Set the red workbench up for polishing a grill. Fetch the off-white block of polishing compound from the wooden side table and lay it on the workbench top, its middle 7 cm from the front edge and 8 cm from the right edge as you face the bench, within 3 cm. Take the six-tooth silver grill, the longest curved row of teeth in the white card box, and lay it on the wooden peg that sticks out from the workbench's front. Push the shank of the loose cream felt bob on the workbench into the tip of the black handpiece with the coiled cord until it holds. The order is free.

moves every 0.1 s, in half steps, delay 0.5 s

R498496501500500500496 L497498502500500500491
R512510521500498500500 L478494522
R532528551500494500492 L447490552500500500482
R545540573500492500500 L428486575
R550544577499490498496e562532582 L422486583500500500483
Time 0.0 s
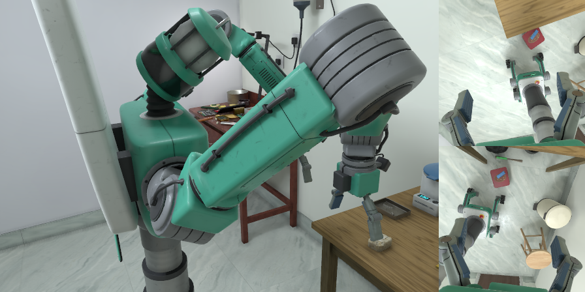C520 R568606425500600500532500405116e538511356 L557620520500600500532500405116e498506538

R549544575501490497500e559540577 L422486581
R550544573502490499495e554544575 L423486578500500500490
R552544572502490499500e550548577 L425484577
R553544573502492499496e545552576 L425486577501500502490
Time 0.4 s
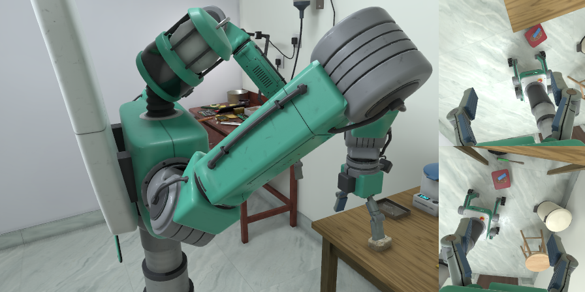C520 R575612433499600500535500406108e546513367 L548619530500600500532500405098e491502544

R554544572501492497500e540556576 L423486578501500502500
R553544573501490497496 L423486578
R552544572502490499500 L443488557
R552544572502490499496 L473494525
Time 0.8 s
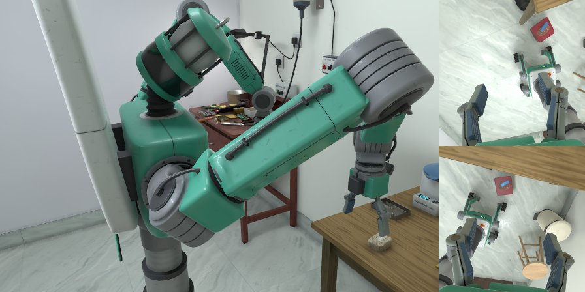C520 R586622450499600499542500409099e557522384 L531616547501600500532499405079e477496555

R553544571501490497500
R555544570501492497496
R552544569503492498500e511590577
R552544569503490498500e504602577
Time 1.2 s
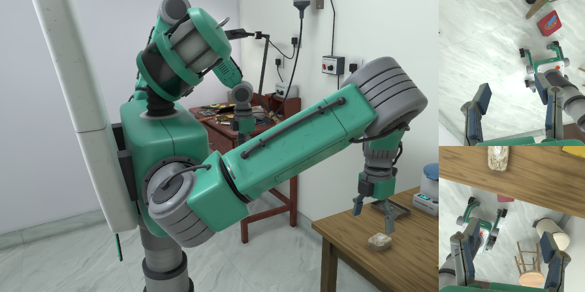C520 R598632466499600499548500412091e565534401 L516614562501600499532499405070e463493564

R539532551501492497500
R517512520 L499496498
hold
R499494494
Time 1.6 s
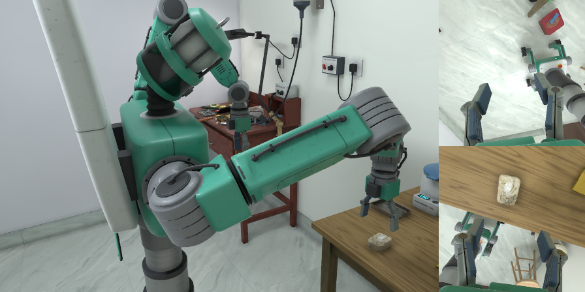C520 R609643482499600499554500416083e568551418 L516614563500600500532500405070e463493564

hold
hold
hold
R498494497 L498494497
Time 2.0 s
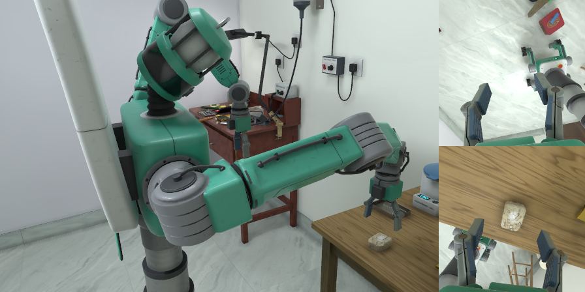C520 R614647489499600499557500418083e567561426 L516614563500600500532500405070e462493564

R497494495
hold
hold
R499496498
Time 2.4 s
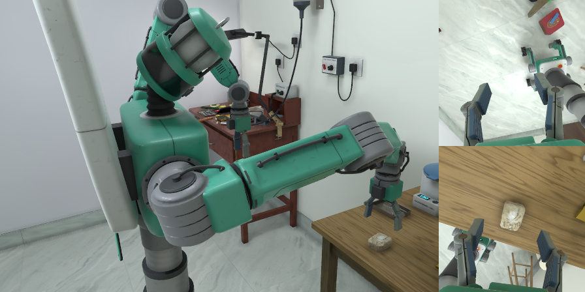C520 R614647489500600500557500418083e567560426 L516614563500600500532500405070e462493564

R499500498500500500490
R496526498502504499500
R495554496502508499500
R497560495
R498552497500504500500
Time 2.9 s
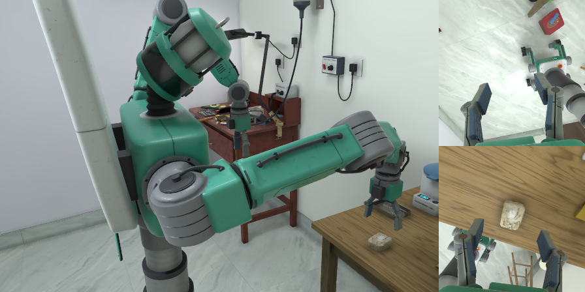C520 R614647489500600500557500418083e567560425 L516614563500600500532500405070e462493564

R498546497
R496540498
R498522497
R498506497
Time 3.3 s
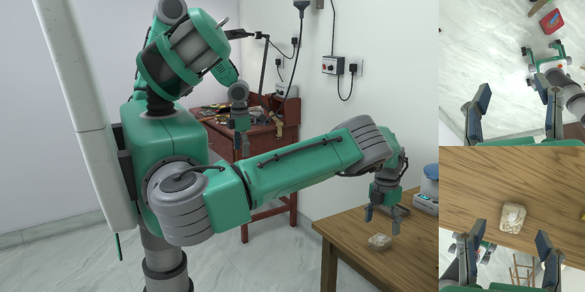C520 R614655489500600500554500416073e567566427 L516614563500600500532500405070e462493564

hold
hold
R498496497500500500460
R498498497500500500460
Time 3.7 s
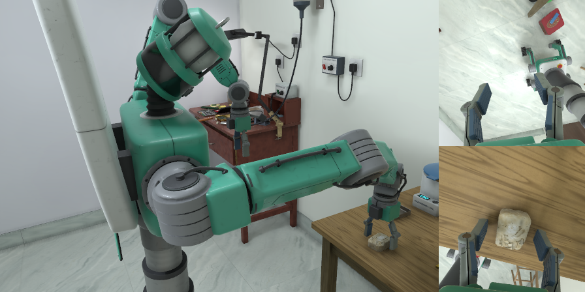C520 R614665488500600500553500415073e567572429 L516614563500600500532500405070e462493564

R499498498502500499460
hold
R498496497500500500460
hold
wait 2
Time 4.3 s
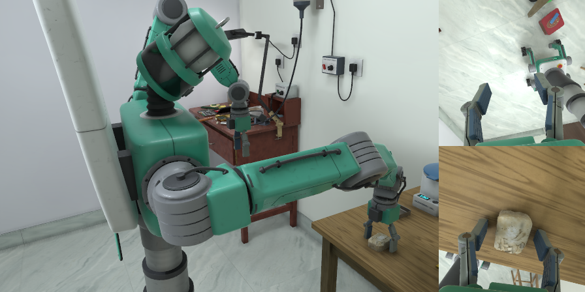C520 R614666488500600500553500415073e567572428 L516614563500600500532500405070e462493564

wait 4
R492456495500496500500
R483420491500492500500e506444475
R468410482500482500500
R449424469501472502500
R444426464501468502500
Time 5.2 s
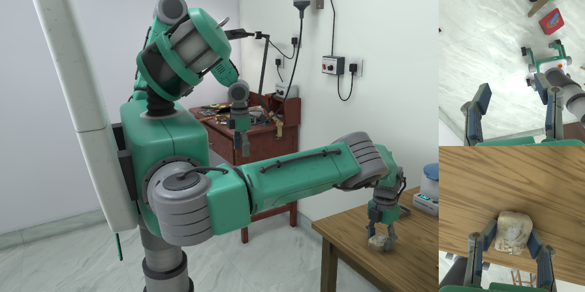C520 R614666488500600500553500415046e567572428 L516614563500600500532500405070e462493564

R441428463498466501500
R440432466498466501500e492442451
R440436466499466503500e491450450
R439442464499466503500e489454451 L499496498
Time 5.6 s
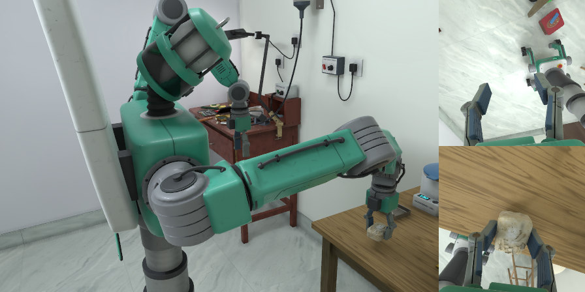C520 R609651486501600500561500421046e568555420 L516614563500600500532500405070e462493564

R439448464498466501500e489458453
R439454464500466500500
R442462465500466500500
R442470465498466501500
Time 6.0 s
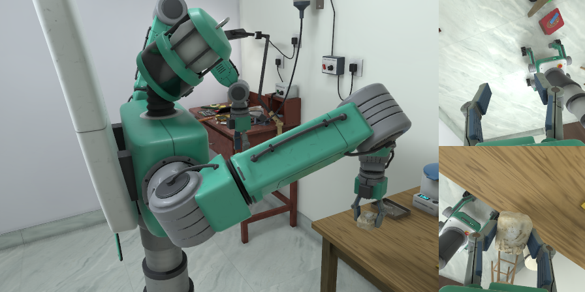C520 R595635477500600500581500441046e566540408 L516614563500600500532500405070e462493564

R440474466499466503500
R440478466501466502500e491486461
R442480465500466500500e493490460
R440482466498466501500
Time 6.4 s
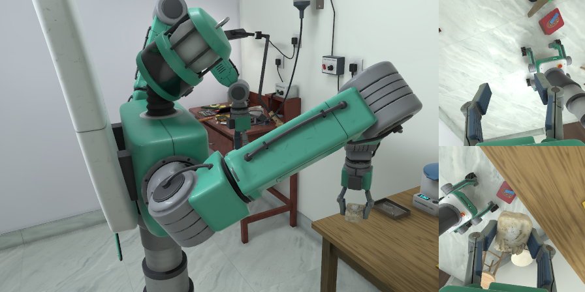C520 R584627471501600500592500461046e563530398 L516614563500600500532500405070e462493564

R444482468498468501500
R464488479500480500500
hold
hold
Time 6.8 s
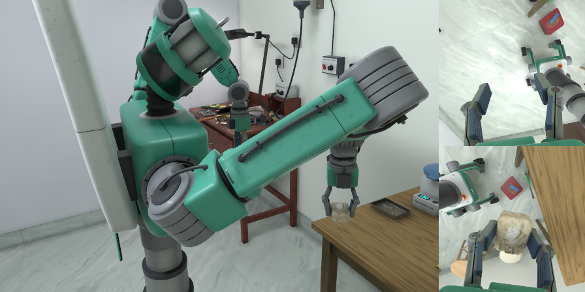C520 R570622462500600500599500489046e560525389 L516614563500600500532500405070e462493564

hold
hold
hold
R497496499
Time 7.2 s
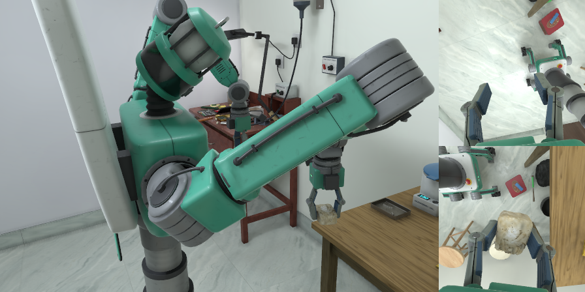C520 R562620458501600500600499504046e558523384 L516613563500600500532500405070e462493564

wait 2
R497496499 B500503500
B499510500
B498521501
B497532502
B496543502
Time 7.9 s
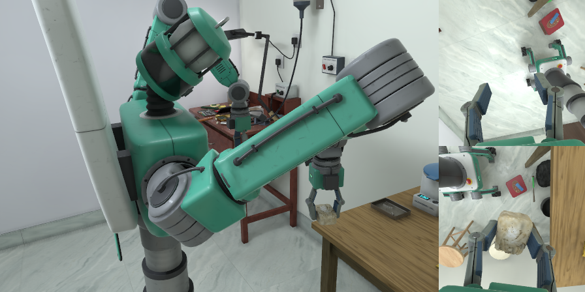C520 R562620458500600500600500504046e558523384 L516614563500600500532500405070e462493564

B495551502
B495557502
B494562503
B494564503
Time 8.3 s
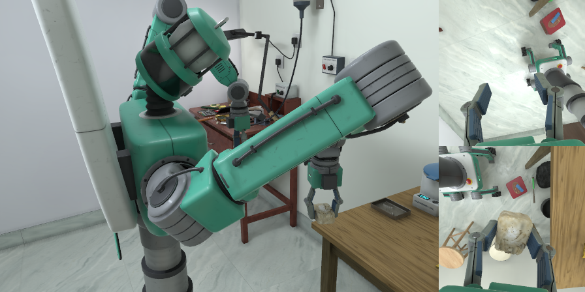C520 R560620462500600501600500504046e555523393 L514613567500600501532501405070e459493572

B494565503
B494564503
R500498496 B494563503
B494557503
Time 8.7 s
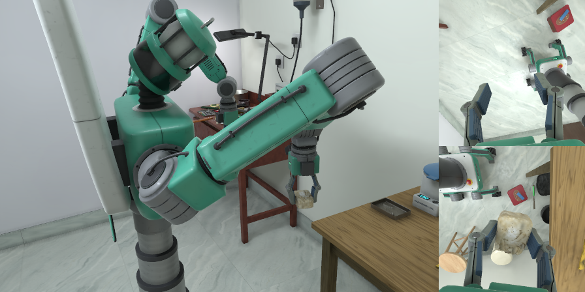C520 R549620489500600500600500505046e546523417 L501614594500600500533500406070e448493595

B495551503
B496543502
B497535501
B498524501
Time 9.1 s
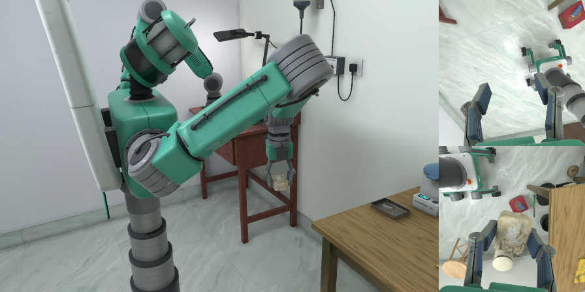C520 R538620513500600500600500506046e535523442 L490614617500600500534500406070e435493620

B499512501
B500505500
B501504500
B503509501
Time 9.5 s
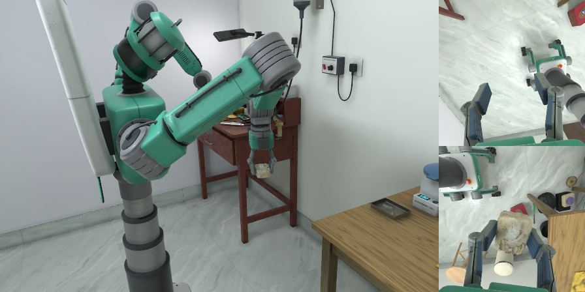C520 R529620534500600499600500506046e527523460 L480614637500600499534499406070e427493637

B506515501
B508521501
B509526501
B510530501
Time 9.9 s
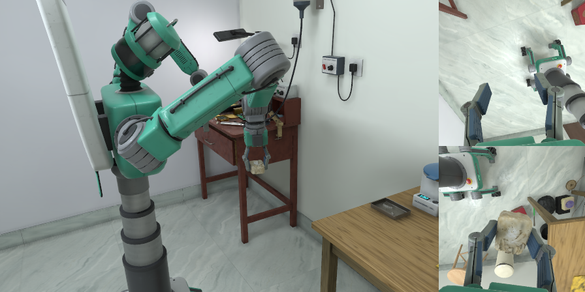C520 R527620537500600500600500506046e526523463 L478613641500600500534500406070e425492640

B512534501
B514538501
B516542502
B517545502
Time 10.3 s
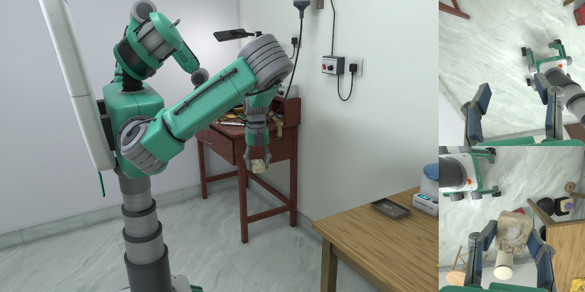C520 R528620544500600500600500507046e526523474 L478613648500600500535501406070e424493650

B518550502
B519554503
B520557503
B521560503
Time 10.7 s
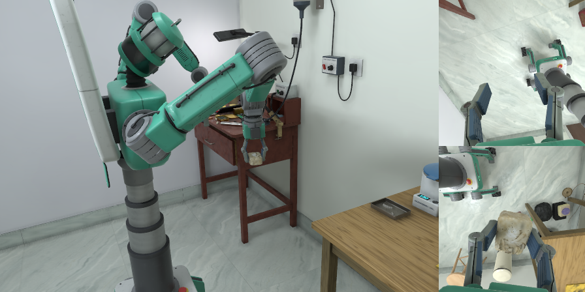C520 R527620562500600500600500507046e526523492 L477613665500600500535500406070e424493668

B523562503
B524564503
B524566503
B524568503
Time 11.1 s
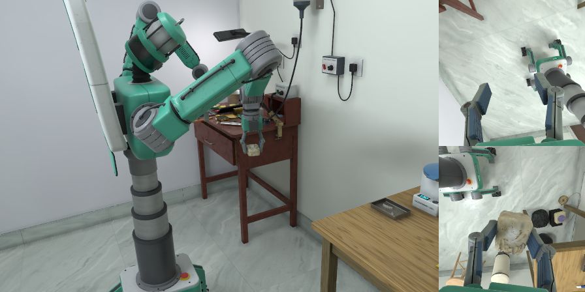C520 R527620586500600500600500508046e526523517 L476613689500600500536500407070e422493692

B525569503
B525569503
B525569503
B525570503
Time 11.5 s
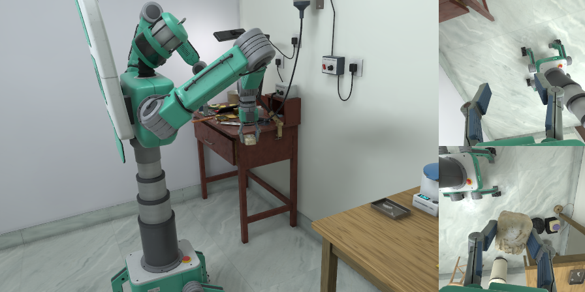C520 R526620617500600500600500509046e526523548 L475614719500600500537500407070e421493722

B525569503
B524569503
B524568504
B524566503
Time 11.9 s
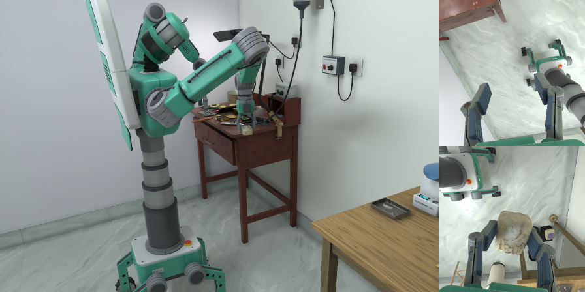C520 R525620650500600500600500510046e526523581 L473614752500600500538500407070e419493754

B523563503
B522562503
B521559503
B520556503
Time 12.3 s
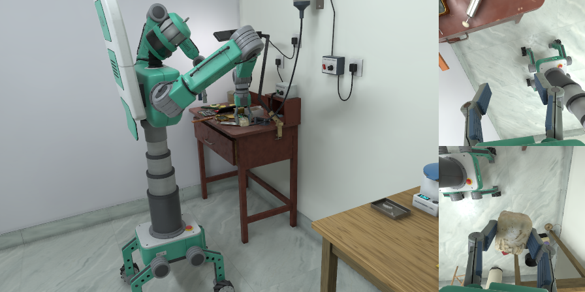C520 R524620688500600500599500511046e525523614 L470613789500600500539500408070e417493786

B519553502
B518550502
B517546502
B516542502
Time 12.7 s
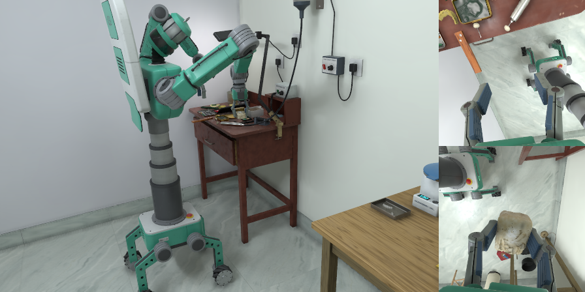C520 R522620714500600500599500512046e524523644 L468614815500600500539500408070e414493815

B514538502
B512533502
B510529501
B508524501
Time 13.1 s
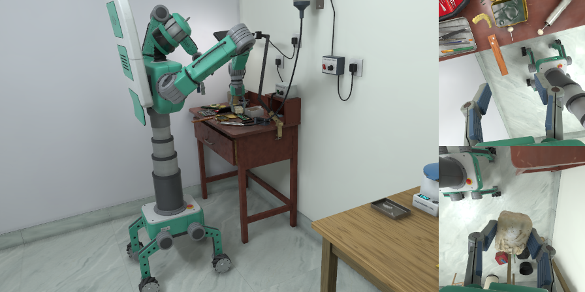C520 R520620742500600500599500512046e523523668 L465614842500600500540500408070e412493838

B507519501
B505514501
B503509500
B501504500
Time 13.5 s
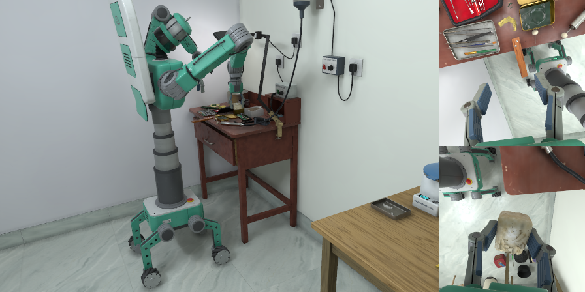C520 R520620757500600500599500513046e523523684 L464614857500600500540500409070e411493854

hold
hold
hold
hold
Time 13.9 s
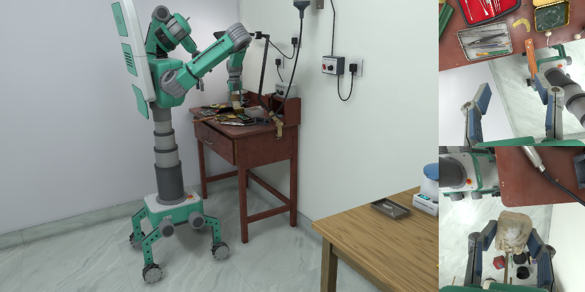C520 R519620765500600500599500513046e522523691 L463614865500600500541500409070e410493861

hold
R497498499 L497500499
R499510498e503516501 L499510498e505516501
R499528498e502534499 L499526498e504532502
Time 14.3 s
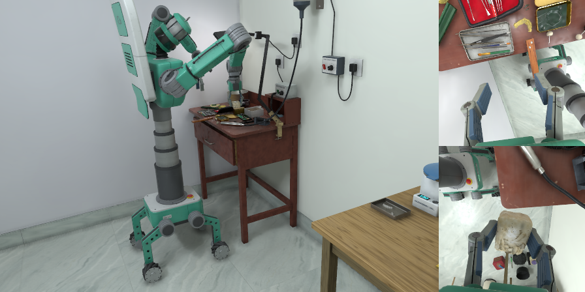C520 R519620765500600500599500513046e522523691 L463613865500600500541500409070e410493861

R499542498e503544501 L499540498e505544501
R499548498e502546503 L497548499e513548502
R499546498e503546505 L497548499e513546502
R499538498e503544501 L499540498e506544503
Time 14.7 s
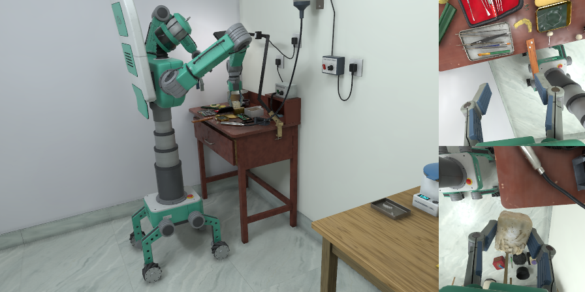C520 R519621766500600500599500513046e522524692 L463615865500600500541500409070e410494862

R499534498e502542499 L498536497e502542503
R498530497e499540498 L498530497e498540501
R498520497e498534497 L499520498e493536500
hold
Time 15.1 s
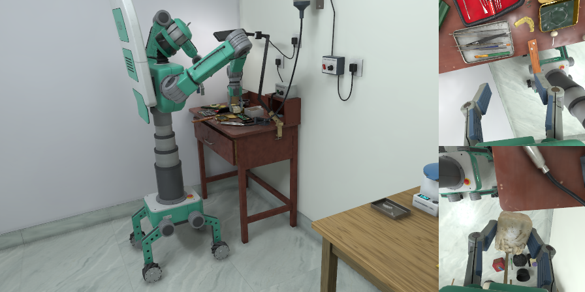C520 R519632766500600500599500513046e523534693 L463625865500600500541500409070e411503862

hold
hold
R497500499 L497500499
hold
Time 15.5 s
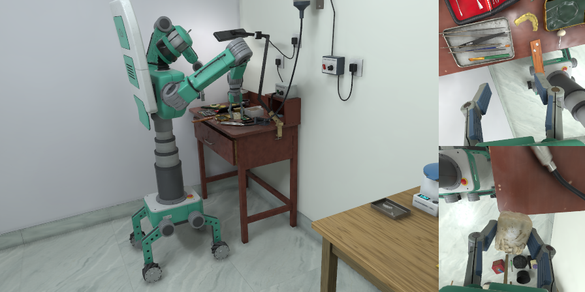C520 R519639765500600500599500513046e522542692 L463633865500600500541500409070e410512861

R499502505500494500500
R501514518500482500500
R501524530500470500500
R501528534502466499500
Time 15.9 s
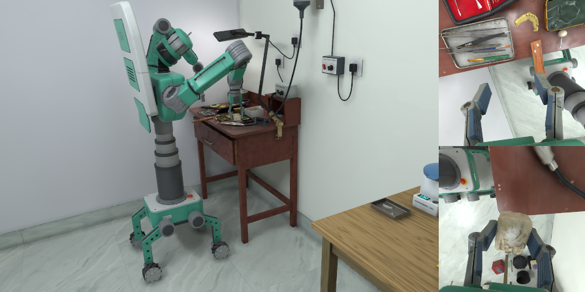C520 R519639765500600500599500513046e522542692 L463633865500600500541500409070e410512861

R501528534502466499500
R500528532500466500500e518536534
R502528531500464500500
R502528531502464499500
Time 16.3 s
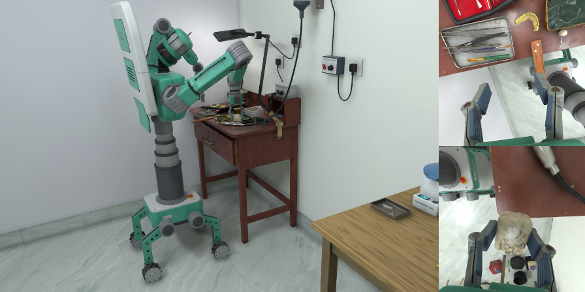C520 R519641768500600500598500522046e524545696 L463633865500600500541500409070e410512861

R502526531502468499500
R501528525502474499500
R500532516502480499500
R500536507e508530518
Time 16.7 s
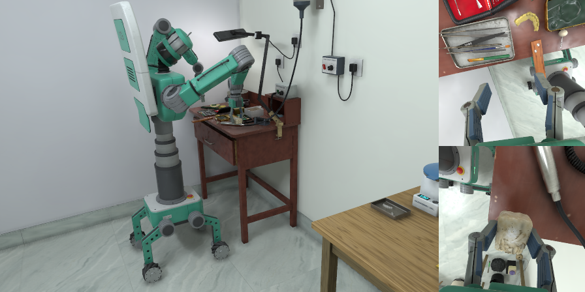C520 R520648776500600499588500547045e527552704 L463633865500600500541500409070e410512861

R498530501500498500500e509526511
R499514498
hold
hold
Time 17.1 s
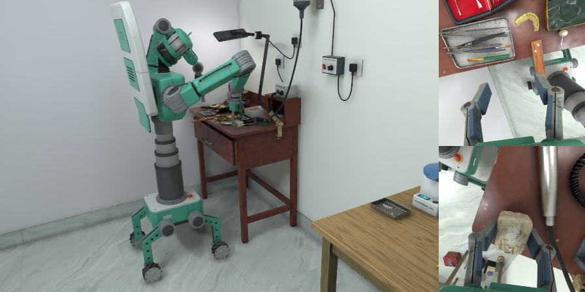C520 R520655782500600500575500566046e528557711 L463633865500600500541500409070e410512861

hold
hold
R499498498500500500517
hold
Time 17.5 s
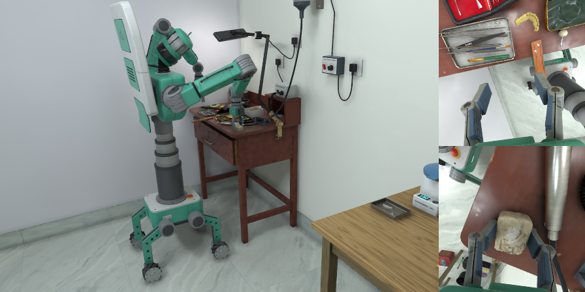C520 R520661783500600500574500568046e529560712 L463633865500600500541500409070e410512861

hold
hold
hold
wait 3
R500498496
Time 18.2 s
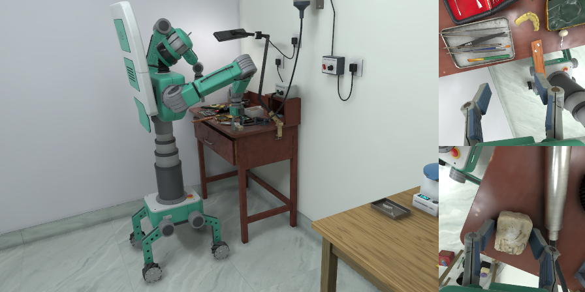C520 R520661783500600500574500568063e529560712 L463633865500600500541500409070e410512861

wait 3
R498456501
R496420505500496500497
R483430519502486499500e488476500
R470466536500476500494e495500526
R466488548500468500500e493510548
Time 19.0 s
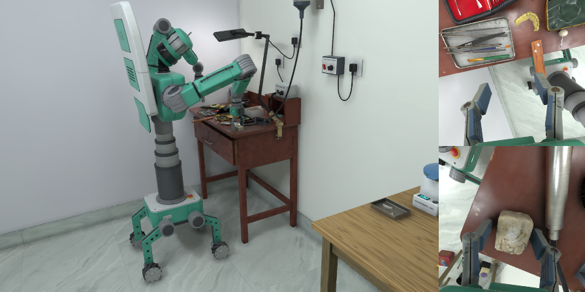C520 R521661783500600500574500568063e529560712 L463633865500600500541500409070e410512861

R463494555500466500500e492514553
R458498555500464500496e490518554
R460496554502464499493e489518555
R462498553502466499500
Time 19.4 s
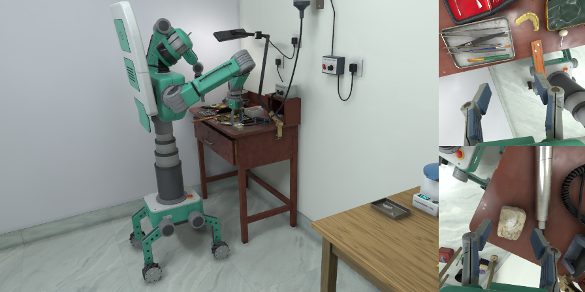C520 R518649786500600500569499573063e527555713 L463633865500600500541500409070e410512861

R461498556500466500497
R461496556500464500500
R460496554502464499497
R462498553503464501500e483526550
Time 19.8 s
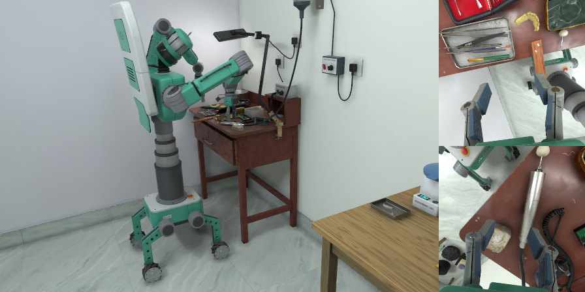C520 R510648798500600500547500588051e524557724 L463633866500600500541500409070e410512861

R462496553501466502496e482530548
R463496552500466500500e477526551
R460496554502464499497e472524551
R460496554502464499500e469524551
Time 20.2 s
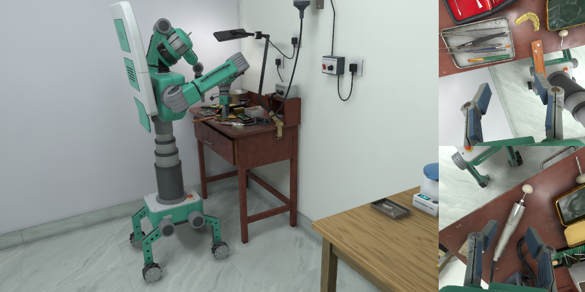C520 R502648811500600499522500597044e520560737 L463633866500600500541500409070e410512861

R462498553502466499496e468526549
R462496553502466499500
R464496549500468500500
R478496529500480500500
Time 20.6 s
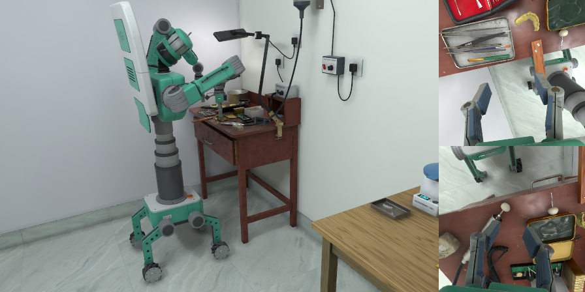C520 R492648824500600500492500600037e515565747 L463633866500600500541500409070e410512861

hold
hold
R500496496503500501500
hold
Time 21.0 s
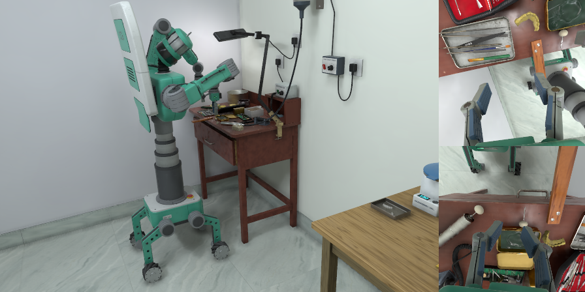C520 R485648835500600500469500595033e507570758 L463633866500600500541500409070e410512861

hold
R510526501
R521550504499498498500
R515550503
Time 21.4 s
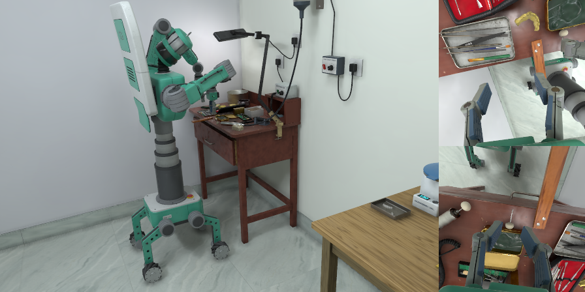C520 R483648838500600500464500593033e506570759 L463633866500600500541500409070e410512861

R504534500e501532506
R498526497
R500524496
R501514497
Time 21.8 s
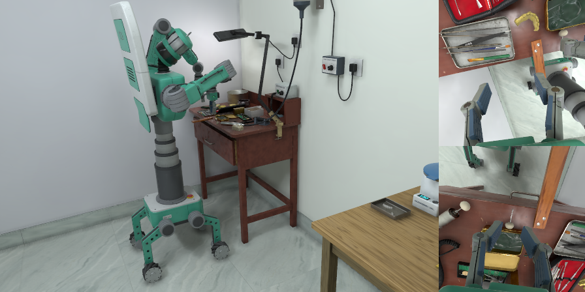C520 R485652838500600500464500593033e506574760 L463633865500600500541500409070e410512861

hold
R499498498
hold
R499498498500500500467
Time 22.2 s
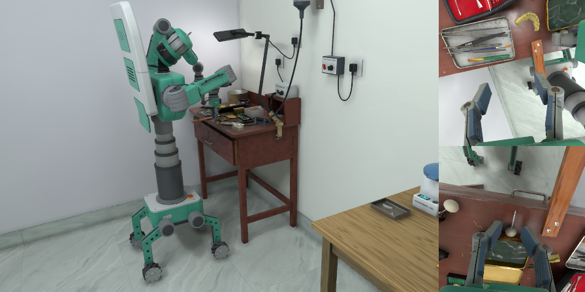C520 R486660838500600500463500593033e506579761 L463633865500600500541500409070e410512861

hold
hold
hold
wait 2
R498496497
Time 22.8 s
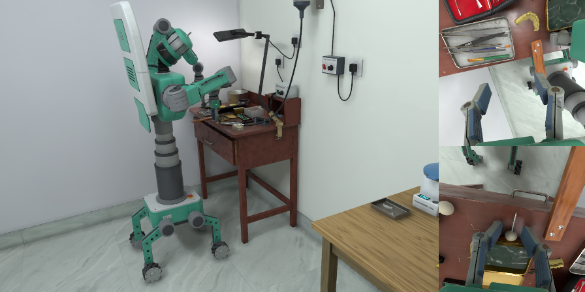C520 R486662839501600500463500593033e506579761 L463633865500600500541500409070e410512861

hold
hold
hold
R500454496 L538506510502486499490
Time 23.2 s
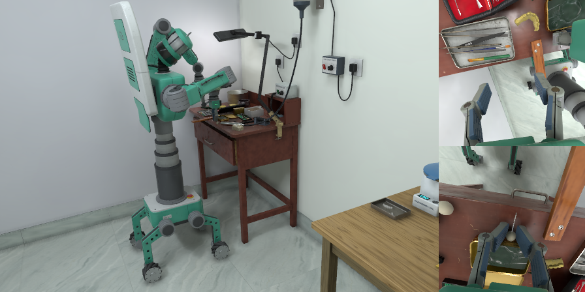C520 R486662839501600500463501593012e506579761 L463633866500600500541500409070e410512861

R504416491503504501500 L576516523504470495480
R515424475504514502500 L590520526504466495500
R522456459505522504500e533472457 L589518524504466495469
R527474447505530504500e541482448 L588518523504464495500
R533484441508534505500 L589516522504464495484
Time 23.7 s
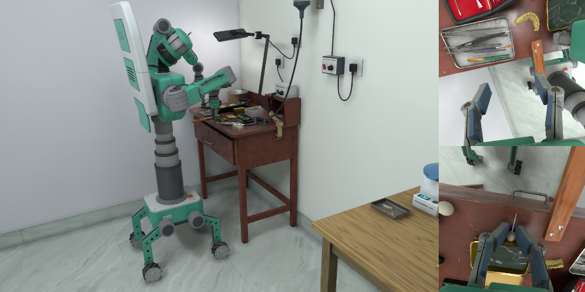C520 R486655838501600500463500593012e506577760 L469634868501600501547500412070e413513861

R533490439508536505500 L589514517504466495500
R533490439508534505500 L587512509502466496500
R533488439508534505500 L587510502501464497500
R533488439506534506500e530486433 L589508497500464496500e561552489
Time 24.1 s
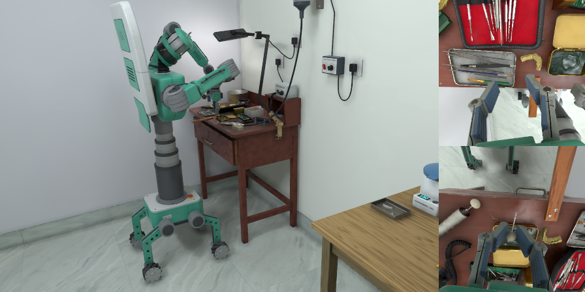C520 R490647831499600504478496597015e513568750 L485638873502600503566501425039e430519859

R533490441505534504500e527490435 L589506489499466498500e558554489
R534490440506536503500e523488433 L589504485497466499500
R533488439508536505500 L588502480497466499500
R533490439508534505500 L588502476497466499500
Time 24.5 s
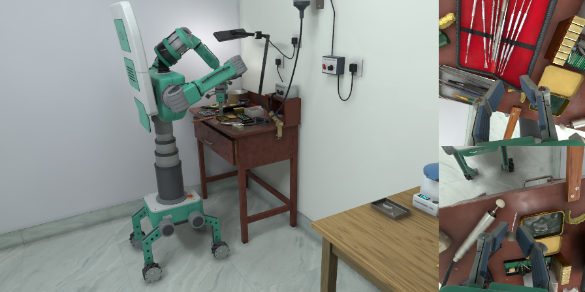C520 R498645818497599511505489599015e521561735 L505642876503600505584501445029e445528855

R533490439506534503500 L589502473497466499500
R533490439506536503500e511492428 L588502476496464500500
R533488441508534505500 L587502479496466500500
R533490441508534505500 L581502480497468499500
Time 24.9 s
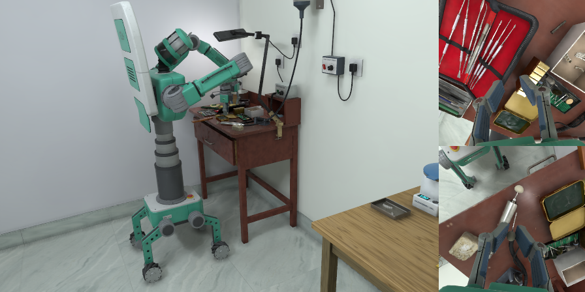C520 R506643805497599517531485594012e526558720 L525644873501600504595500469029e457540851

R533490441506534503500 L551500484499480498500
R533490441506534503500e502498432
R533488441506534503500e500502428
R530490445505534504500e496502435
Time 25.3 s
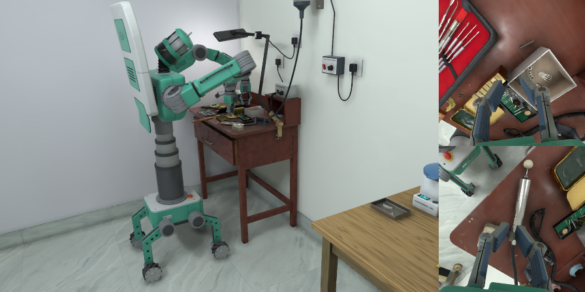C520 R514642792500597523555481581012e528555704 L545644868499600501600501495028e469557847

R518492464504522502500 L496498500499500498500
hold
hold
R498498504
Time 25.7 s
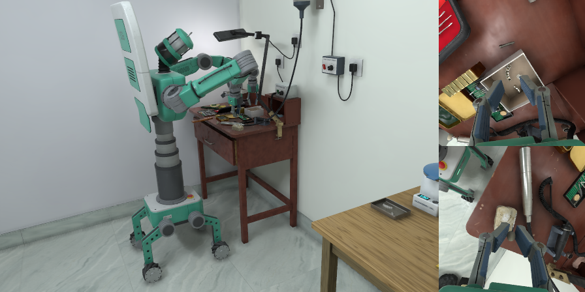C520 R522640779503596528575479563012e528553687 L552645866499600501600501504029e472566846

L497498502
hold
hold
R497496502
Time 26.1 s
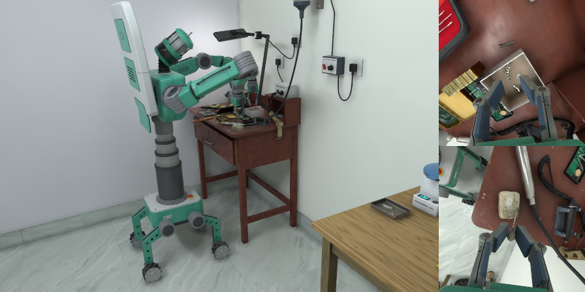C520 R524639775505595529581479555012e527553682 L552645866500600500600500504029e472565846

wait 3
L492506498500486500496
L487516494500472500494
L487526494500474500500
L491530496500482500500
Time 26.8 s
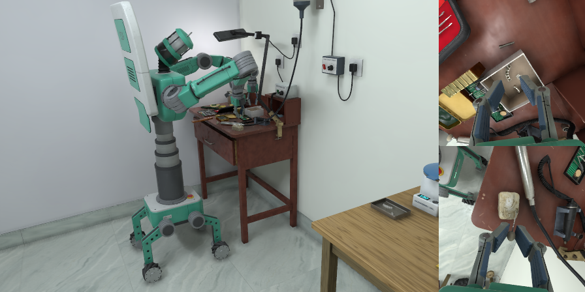C520 R524639775505595529581479555012e527552682 L552645866500600500600500504029e472565846

L493538500
L496540500
L496526500
hold
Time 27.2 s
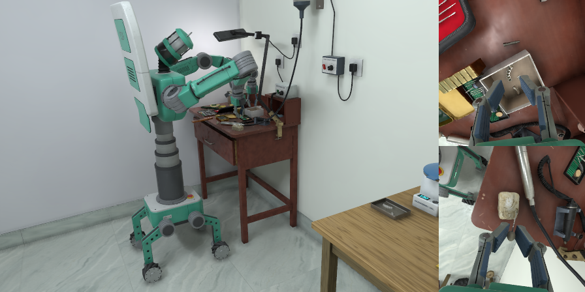C520 R524639775505595529581479555012e527552682 L550649865500600500598500519027e472565845

hold
hold
hold
L496498500
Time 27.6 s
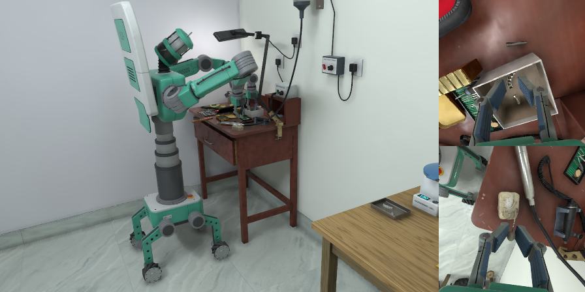C520 R524639775505595529581479555012e527552682 L550657865500600500598500522023e474569845

L494498501
hold
hold
hold
L498504501499498498500
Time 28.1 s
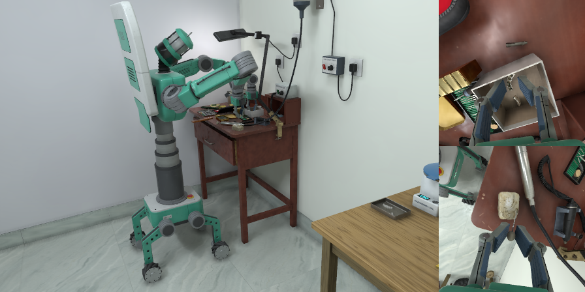C520 R524639775505595529581479555012e527552682 L550657865500600500598500522023e474569845

L498514501499496498500
L497516499
L497512499
L497506499
L496504500
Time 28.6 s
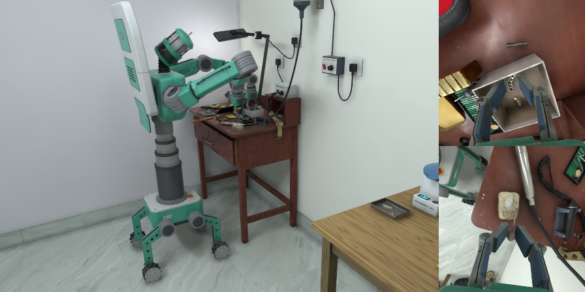C520 R524639775505595529581479555012e527552682 L550657865500600500597500523023e473569845

hold
hold
hold
L498498501500508500496
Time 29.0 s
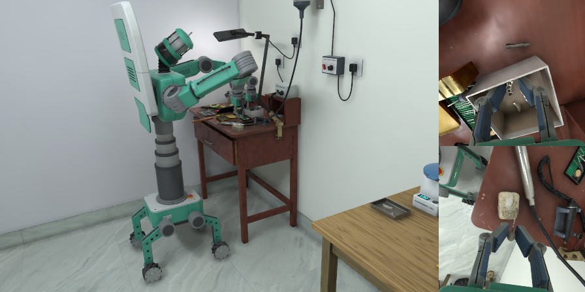C520 R524639775505595529581479555012e527552682 L550661865500600500597500524022e474571845

L497498499500516500492
L496498500500522500500
L494498501500526500489
L493498500500530500500
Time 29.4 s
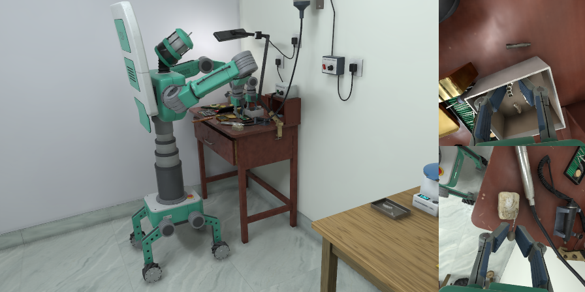C520 R524639775505595529581479555012e527552682 L550661865500600500597500524023e474571845

L493496500500530500500
L496496500500520500500
L497496502500508500500
hold
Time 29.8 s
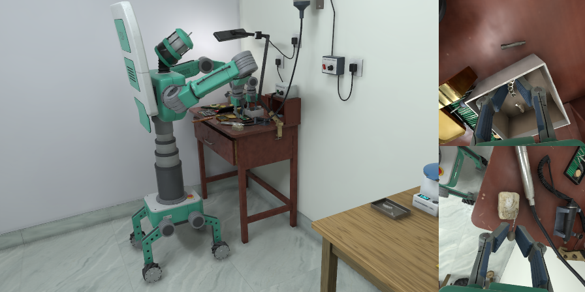C520 R524639775505595529581479555012e527552682 L550661865500600500600500508011e474572846

hold
L496498500499500498497
hold
hold
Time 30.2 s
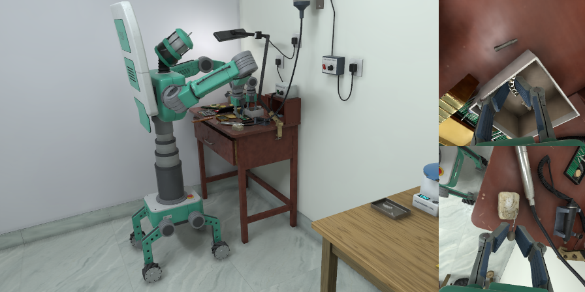C520 R524639775505595529581479555012e527552682 L549661865500600500600500493011e474571847

hold
hold
hold
hold
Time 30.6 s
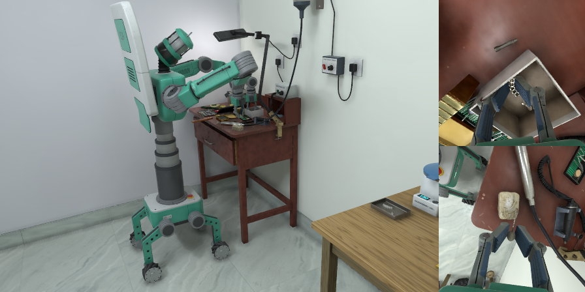C520 R524639775505595529581479555012e527552682 L549661865500600500600500493011e474571847

hold
L497472499
L497448499
L497438499
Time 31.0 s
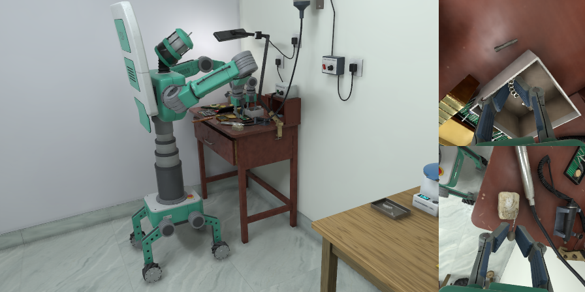C520 R524639775505595529581479555012e527552682 L549661865500600500600500493008e474571847

L493442500500502500500
L480452498500506500500
L461462493500512500500
L435480488500522500500
L414492484501530502500
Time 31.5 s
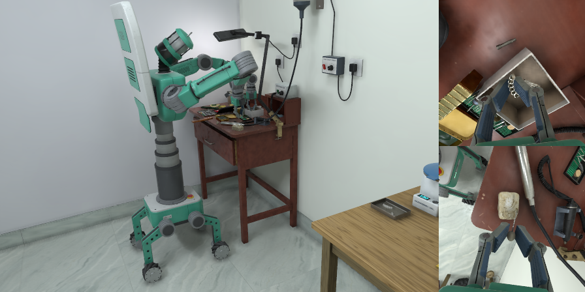C520 R524639775505595529581479555012e527552682 L549653865501600500600499493008e472565846

L405500481499534503500e458434511
L404500480498534501500e456440516
L405502481498532501500e457448514
L404502482500532500500e459454510
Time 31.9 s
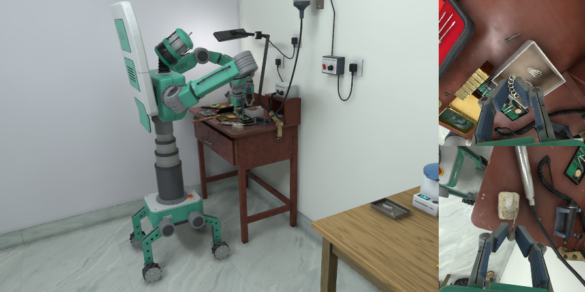C520 R524639775505595529581479555012e527552682 L542646863501600500599499483008e467552845

L404502480501534502500e459458510
L404502480499532503500e462464511
L405504481498532501500
L405506481498532501500
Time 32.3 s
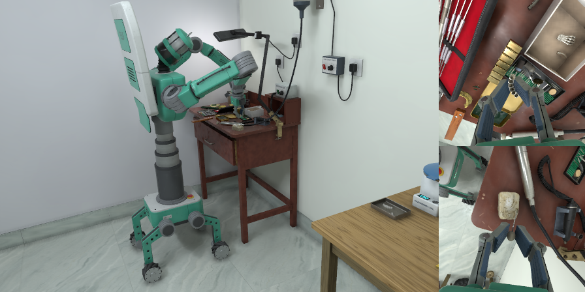C520 R524639775505595529581479555012e527553682 L519646858500600500590500456008e456537847

L404508480501530502500
R498498501 L406508479501530502500
L406510479498530501500
L407510480498528501500
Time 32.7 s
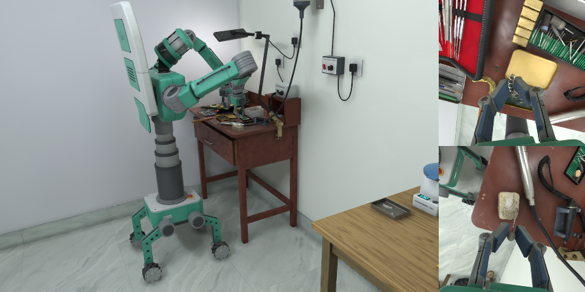C520 R524639775505595529581479555012e527553682 L501648854500600500578500438008e447527849

L408512482501528502500
L415512483501526502500
L441518486500518500500
L468522493500510500500
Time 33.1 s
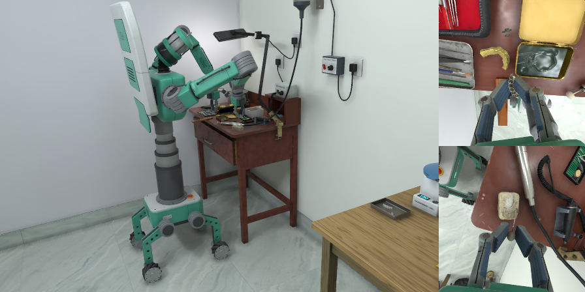C520 R524639775505595529581479555012e527553682 L481650849500600500562500421008e439521848

L487526498
L497526499
L498516501
hold
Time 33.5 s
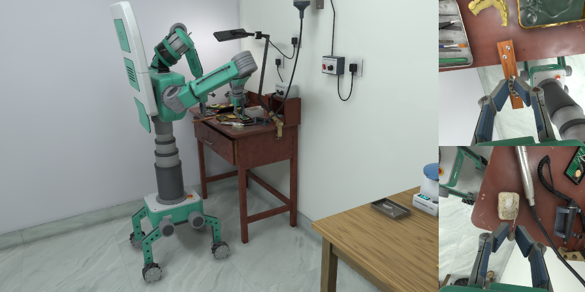C520 R524639775505595529581479555012e527553682 L464653846501600500546500411008e437519845

hold
hold
hold
hold
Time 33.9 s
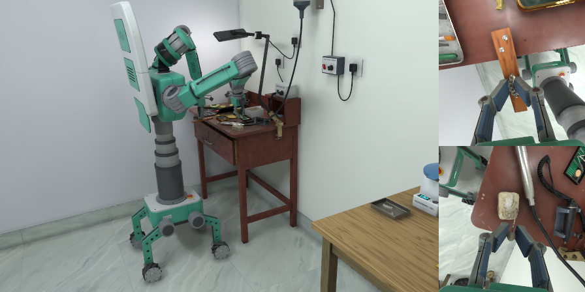C520 R524640775505595529581479555012e527553682 L462659845500600500545500411008e442522844

L500498500
hold
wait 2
L497498499500500500516
hold
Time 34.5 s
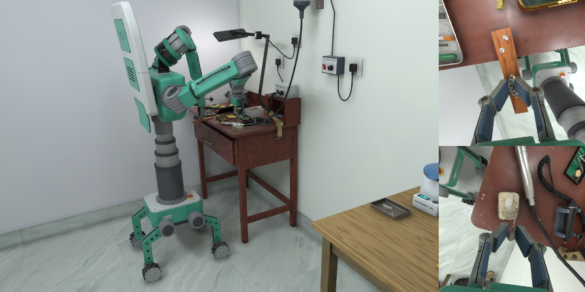C520 R524639775505595529581479555012e527553682 L463659846500600500545500411008e442522844

hold
hold
hold
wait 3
L502454499
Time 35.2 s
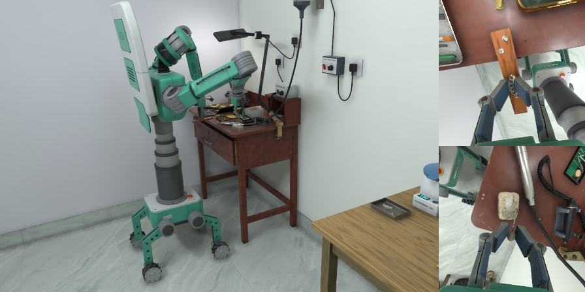C520 R524639775505595529581479555012e527553682 L463659845500600500545500411024e442522844

L508418498499504498500
L526426489499512494503
L552458481497520488504
L574482472497526483500
L583494467497530483500
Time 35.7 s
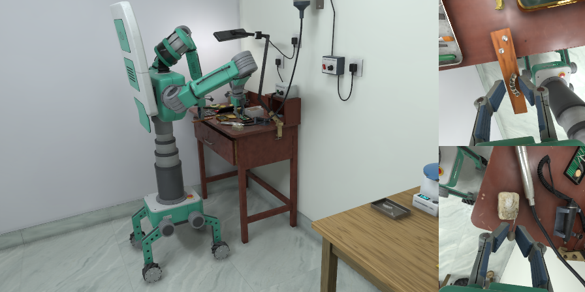C520 R524640775505595529581479555012e527553682 L463656845500600500545500411024e439520845

L585498466496532481500
L584498469496530481504
L586496468497530479500e532528523
L585496466497532479500e533530525
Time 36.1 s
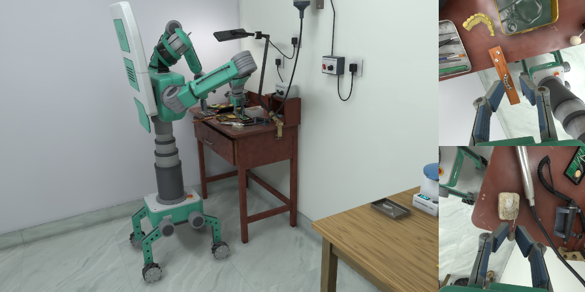C520 R524639775505595529581479555012e527553682 L474645842508600498532496405028e431515846

L583496467495532480500
L583496467495530480504
L583496467498530480500
L583498467498532480500
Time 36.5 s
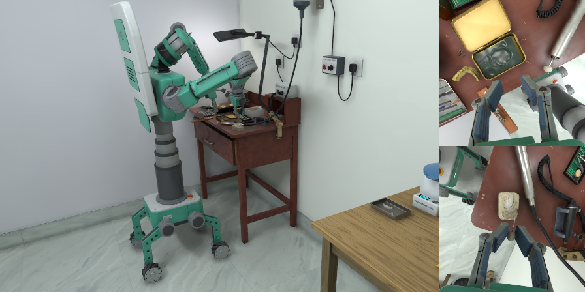C520 R524639775505595529581479555012e527553682 L495645834522597492505491401032e437520849

L583498467497532479500
L584496469495530480503
L583496467495530480500
L583496467497530479500
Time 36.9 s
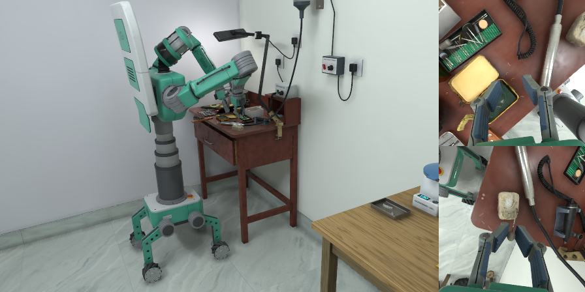C520 R524639775505595529581479555012e527553682 L514645826532593484480490402036e445527854

L581496468497532479500
L581496468497532479504
L584496469495530480500
L577496469496528481500
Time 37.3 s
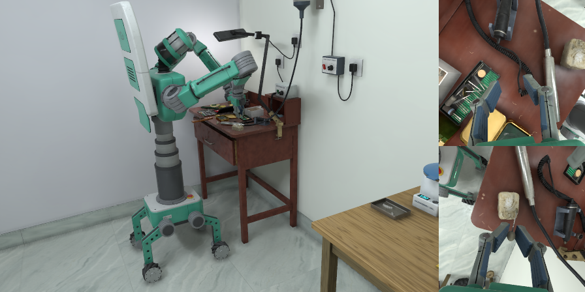C520 R524639775505595529581479555012e527552682 L531645820539588474460491409039e452539862

L545496483497518488500
L513496495
hold
hold
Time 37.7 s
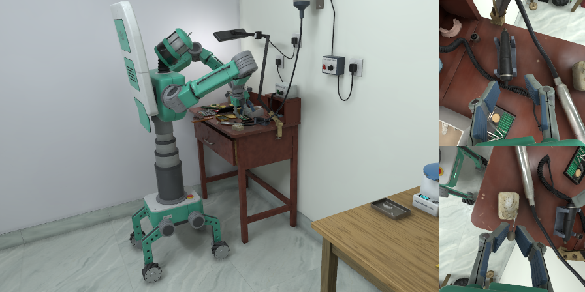C520 R524639775505595529581479555012e527552682 L549645813544582462438497421043e460557868

hold
hold
hold
L494496501
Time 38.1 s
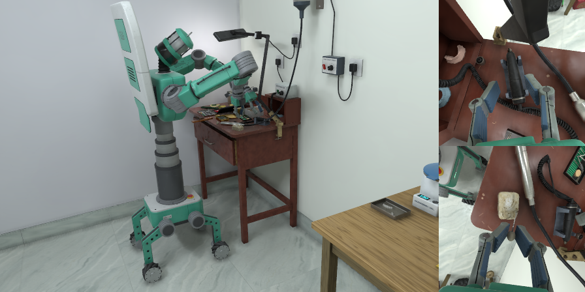C520 R524639775505595529581479555011e527552682 L556644811545579458432499427043e463565869

hold
hold
hold
L509524488502498499500
L518548475
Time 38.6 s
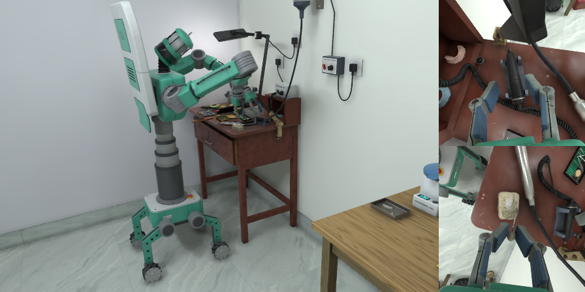C520 R524639775505595529581479555011e527552682 L555644811545579458432499426043e463565869

L519550473
L518534480
L514526485
L512524486
L508514493
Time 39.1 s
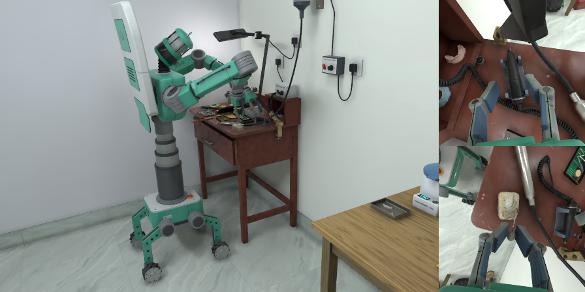C520 R524639775505595529581479555011e527552682 L557650808545579459433500426043e466568866

hold
hold
hold
L497496499500498500466
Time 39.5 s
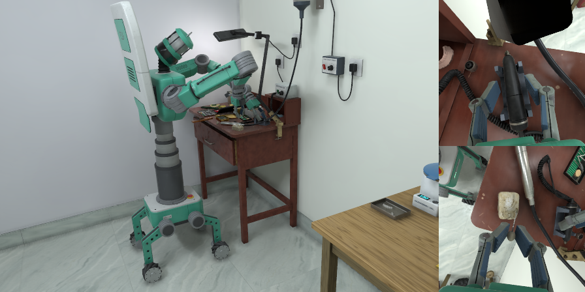C520 R524639775505595529581479555011e527552682 L562657805545579459433500426043e470575861

hold
hold
hold
L497498502
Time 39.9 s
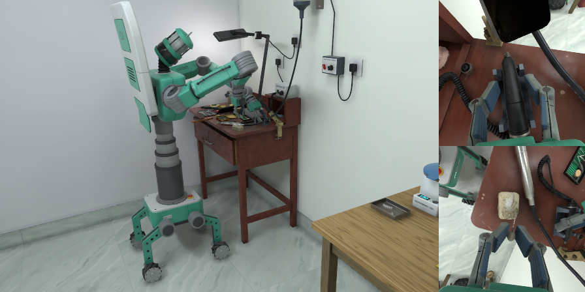C520 R524639775505595529581479555011e527552682 L562658804546579459433500426043e470575861

hold
hold
hold
R507498508500502500500 L485476514
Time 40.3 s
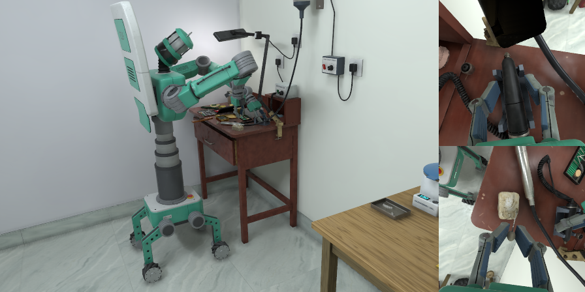C520 R524639775505595529581479555011e527552682 L562658804546579459434500425035e470575860

R517498513499504498500 L472456523e479472531
R519498517498504497500 L469444525499502498500
R517498518498504497500 L465450523497504502500
R519500517500504496500 L461462516493508511500
R521500516500504496500 L452478510486512520500
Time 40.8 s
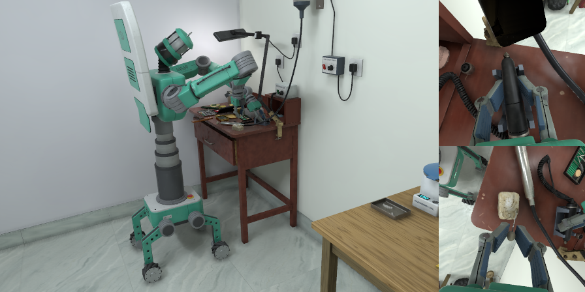C520 R525640776505595529581479555011e527553683 L561657805546579459434500425021e469573861

R521500516498506497500 L447488505481516523500
R521500516498506497500 L447490505478518525500
R519500517500504496500 L447490505479518527500
R521498516500504496500e507512517 L445488505479518527500
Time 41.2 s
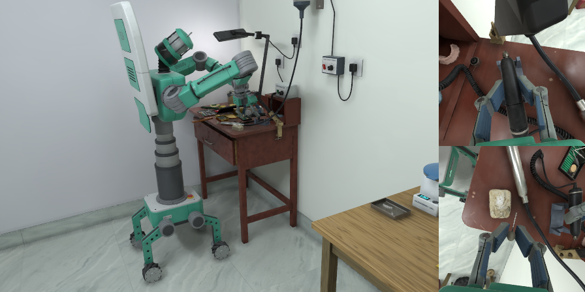C520 R529640779507596528582478553011e528552687 L555648810544579457432498426021e463567870

R521498516 L446488504479518527500
R520500514498504497500 L446490504479518527500
R520500514500504496500 L445490505479518527500
R518498515500504496500 L449488504479516524500
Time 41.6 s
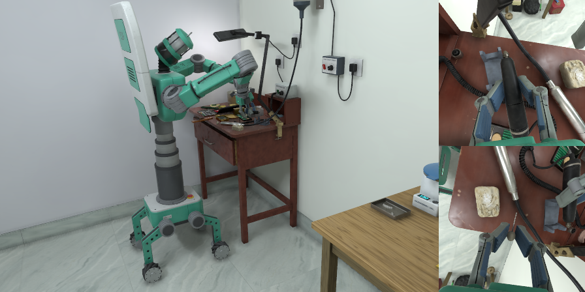C520 R535641783511596527584476550011e528553691 L543646811522578441426473438021e459576880

R510498508 L468492500488510514500
L487496498
hold
hold
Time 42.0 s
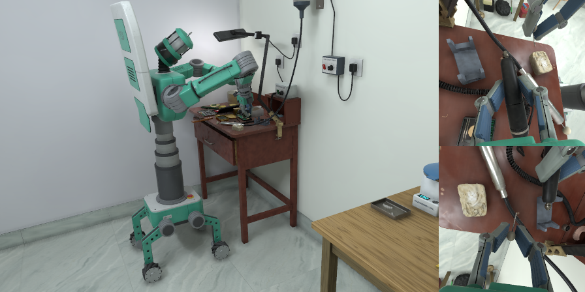C520 R539641786514596525584475548011e529554695 L533644812502571429426453451021e457583884

hold
hold
hold
hold
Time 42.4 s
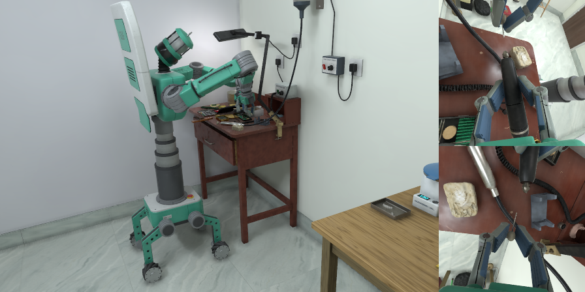C520 R541641787516596525585474547011e529554696 L528643812491565424428443460021e456585885

hold
R497492511494496497500
R494486522487490494500
R493484527485488490500
R494486525486488492500
R495490515491492496500
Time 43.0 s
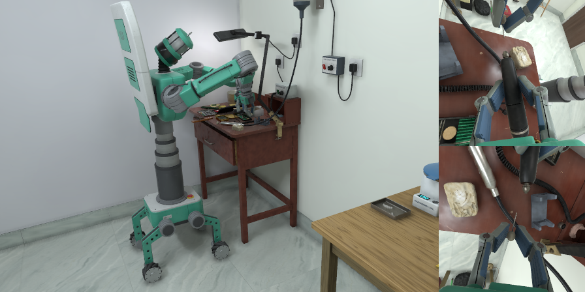C520 R541641787516595525585474547011e529554696 L528643812491565424428443460021e456585885

hold
R499496498
R499496498502500499500
hold
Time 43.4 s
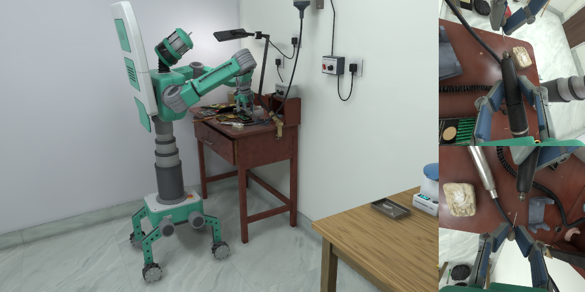C520 R541639792519597517579475556011e527551706 L528643812491565424428443460021e456585885

hold
L499496498
hold
hold
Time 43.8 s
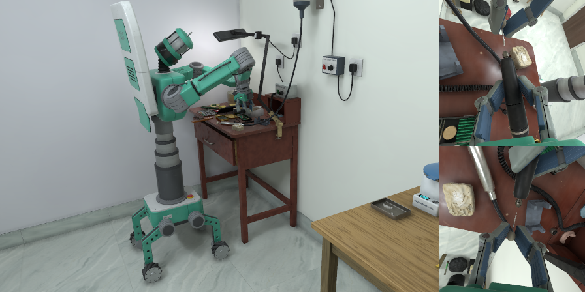C520 R541639793519597516578475557011e526551707 L528643812491565424428443460021e456585885

R500498496
hold
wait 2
R495498503
R492498507
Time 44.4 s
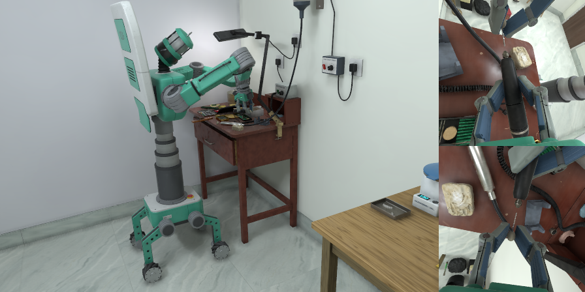C520 R541639793519597516578475557011e526551706 L528643812491565424428443460021e457585885

R492498507
R494498506
R496498505e503512510
R493498504e504512507
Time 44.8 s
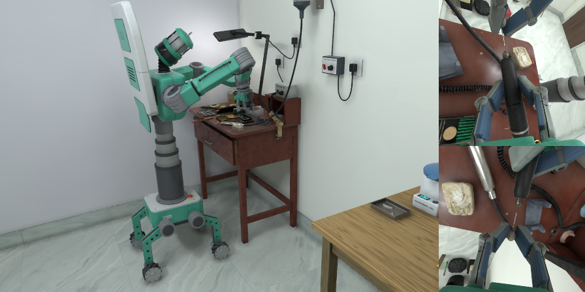C520 R541639793519597516578475557011e526551707 L528643812491565424428443460021e457585885

R493498504
R493498504
R497498502
hold
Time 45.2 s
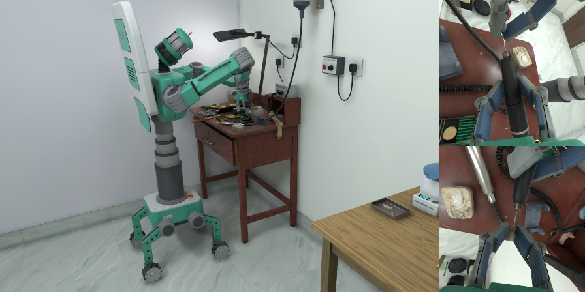C520 R540639795519597516578475557011e526551708 L528644812491565424428443460021e457585885

R497496499
hold
hold
R495498503
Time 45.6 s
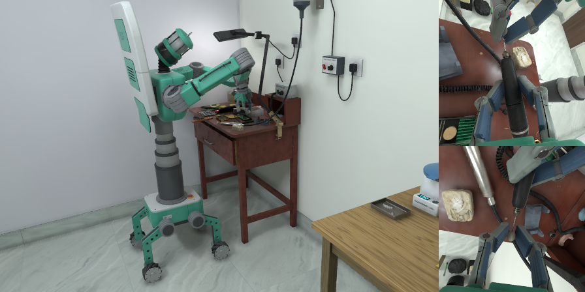C520 R539639795519597516578475557011e526552709 L528643812491565424428443460021e457585885

R492498507
R492498510
R490498511
R488498512
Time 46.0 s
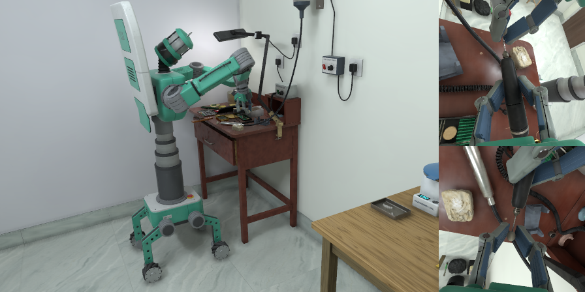C520 R539639796520597516578475557011e526552709 L528643812491565424428443460021e456585885

R487498513
hold
hold
R489496509
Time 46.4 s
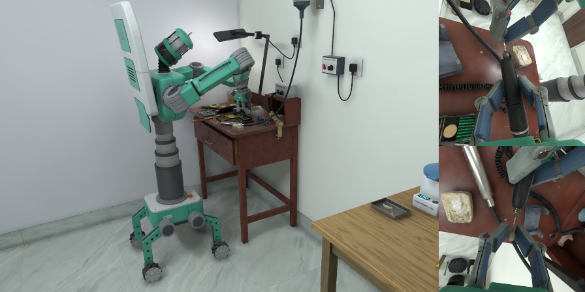C520 R538640796520597515578475557011e526552711 L527644813491565424428443460021e456585885

hold
hold
R493496504
R498496497
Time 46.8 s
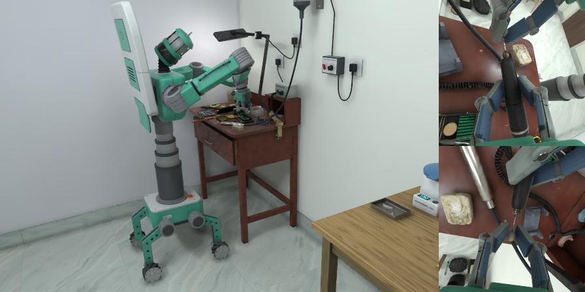C520 R538640797520597515578475557011e526552712 L527644814491565425428443460021e456585885

R501494490
R503494489
R502496492
hold
hold
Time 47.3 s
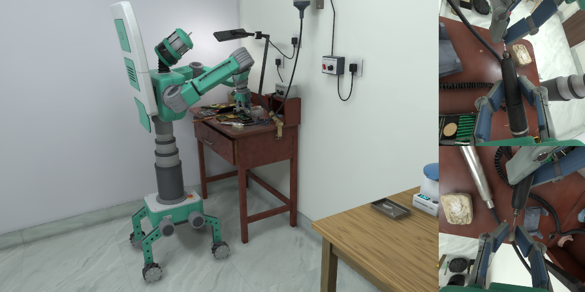C520 R538640797520597516578475557011e526551711 L527644813491565424428443460021e456585885

R500496496499502498524
hold
L497496502
hold
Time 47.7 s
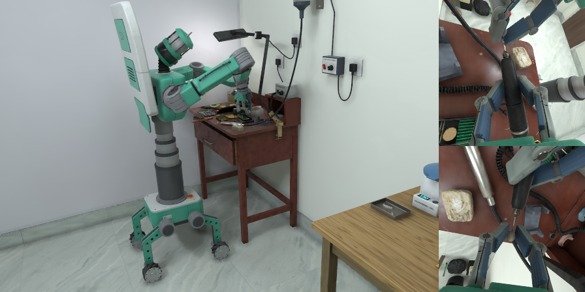C520 R539639796519597516578475558011e526551709 L528643812491565424428443460021e457585885

hold
hold
hold
hold
R502470468e504496463
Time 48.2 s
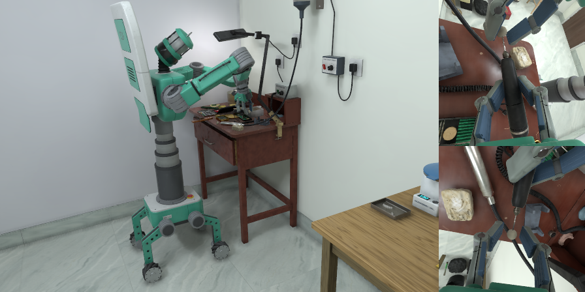C520 R539639795520597516578475557036e526551709 L528643812491565424428443460021e456585885

R505444437 L502496499502500499500
R481444421 L516496495509494492500
R452460419 L532500495519488484500
R438468418e483474424 L540502497524486481500e510476482
R439470424e483482429 L541502499525486479500
R463482452 L541500499525486479500
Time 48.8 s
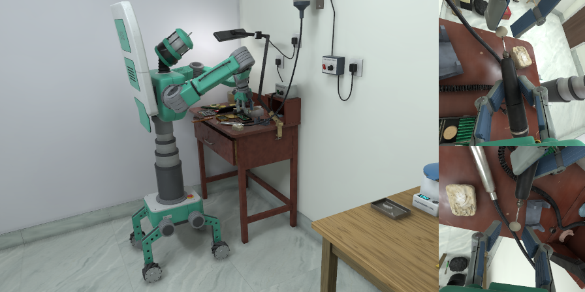C520 R540634789520597516578474557036e526548701 L528644813491565424428443460021e457585885

R485492483 L542500501525484479500
L542500501523484480500
L540502502523486480500
L539500500523486480500
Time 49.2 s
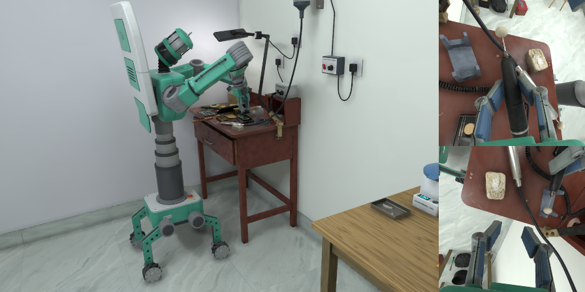C520 R529626772521596516578474557036e521542684 L536645812507576435426460445021e458579882

L538500498524486481500
L534508494517490485500
L526518489511494491500
L521526488
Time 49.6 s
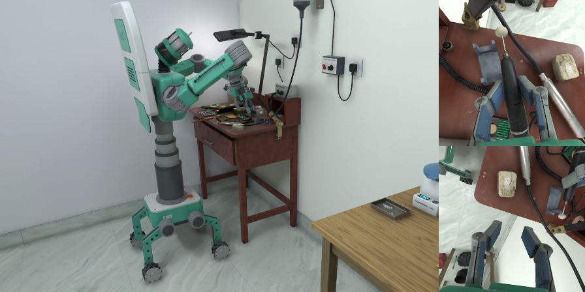C520 R527626770520597516578474557036e521541682 L546646812525584452429482432021e461570875

L520526483501498497500
L516526484
L512522486
L511518487
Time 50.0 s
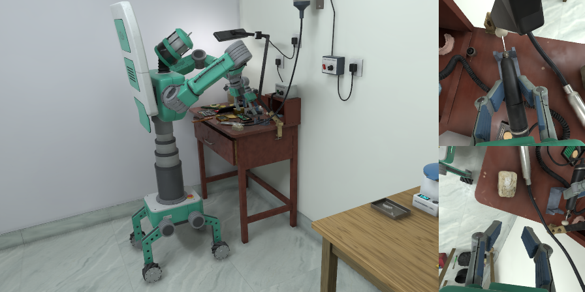C520 R527626770520597516578475557036e521541683 L554649810537586465433499426021e465565865

L507514489
L503506494
hold
hold
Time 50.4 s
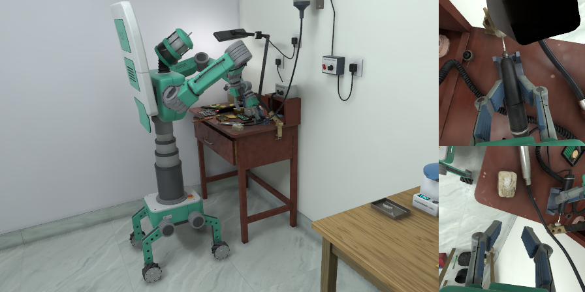C520 R527626770520597516578475557036e521541683 L558656807538586466433500426021e469570860

hold
hold
hold
R497496502 L495496503
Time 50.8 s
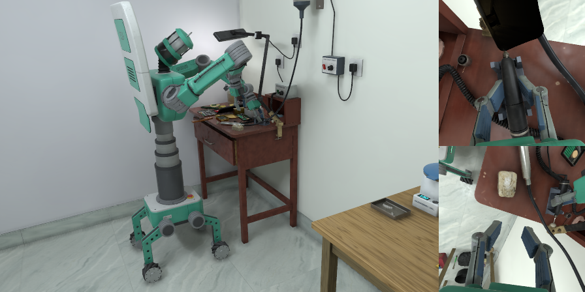C520 R527626769520597516578475557036e521541683 L560658806538586465433500426021e470573858

R495496503
hold
hold
R498498501
L498496501500500500521
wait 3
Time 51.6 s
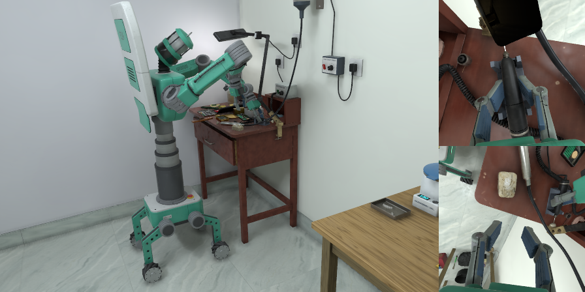C520 R527626770520597516578475557036e521541683 L559658806538586466433500426021e470573859

hold
hold
L496498500
hold
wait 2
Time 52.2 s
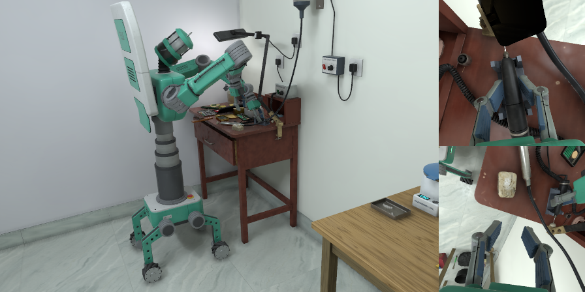C520 R527626770520597516578475557036e521541683 L559658806538586466433500426042e470573859

L483470515497500495500
L468444528493500492500
L462434534493500492500
L463436531493500492500e460468554
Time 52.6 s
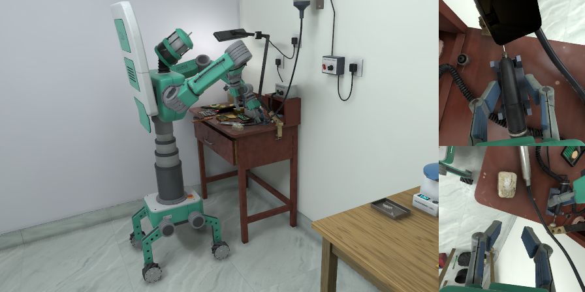C520 R527626770520597516578475557036e521541683 L559658806538586465433500426042e470573859

L465436532493500492500
L467442531493500492500
L478462518495500496500
hold
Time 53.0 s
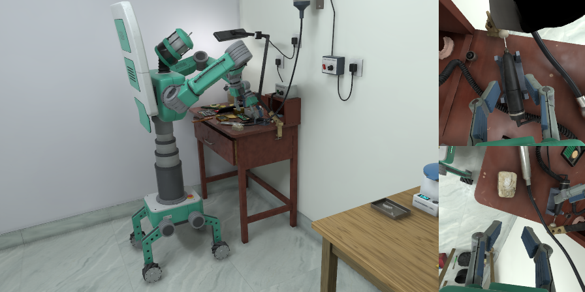C520 R527626770520597516578474557036e521541683 L553647811543582462433500425042e464564866

hold
hold
hold
hold
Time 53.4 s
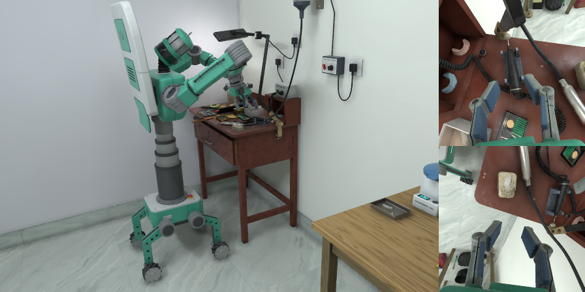C520 R527626770520597516578474557036e521541683 L548638816546579459434501425042e456558875

hold
hold
hold
hold
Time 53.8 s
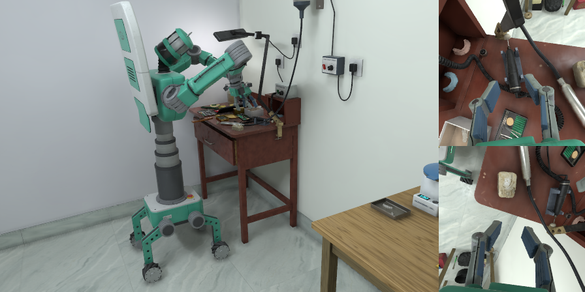C520 R527626770520597516578475557036e521541683 L548638816546579459434500425042e456558875

hold
hold
hold
hold
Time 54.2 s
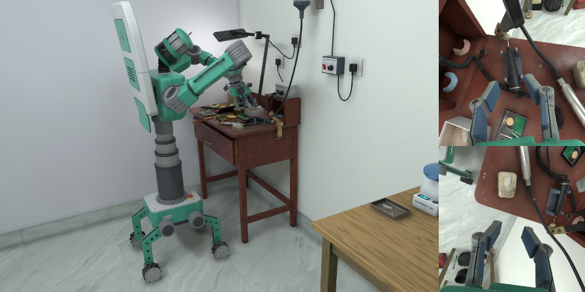C520 R527626770520597516578475557036e521541683 L548638816546579459434500425042e456558875

hold
hold
hold
hold
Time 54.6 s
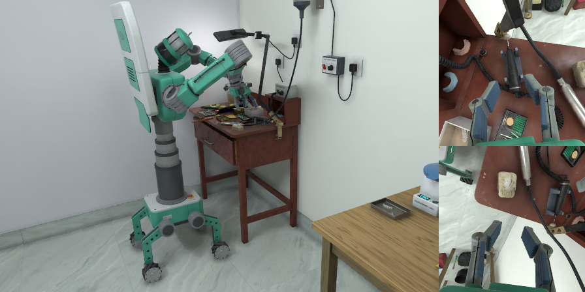C520 R527626770520597516578475557036e521541683 L548638816546579459434500425042e456558875

done
